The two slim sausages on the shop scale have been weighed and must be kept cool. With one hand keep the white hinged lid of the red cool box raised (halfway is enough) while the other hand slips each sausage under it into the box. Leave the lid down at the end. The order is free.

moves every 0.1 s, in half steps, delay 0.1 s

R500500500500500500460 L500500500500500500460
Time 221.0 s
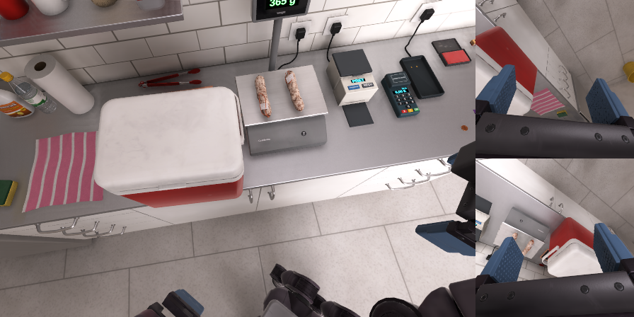C569 R561572260501600500441500420094e633568240 L474585220500600501441501419094e449558139

R495510510502498504460e502514526 L496510506501496490460
R484528527507496509460e505540566 L493524515504492476460
R468552551512496519500e507560588 L486542527507486457500
R455572570516496527460e511570583 L481556540507482441460
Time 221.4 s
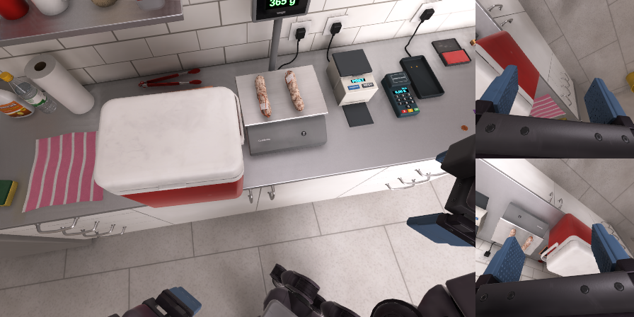C569 R559575263496600503442500418082e634571246 L473589222511599503445509417082e446560139

R450580574519498531474e517570565 L481562544511478433460
R446584573521502534500e523556534 L484562545514476431464
R443584571519508539500e528538504 L484560547514472431500
R445586571515512541500e529530492 L484562549515472433500
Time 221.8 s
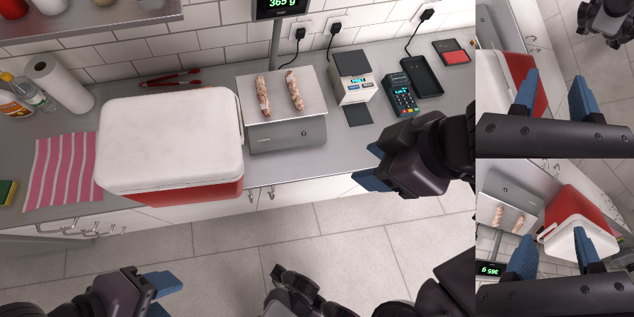C569 R548593279473595516442498418049e637585260 L469602231554582516470537412034e432576140

R445586571510518545500 L484560551517470434500
R443588569506522550500 L482560556517466436500
R443590565500526554500 L482560556517460436500
R441590565491528559500 L483562558515458439500
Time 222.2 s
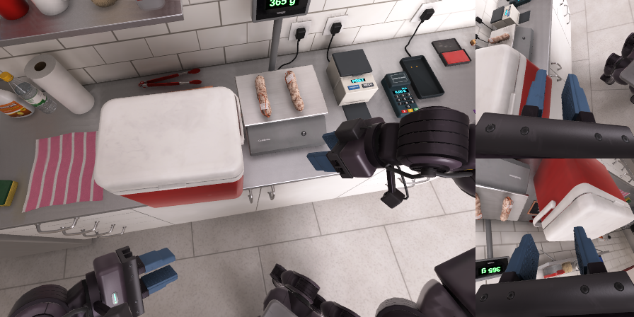C569 R536611293447580527435482426049e642590258 L466614243579547540512552415024e420597139

R441590563481530564500 L483562560513454441500
R445588563473528564500 L485562561512450445500e480618498
R456574550472520556500 L488554551508452455500e490602499
R471552536475514542500 L491540537503462468500e496576500
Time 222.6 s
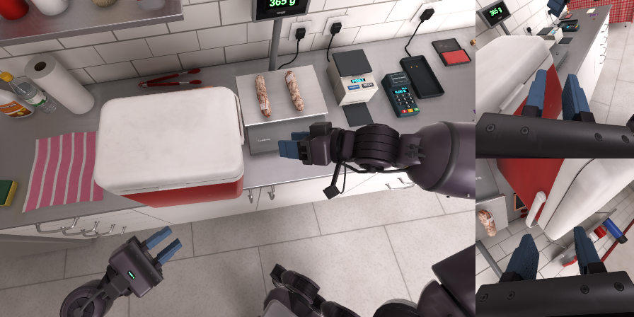C569 R524630305422555530439444444049e640590260 L462628255572510569559544432024e414622138

R480536528480508532500e476494524 L494526527502472478500e500556502
R482532524482506528500e470488521 L494526523501474482500e502550506
R480532524480506526500e464482523 L494526525501474482500e505552508
R474542532474504532500e467512541 L492536531498466476500
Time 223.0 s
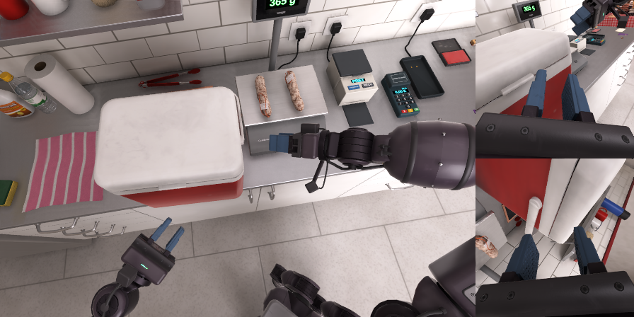C569 R518637310413540528452424457049e635589266 L460634261556498583578534448024e413636138

R470550547465504543500e469550563 L491542539496454470500
R466562553458498550500 L492554547489446469500
R462564557456494550500 L490554549485440469500
R468556551459492543500 L491548539484444473500e530554544
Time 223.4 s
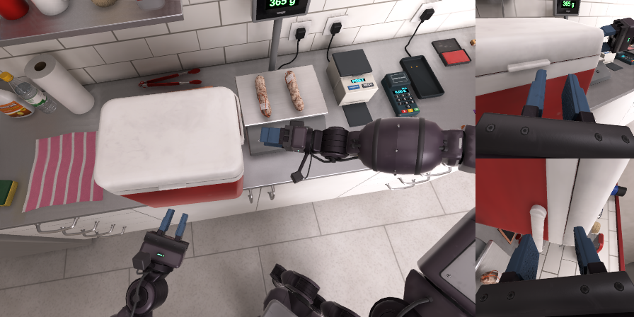C569 R512648320404518521478404481049e627597278 L458643269524494597596513477024e416650142

R477542540469492533500 L496538526486456481500
R486526525480494522500 L497524514489472489500
hold
R498502502 L498502500
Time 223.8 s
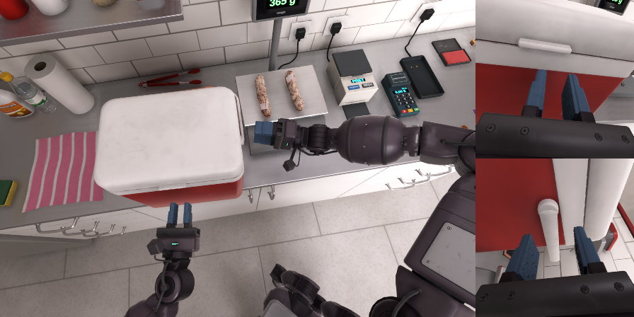C569 R507656327401500514500400500049e620612289 L457650274497502600600500503024e421658150

hold
hold
hold
R478502502500500500497 L497502516
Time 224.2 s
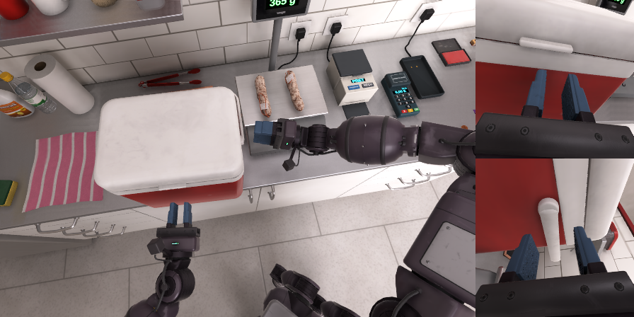C569 R507656328401500514500400500049e620612289 L457650274496502600600500504024e421658150

R456502504 L495504533
R446506508 L494508545
R455506510 L493506543
R474500502 L497502532
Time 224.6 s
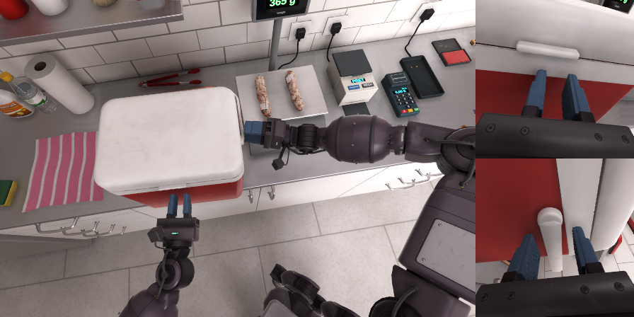C569 R499657329401500514500400500046e617617292 L456652281497502600600500503024e423658155

R492498499500500500460 L500500524
R498500500500500500460 L499502514
R498500500500500500468
hold
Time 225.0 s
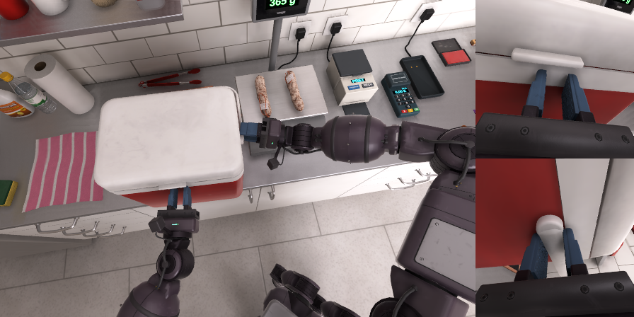C569 R497657329401500514500400500024e615620294 L456652285496502600600500504024e425658159

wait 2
R498502500
R500510500
R500518500 L500494504
L500460504496502498500
L499420508492500499500
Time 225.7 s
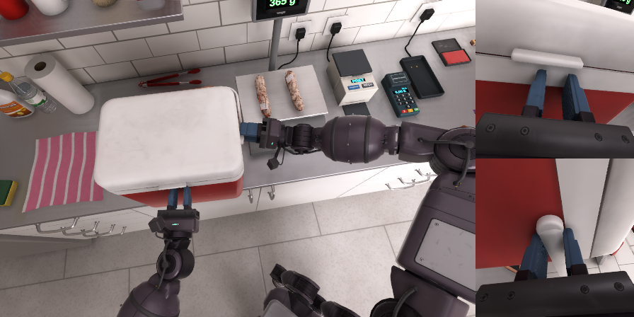C569 R497657329401499514501400501024e615620294 L456651285496502600600500504024e425658159

R500518500 L495400514490498501500
R500518500504500498522 L494408521488496499500
R500514500 L490410531486496499500
R500510500 L485412537484494499500e522378526
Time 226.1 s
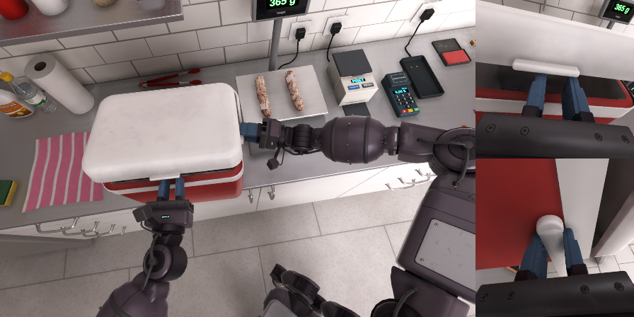C569 R497657329401498515502400501024e614620294 L455632287495510599600499506024e423636162

R500506500 L482412546484492501500
R506496502502500498500 L480416548486492501500
R528490504494502498500 L480416552486492499500
R551494510484506497520 L478422556484490499500
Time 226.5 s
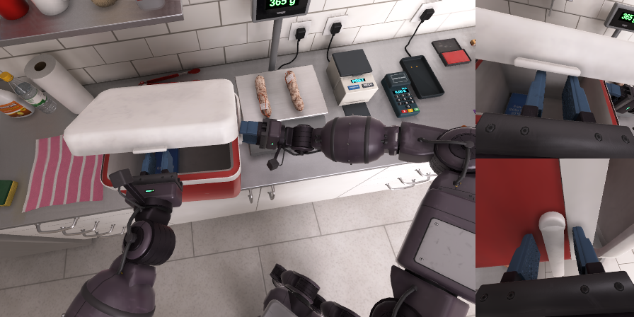C569 R498657329401500515500400501046e615620294 L452614296490520598600500510025e429611167

R552506522468516497500 L475426564484490501500
R541514531454524498500 L475434568486490501500e583454562
R523520534450526500500 L475446566488492501500
R513518535454526502500 L485458561488494501500
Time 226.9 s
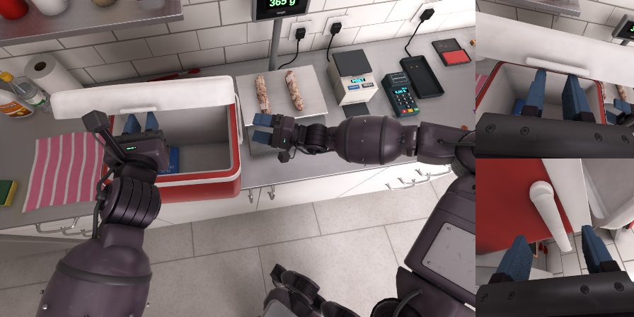C569 R508658333404507527501404526066e620613290 L449598308485529594599502516025e445594177

R507518534454528504500 L487474543492494501500
R505518536450530508500 L494492521
R501518534451532510500
R501516534451536512500
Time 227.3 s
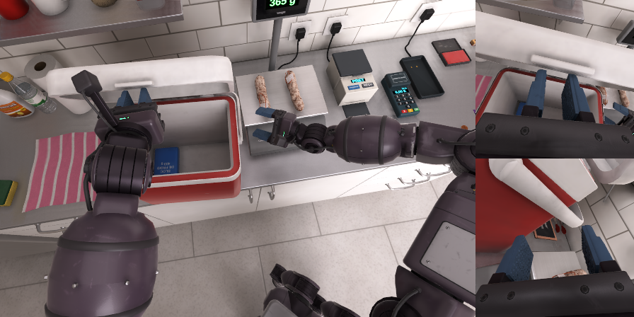C569 R509662340411515542513419557066e619613290 L447593315482534592598503518024e457596188

R503514534453538514500
R505514534453538516500
R505512534455540516500
R507512532455542518500
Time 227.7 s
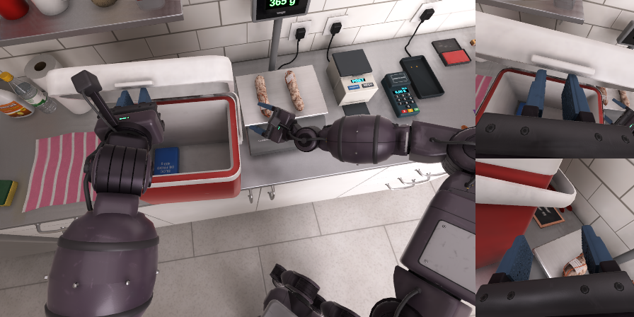C569 R510665347422524558538444573066e617615291 L447593315482534592598503518024e457596188

R508508529457544517500
R510506529459544517500
R512504527463546515500
R512502525465550515500
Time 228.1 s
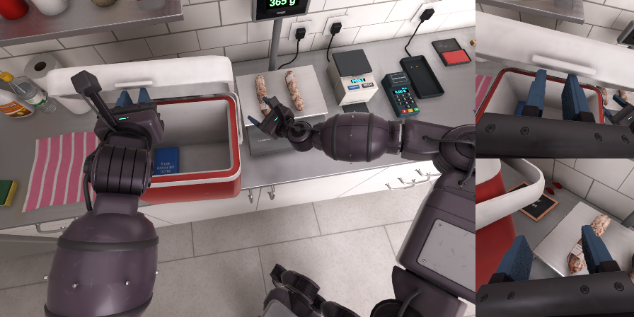C569 R512667354440535572566472569066e614616293 L447593315482534592598503518024e457596188

R512500523469552515500
R512498523473554512500
R514496523479556512500e463506513
R514494519485558511500e457512515
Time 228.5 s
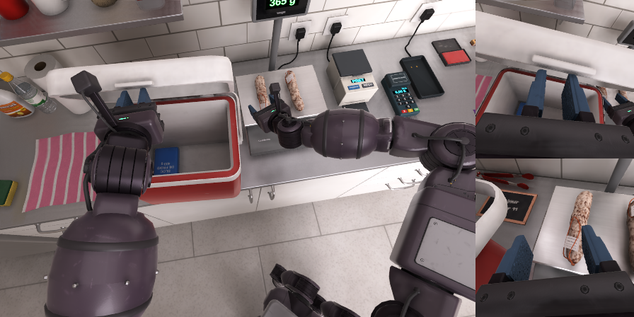C569 R514666359465546582590492543066e609618296 L447593315482534592598503518024e457596188

R511494517491552509500
R509496513494540506500
R507496507498524504500
hold
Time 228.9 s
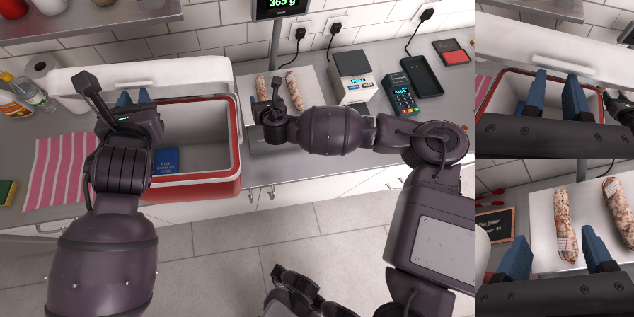C569 R517665362491550586599500511066e602621299 L447593315482534592598503518024e457596188

hold
hold
R502504502500500500496
R507518509502498500500
R512536519504494500500
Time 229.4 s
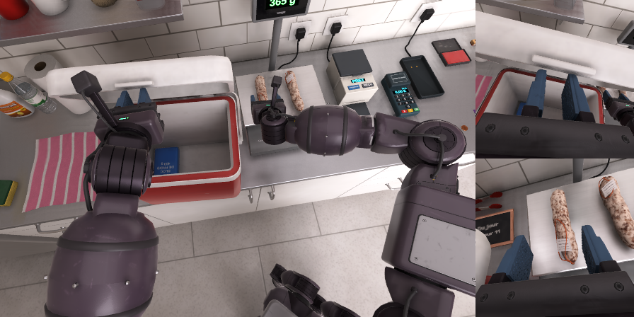C569 R517665362492550586600500509066e601621299 L447593315482534592598503518024e457596188

R514554525506492500500
R512564525504492502500
R506564520
R501554514502498500500
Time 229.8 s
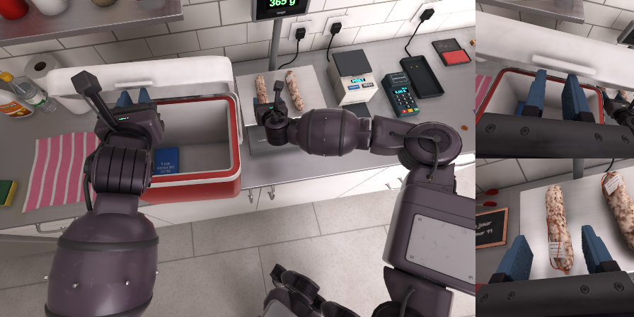C569 R519675367488547587599500513066e602625299 L447593315482534592598503518024e457596188

R498540506
R500530502500500500500
R500516500
hold
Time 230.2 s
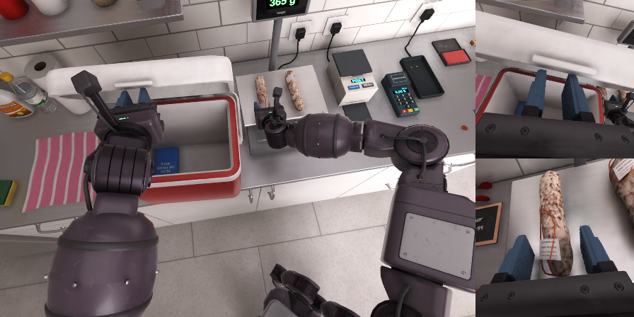C569 R519684369487547588599500514062e600629300 L447593315482534592598503518024e457596188

R500500500
R500500500500500500492
hold
hold
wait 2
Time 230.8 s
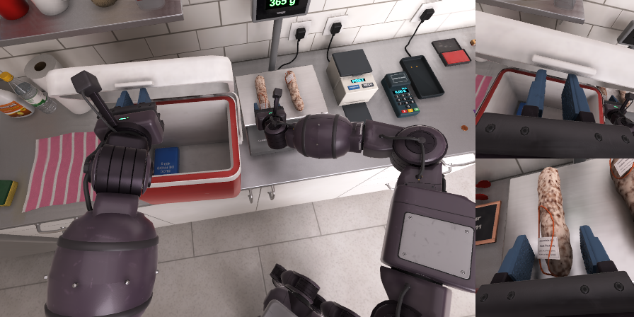C569 R519685369487547587599500514060e600630300 L447593315482534592598503518024e457596188

R500500500500500500492
hold
R500500500500500500492
hold
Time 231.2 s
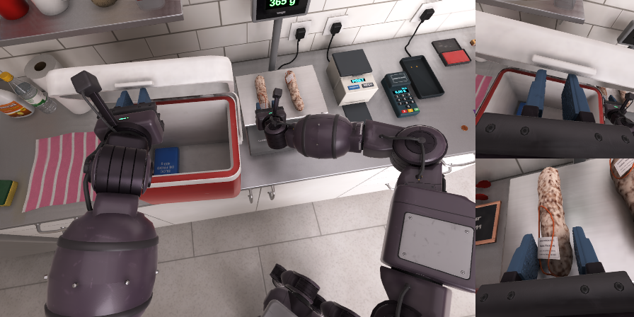C569 R519685369487547587599500514046e600630300 L447593315482534592598503518024e457596188

R500500500500500500492
hold
R500500500500500500492
hold
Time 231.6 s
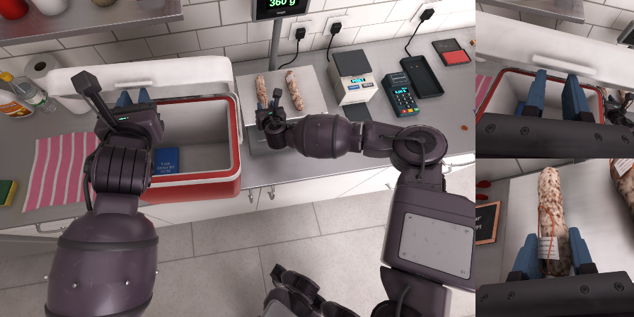C569 R519685369487547587599500514037e600630300 L447593315482534592598503518024e457596188

hold
R500490496
R501470492
R501442484498498500500
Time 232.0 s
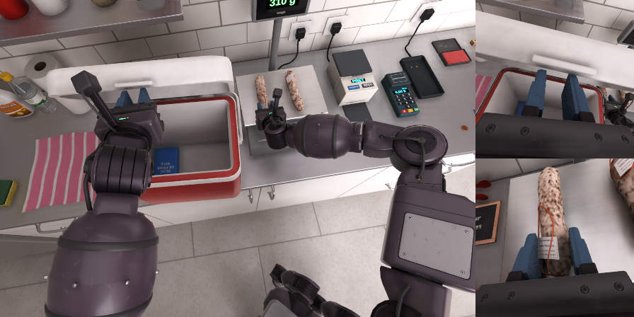C569 R519685368488547587599500514037e600629300 L447593315482534592598503518024e457596188

R502418470494496500500
R500404456490494501500
R502402446486492503500
R499404438482490503500
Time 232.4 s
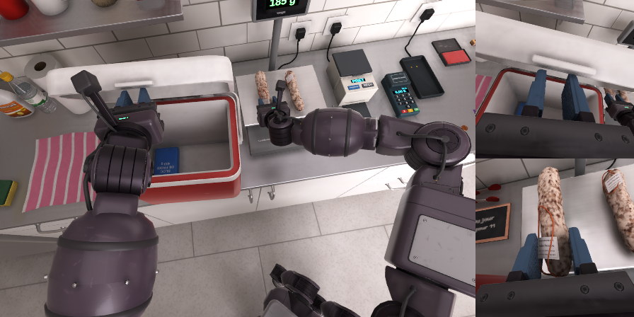C569 R520669362485551585599501517037e605621298 L447593315482534592598503518024e457596188

R499408432478488506500
R498410428479488510500
R498410424477486512500
R496412422475484516500
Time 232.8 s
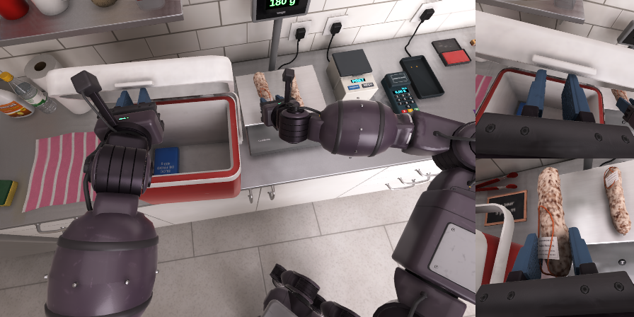C569 R520650348477562575597508524037e613610292 L447593315482534592598503518024e457596188

R494416422474484520500
R490422423472486522500
R486428425472486522500
R480436431472486524500
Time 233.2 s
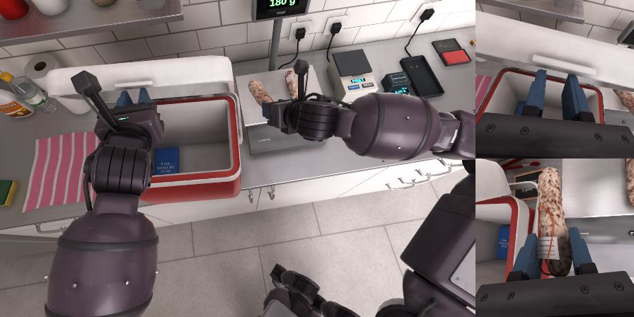C569 R518633332461571559592526530037e621603286 L447593315482534592598503518024e457596188

R475446436472488526500
R465460439470488524500
R455472441468490521500
R440492447465490517500
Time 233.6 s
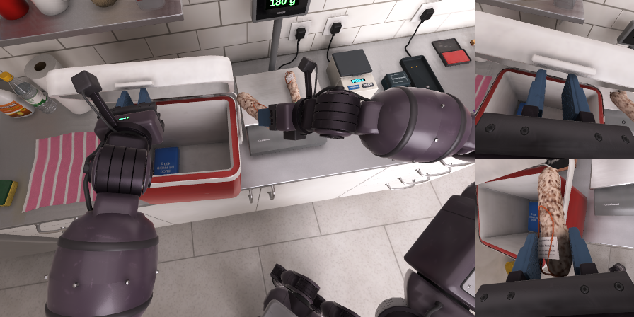C569 R513622318444573539583547531037e623601283 L447593315482534592598503518024e457596188

R424512454465492513500
R415532461464494507500e429526546
R409546469464494499500e417526547
R418548478469496494500
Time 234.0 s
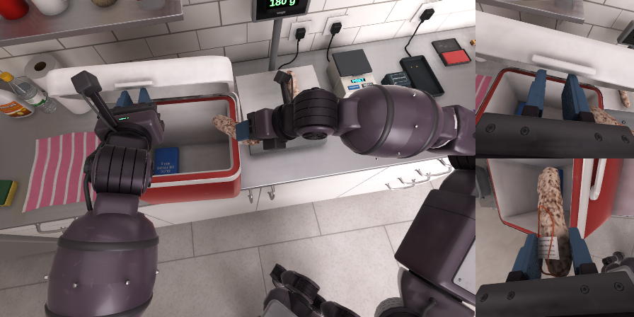C569 R499624308436575516577561521037e612605291 L447593315482534592598503518024e457596188

R437544487479498492500
R463528493490498495500
R486512497496500498500
L502500500
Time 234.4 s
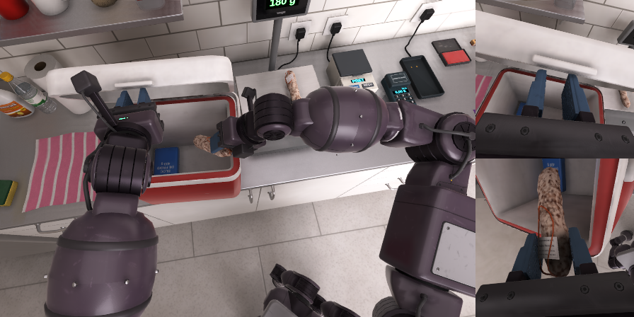C569 R485633305440580502579560512037e598610298 L447593315482534592598503518024e457596188

hold
hold
hold
L500500500
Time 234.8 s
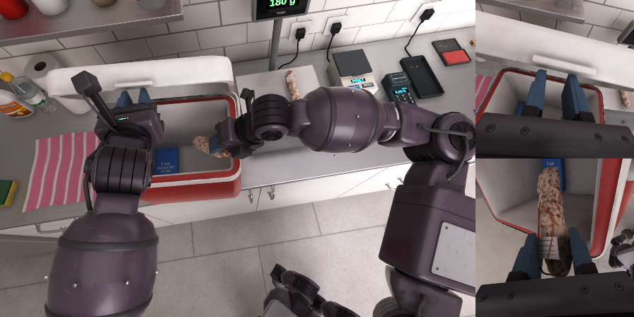C569 R485633305440580502579560512037e597610298 L447593315482534592598503518024e457596188

hold
hold
hold
R482514495494498498500
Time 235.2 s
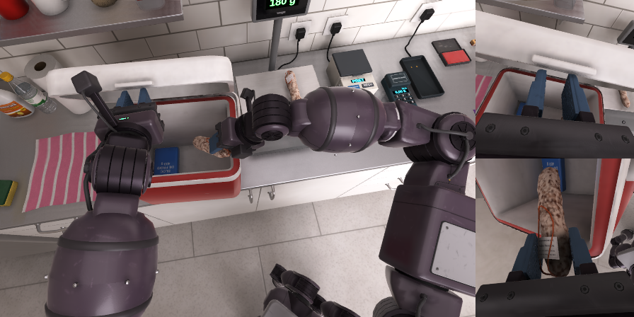C569 R485633305440580502579560512037e598610298 L447593315482534592598503518024e457596188

R461532491486498497500
R440554497481498491500
R432566505481500487500
R437570511484500481500
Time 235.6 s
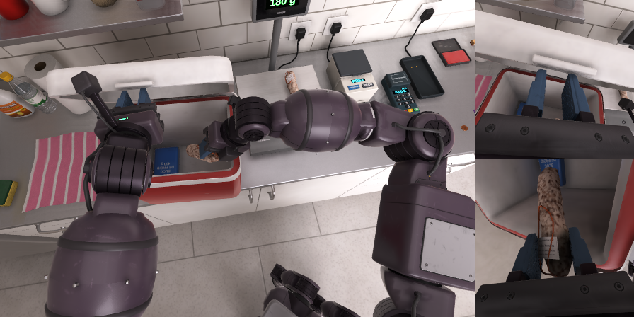C569 R476641304444582493582557507037e589614300 L447594315482534592598503518024e457596188

R449568512490502475500
R465556509494502472500
R478546506498504472500
R491536507500504474500
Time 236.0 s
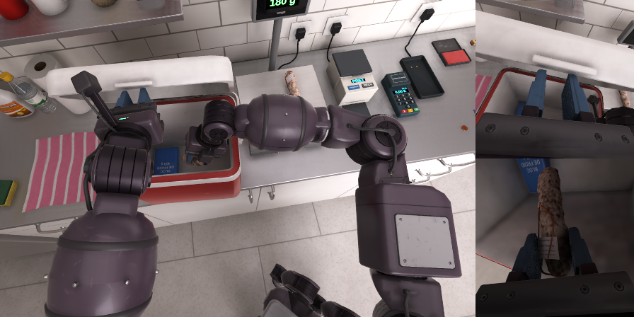C569 R466655306459590487591541502037e572621303 L447593315482534592598503518024e457596188

R498528506502502474500
R504522506502502476500e465490495
R509518507502502476500e471488494
R513518509502502478500e476494496
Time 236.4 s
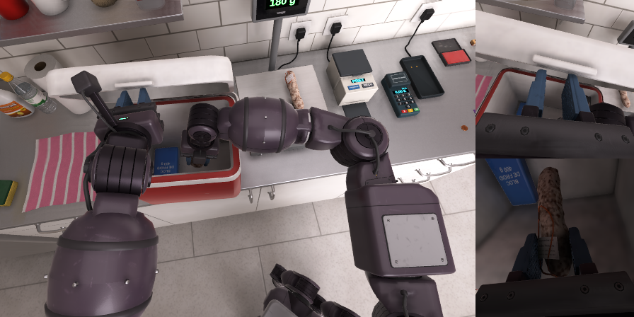C569 R466660308477597488597523500037e563621302 L446593315482534592598503518024e457596188

R517528509504502478500e480508500
R517536509505502482500e488512501
R517540507503500486500e494510500
R514536503501500492500
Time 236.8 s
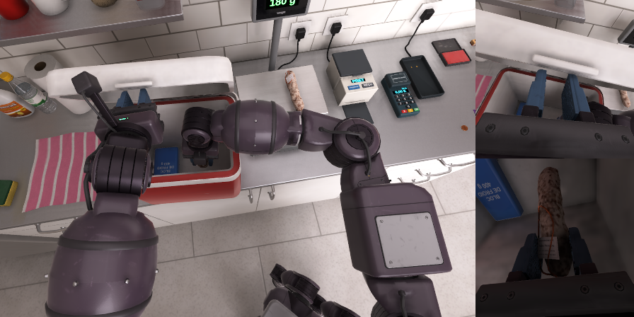C569 R469667310491599491600508499037e559622302 L446594315482534592598503518024e457597188

R510530499
R506528500500500498500
R502524502500500498519 L498502502
R502514500
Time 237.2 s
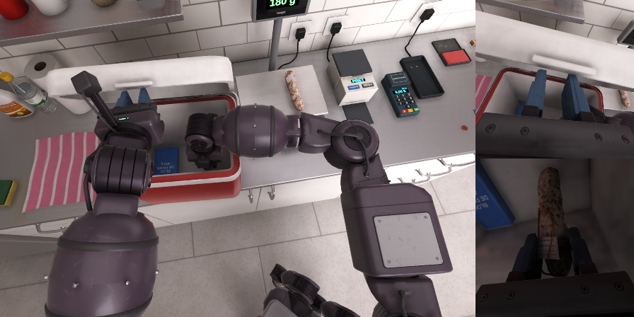C569 R471674310495599491600505499037e559624302 L447594315482534592598503518024e457596188

hold
hold
hold
hold
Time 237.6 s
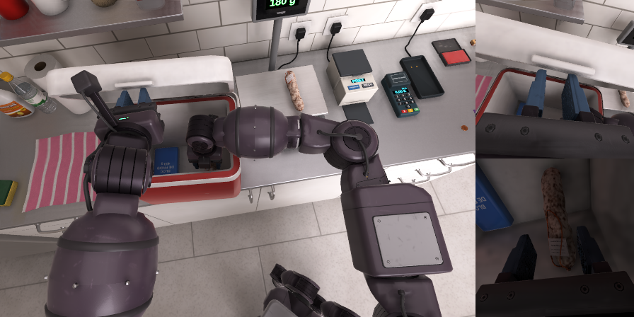C569 R471674310495599491600505499056e559625302 L447593315482533592598503518024e457596188

R500498500
R496478498
R492454499504500500500
R490432497508502503500
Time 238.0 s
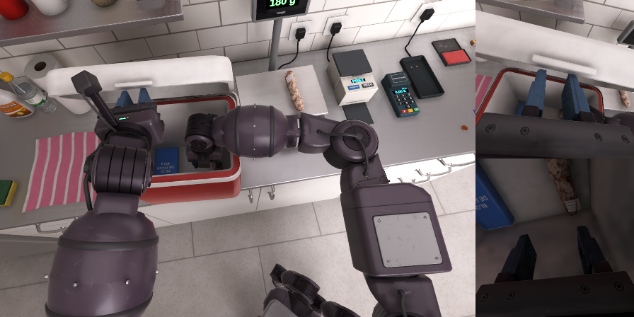C569 R471672310495599491600505499056e559624302 L447593315482534592598503518024e457596188

R496420496515504511500
R506418498522504518500e536456499
R516424499528506522500e546454498
R522428496532506520500
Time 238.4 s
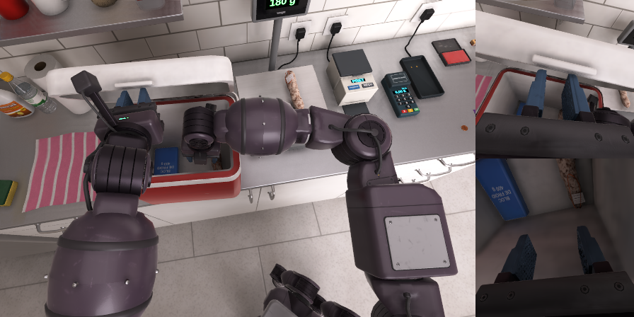C569 R471656309486599504599514498056e562617302 L447593315482534592598503518024e457596188

R528430496533506517500
R538434497533506511500
R550440504535508509500
R568456521537506505500
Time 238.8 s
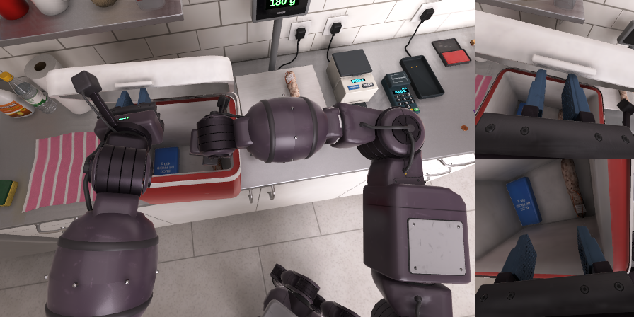C569 R477641308476593529597526499056e573610301 L447593315482534592598503518024e458596188

R583476537536504503500
R591498553532504501500
R591514561528502500500
R588524565526500498500
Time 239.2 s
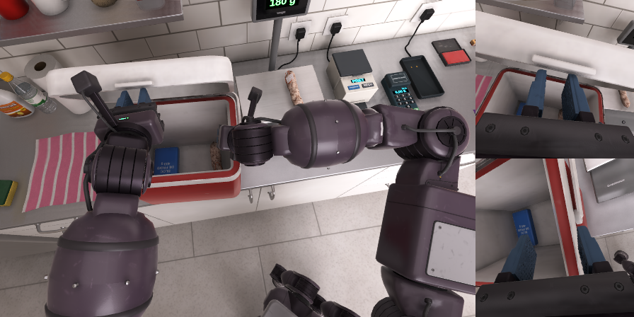C569 R495638317475582552596528502056e590606299 L447593315482534592598503518024e457596188

R586530569526500496510
R582534572524500494500
R580536572523500492500
R578538572523500492500
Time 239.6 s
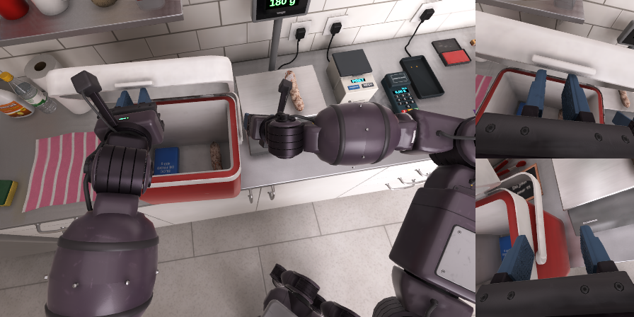C569 R512644331477572565597524507066e607607294 L447593315482534592598503518024e457596188

R578540570523500492500
R578540570521500490500
R578542570521500488500
R578542570521500488500
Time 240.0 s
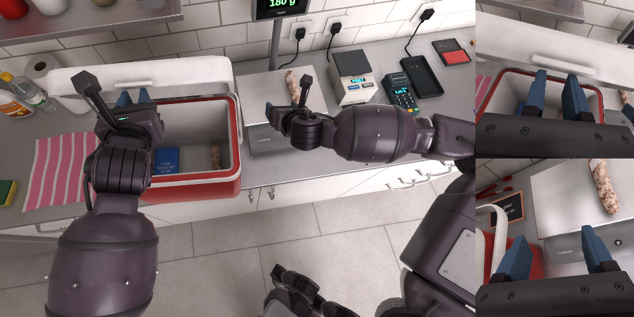C569 R529652346481562576598516511066e618606288 L447593315482534592598503518024e457596188

R580542568521498488500
R580540566519498488500
R575538564517500487500
R560530551515500489500
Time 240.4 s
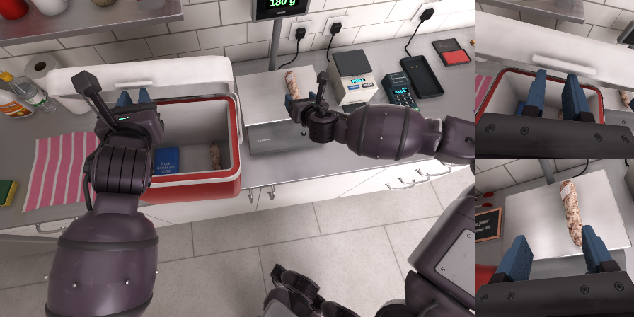C569 R545661360485552584599506514066e623605285 L447593315482534592598503518024e457596188

R543522537511500493500
R524512518
R508504505502500498500
hold
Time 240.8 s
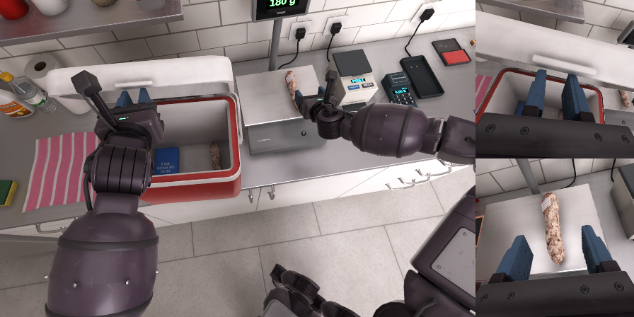C569 R553665367487547587599500514066e624606284 L447593315482534592598503518024e457596188

hold
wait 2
R498500500
hold
R498500500
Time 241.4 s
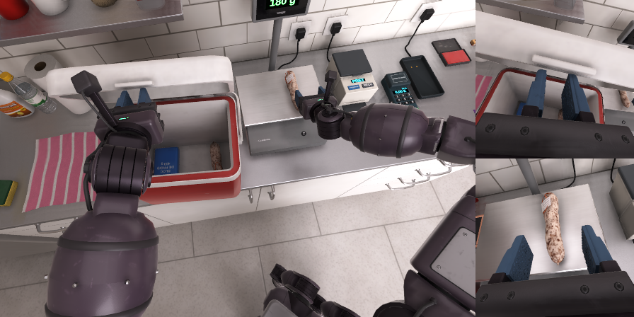C569 R553665367488547588599500514066e624606284 L447593315482534592598503518024e458596188

hold
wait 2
R493518509500498500496
R485536519
R482556528500498500500
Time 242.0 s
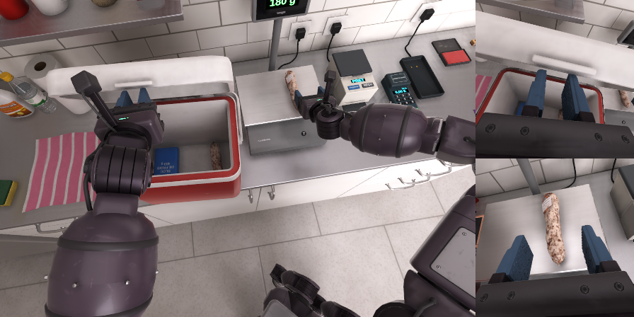C569 R552666367487547588599500515066e623606285 L447593315482534592598503518024e457596188

R482564532500496500500
R490562523
R495552514
R500542504
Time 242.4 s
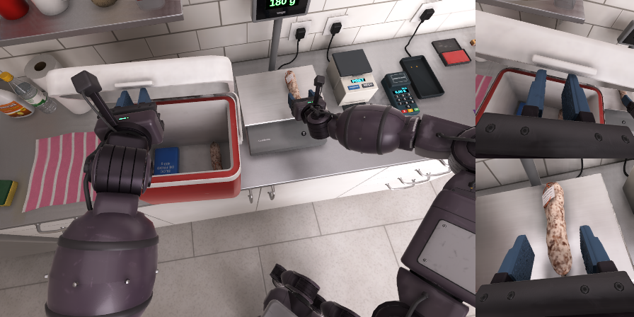C569 R549678373485547587599500517062e617613291 L447594315482534592598503518024e457596188

R500532500
R500516500
hold
hold
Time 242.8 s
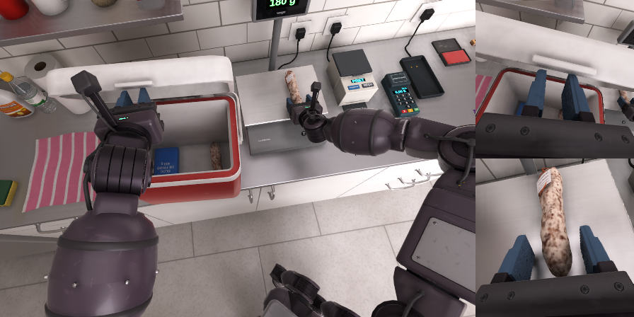C569 R549685373485547587599500517062e615616292 L447593315482534592598503518024e457596188

R500500500500500500492
hold
hold
hold
hold
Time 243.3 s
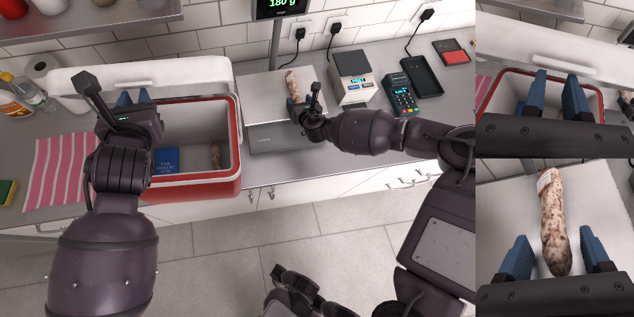C569 R549685374485547587599500517059e615616293 L447593315482534592598503518024e457596188

R500500500500500500492
hold
R500500500500500500492
hold
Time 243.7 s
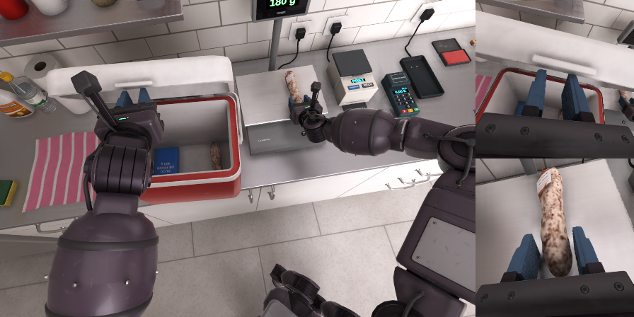C569 R549685374485547587599500517040e615616293 L447593315482534592598503518024e457596188

R500500500500500500492
hold
R500500500500500500492
hold
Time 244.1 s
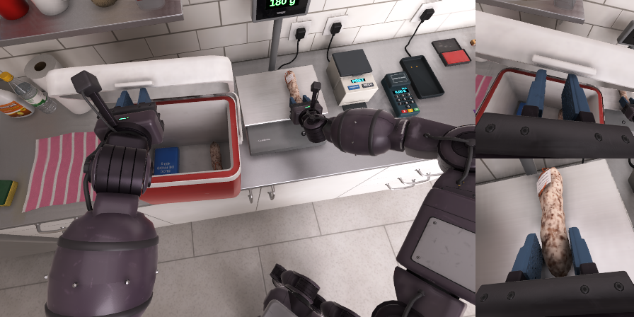C569 R549685374485547587599500517038e615616292 L447593315482534592598503518024e458596188

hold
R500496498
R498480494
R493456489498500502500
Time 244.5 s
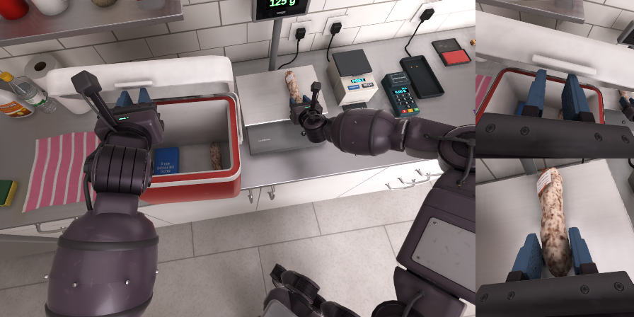C569 R549685373485547587599499517038e615616292 L447593315482534592598503518024e457596188

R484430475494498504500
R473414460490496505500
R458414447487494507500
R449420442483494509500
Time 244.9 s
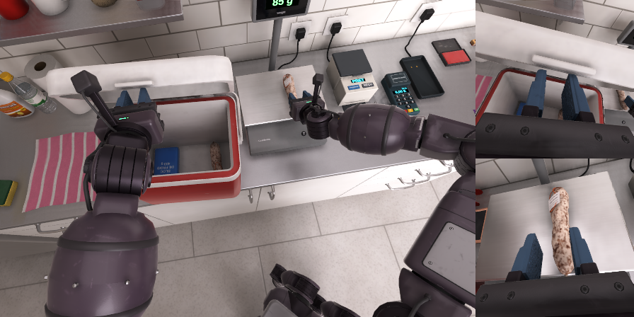C569 R545670367482551584598503519035e619610289 L447593315482533592598503518024e458596188

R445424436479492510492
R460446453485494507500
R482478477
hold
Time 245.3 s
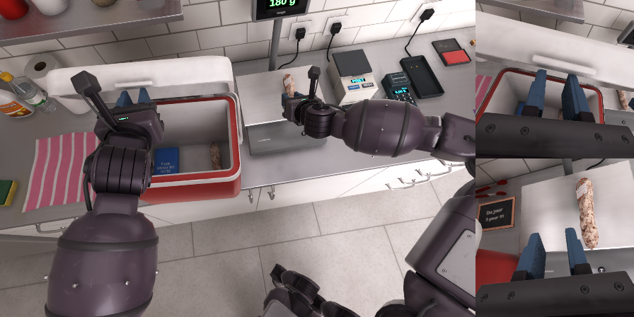C569 R535656356476559577597511522029e622606286 L447593315482533592598503518024e458596188

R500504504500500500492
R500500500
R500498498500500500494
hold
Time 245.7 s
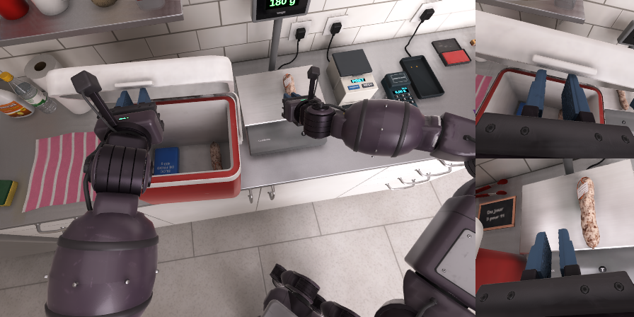C569 R535657356476559577597511522008e622606286 L447593315482534592598503518024e457596188

R500500502500500500497
R502502504502500500540
R515514517506504498540
R531530534511508493540
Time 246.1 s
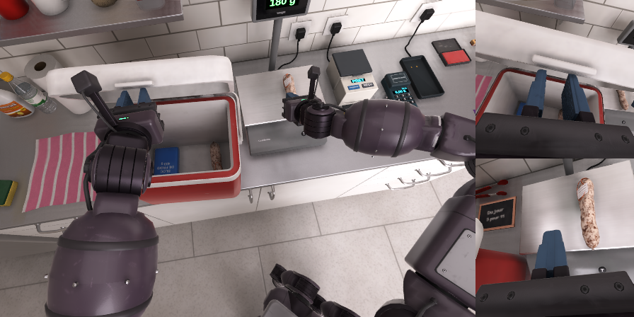C569 R535657356476558578597511522000e622606286 L447593315482534592598503518024e458596188

R544546551517510491540
R549558556521510488540
R540568547517508491540
R523574532510506495540
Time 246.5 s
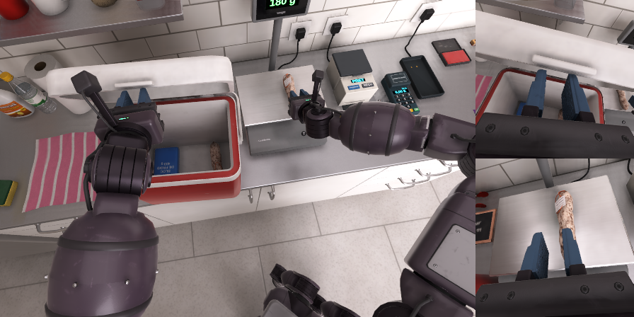C569 R544667367485549586599502516029e620608288 L447593315482534592598503518024e457596188

R507574517
R501568510
R500554504
R500538500
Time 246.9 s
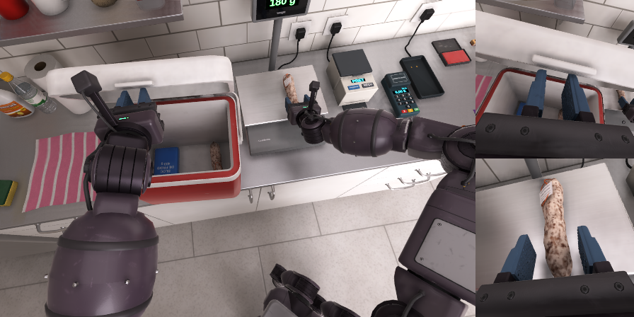C569 R546682370487547587599500514062e616615292 L447593315482534592598503518024e457596188

R500518500
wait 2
R500500500500500500460
R500500500500500500460
R500500500500500500460
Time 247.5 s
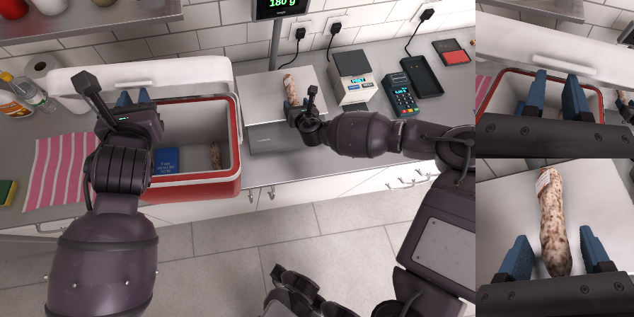C569 R546685370487547587599500514062e615617293 L447593315482534592598503518024e457596188

hold
R500500500500500500460
R500500500500500500463
hold
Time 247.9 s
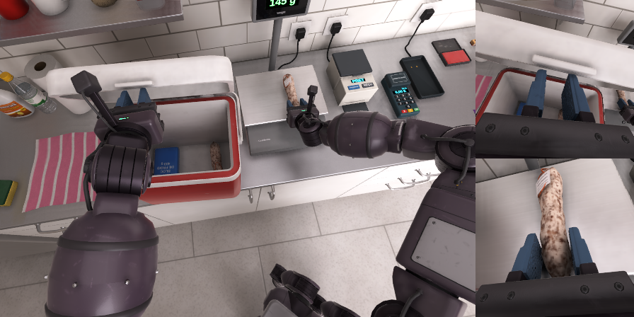C569 R546685370487547587599500514038e615617293 L447593315482534592598503518024e457596188

hold
hold
hold
R500498498
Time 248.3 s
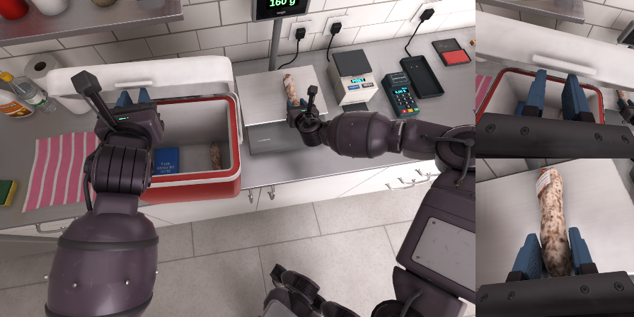C569 R546685370487547587599500514038e615617293 L447593315482534592598503518024e458596188

R500482496
R497460490
R490432479496498504500
R481416465491496507500
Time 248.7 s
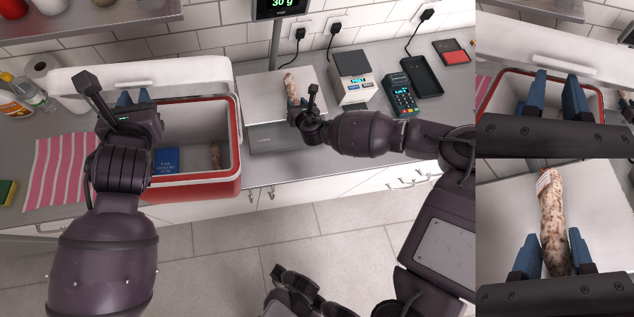C569 R546682369488548587599500514038e616615292 L447593315482534592598503518024e457596188

R475410458485494509500
R468412450481492512500
R461414443477490516500
R459416439476488520500
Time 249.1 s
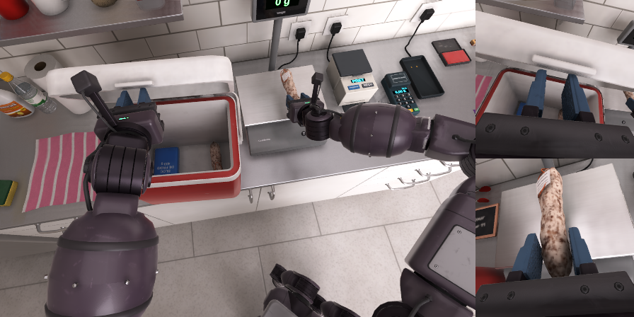C569 R541664361481556581598508517038e621607287 L447593315482534592598503518024e458596188

R461422439474486522500
R463426441474486522500
R465432445476486522500
R470436446476486524500
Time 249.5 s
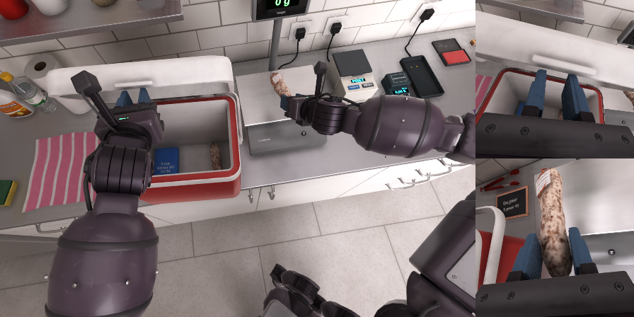C569 R533648348465566567594526523038e626602282 L447593315482534592598503518024e458596188

R474442450476486526500
R476442452476486526500e517498487
R476448454476486526500
R474452456476486526500
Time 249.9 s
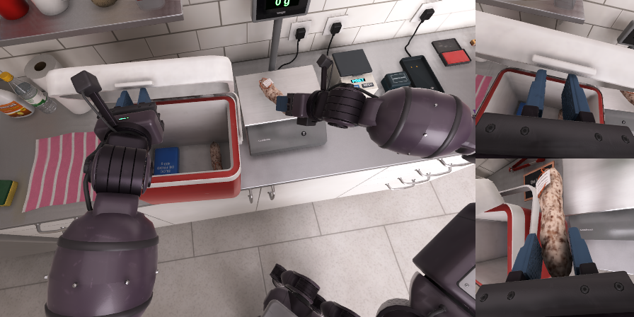C569 R527635337447569550585546525038e630600278 L447593315482534592598503518024e458596188

R472460456476486526500
R468462456476486524500
R460470455476486524500
R452478456474486522500
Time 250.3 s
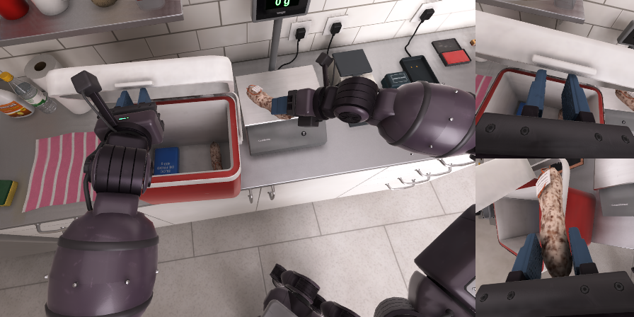C569 R521626328431565532572565523038e631600277 L447593315482534592598503518024e458596188

R438490455471486518500
R424500454469486515500
R410514455471486510500
R404524458472488504500
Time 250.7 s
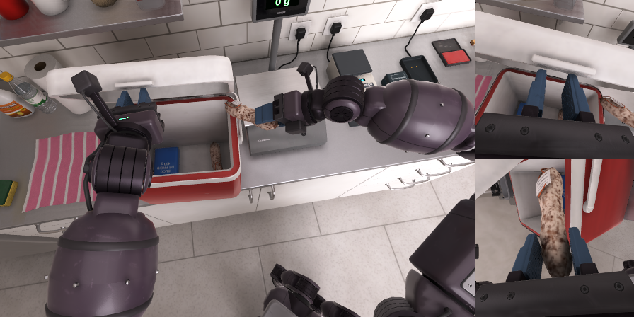C569 R509624318420559511560578515038e626602282 L447593315482534592598503518024e458596188

R403536464474490498500
R409540469477492494500
R428536478483494493500
R451526486489498493500
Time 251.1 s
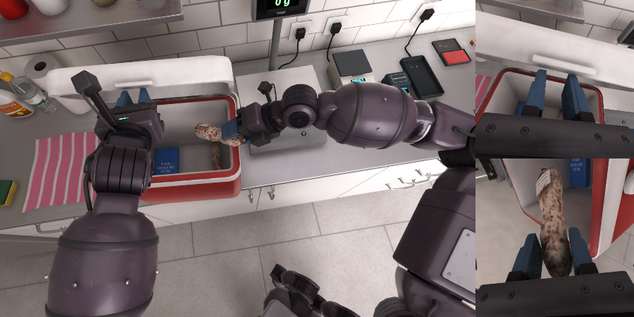C569 R489631310421560494560580504038e609607293 L447593315482534592598503518024e458596188

R477514494494500496500
R494504496498500498500
hold
hold
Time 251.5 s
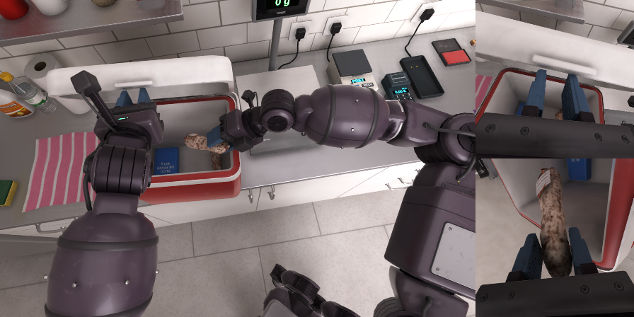C569 R482635308423563489563578500038e602609296 L447593315482534592598503518024e458596188

R500500500500500502500
hold
R488504499496498502500
R465516495490496501500
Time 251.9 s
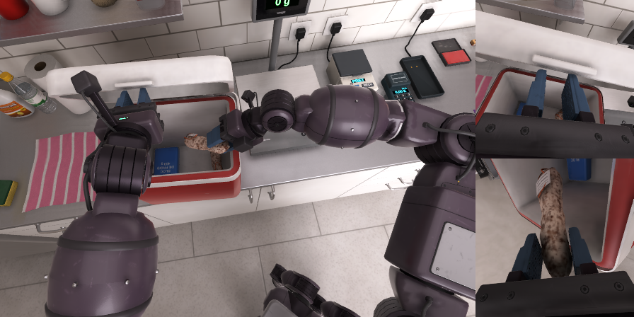C569 R482635308423563489563578500038e602609296 L447593315482534592598503518024e458596188

R439532491484496499500e442518523
R419546488480498498500e422522522
R411552491481500491500
R413560493487502483500
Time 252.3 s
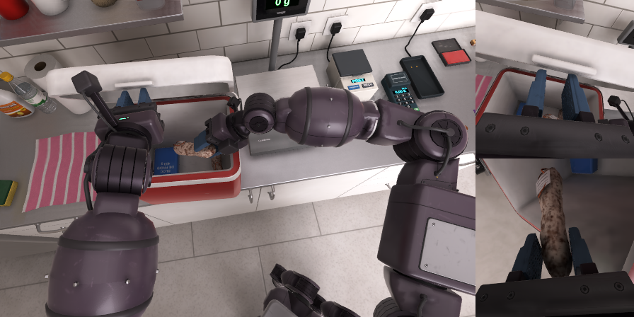C569 R471641307424562481564577494038e591612300 L447594315482534592598503518024e458596188

R427560496492504477500
R446558500498504472500
R468546503502506472500
R486536503504506474500e452488496
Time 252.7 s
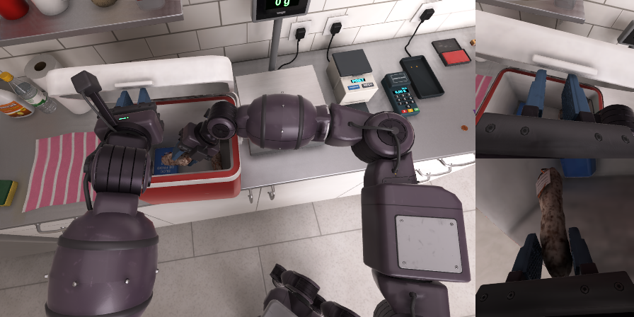C569 R455653306434572478575565487038e571617302 L446594315482534592598503518024e458596188

R498530506506506473500
R506526506506504473500
R513520507508504475500
R519516507508504477500
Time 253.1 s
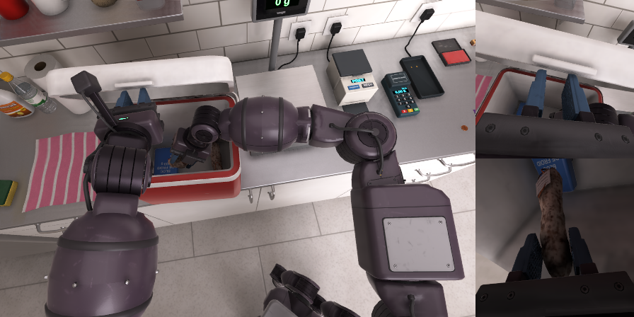C569 R454660307449584483586549486038e563615301 L446593315482534592598503518024e458596188

R523518508508502477500
R527524508506502477500
R529532508506502479500
R529538508505500484500
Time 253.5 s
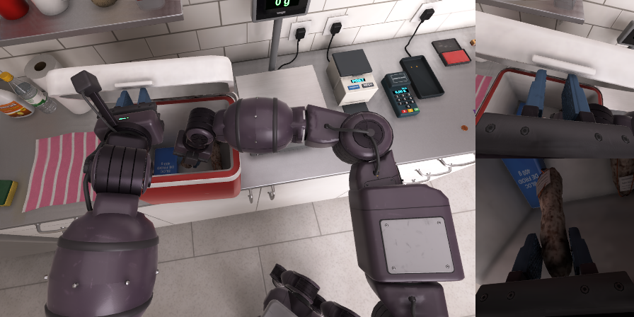C569 R459665309464592488593535487038e560613300 L447593315482534592598503518024e458596188

R525538506503500490500
R518536505502500494500
R512530501502500496500e502504502
R508524501
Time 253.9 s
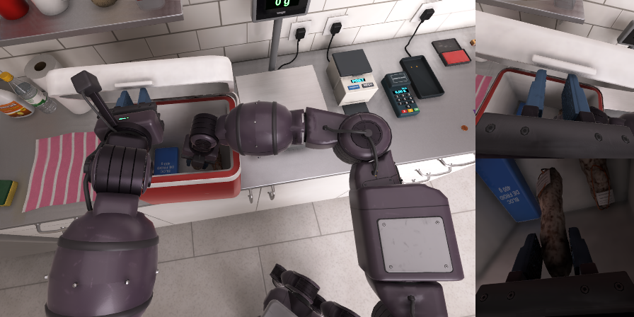C569 R464673310472596491595527487038e561615301 L447593315482534592598503518024e458596188

R504516500500500500519
hold
R502500500
hold
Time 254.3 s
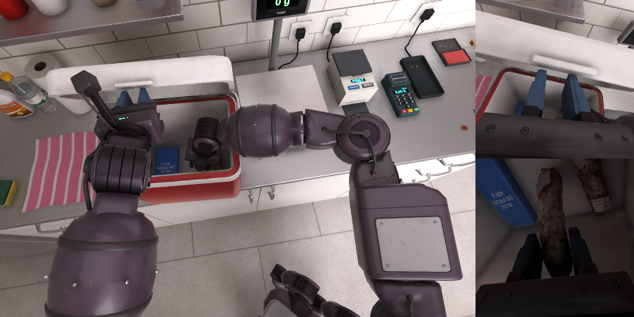C569 R465676310473596491596526487038e561616301 L447593315482534592598503518024e457596188

hold
hold
hold
hold
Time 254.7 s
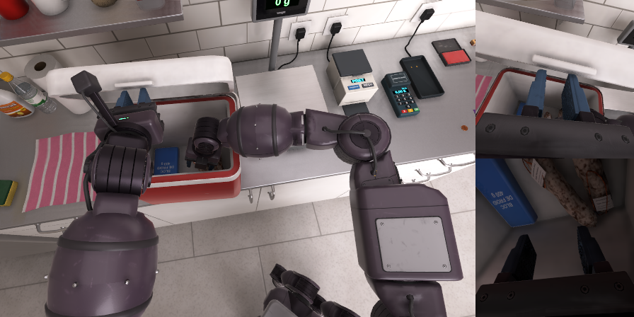C569 R465676310473596491596526487057e561616301 L447593315482534592598503518024e457596188

R500496500
R498478500502500498500 L500498500
R496456500502498498500
R494432496504492504500 L500498498
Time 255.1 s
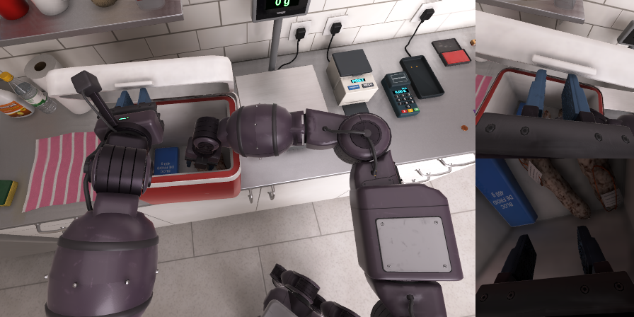C569 R465675310473596491596525487057e561615301 L447593315482534592598503518024e457596188

R497418492505488512500e520466494
R513408487506490522500e550462496 L500500500
R533404483504492530500e582468497
R551406480503494534500e600476496
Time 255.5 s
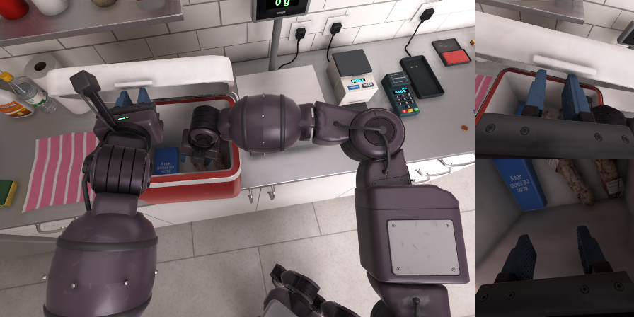C569 R465658309466594493594533494057e566609300 L446593315482533592598503518024e458596188

R557410481501496534500e609480487
R567418487499496532500
R578430496498496530500
R591450507498496526500
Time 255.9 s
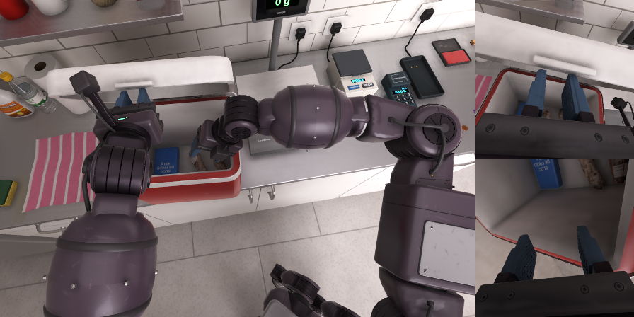C569 R477640305445583493583555498057e588604298 L447593315482534592598503518024e457596188

R597466514498496520500 L500502498
R602478520497496518500 L503514482504502500500
R602486522499496518510 L507528461506504500500
R600492520499496516500 L507546443510504499500
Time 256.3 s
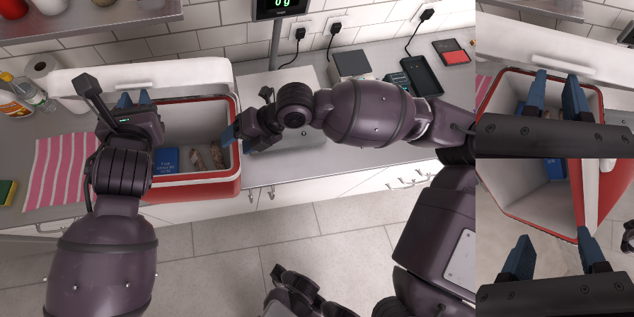C569 R496631307432573490573568499057e611603291 L447594314482533593598503518024e455595186

R594492521499498514500 L513558435512506499500
R578496518501500512500 L517572436512508497500
R559498513501500510500e547504464 L519580438514510497500
R533500507 L520586444516510499500
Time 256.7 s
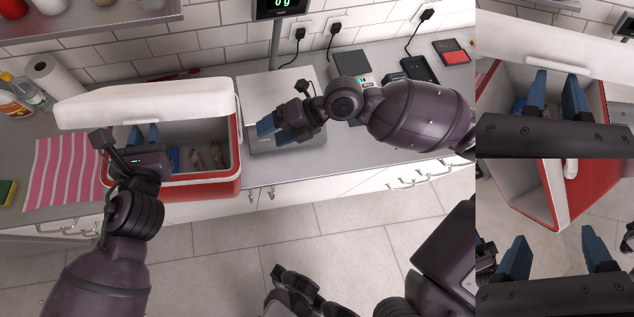C569 R516630311424565489565576500067e629602280 L450606301486525596599501514024e439596172

R512498505500500502500 L518588450516508501500
L519588460516508501500
R500500500 L517590465516508501500e464632475
L514590471514508501500e476634478
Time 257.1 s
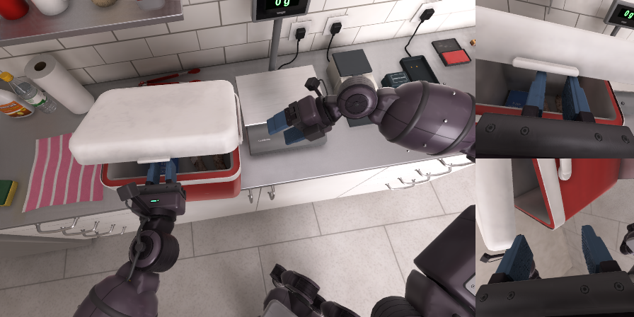C569 R520629312423563489563578500067e633603277 L454624291492514599600500508024e426618164

L508590477514506499500e490626479
L505568488512504499500e501598484
L506546494508502501500e503568492
L502530498e504546496
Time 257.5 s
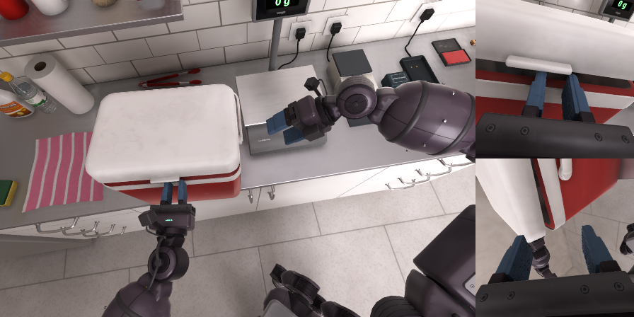C569 R520629312423563489563578500067e632603277 L456642286496505600600499504024e423643160

L500526500502500500500e504536498
L498518500504500500500e506528498
L500520500
L500518500
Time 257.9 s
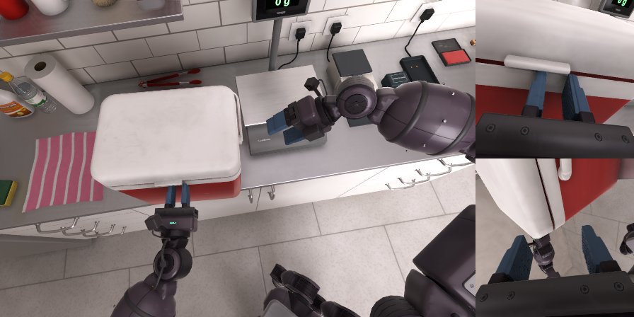C569 R520629312423563489563578500067e632603277 L456648285497503600600500503024e424651159

L500522498500500500540
L499516484500500500540
L501506464500500500540
L501498442500500500540
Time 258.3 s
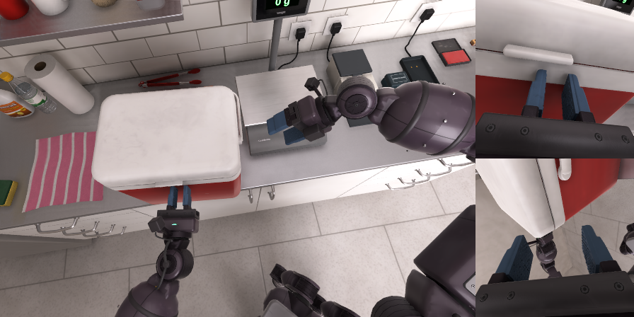C569 R520630312423563489563578500067e632603277 L456652284497502600600500503024e424655158

L502498430500500500537
L501500436
L502500452
L502498474
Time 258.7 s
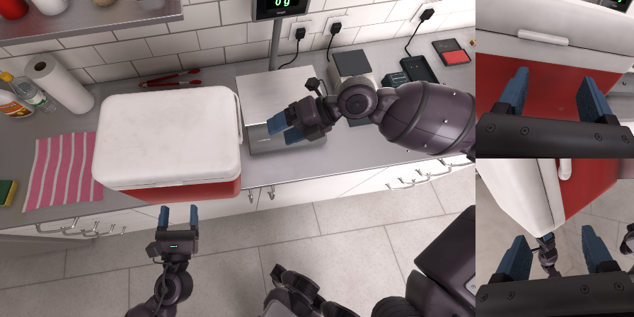C569 R520629312423563489563578500067e632603277 L456651271497502600600500503064e419655148

hold
hold
hold
hold
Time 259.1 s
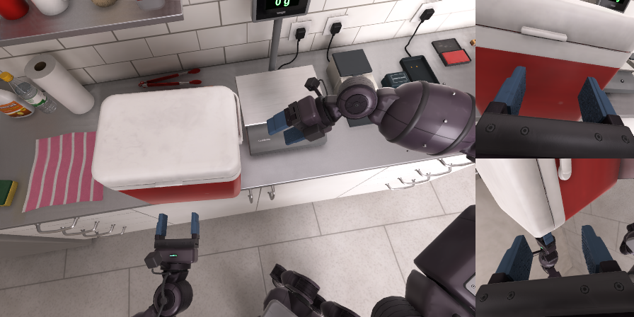C569 R520629312423563489563578500067e632603277 L456651268497502600600500503071e418655145

L500500500
hold
hold
hold
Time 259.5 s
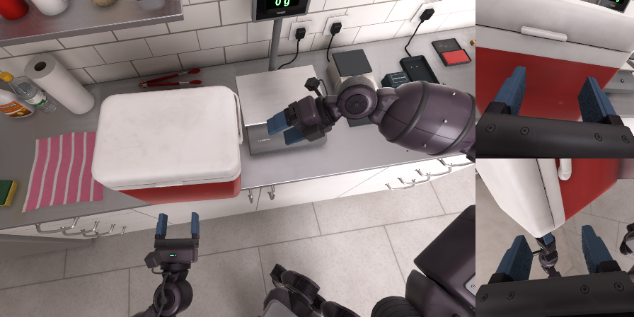C569 R520629312423563489563578500067e632603277 L456651268497502600600500503071e418655145

hold
hold
hold
hold
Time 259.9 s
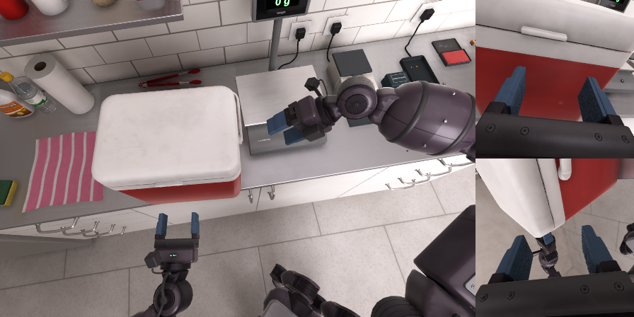C569 R520629312423563489563578500067e632603277 L456651268497502600600500503071e418655145

done
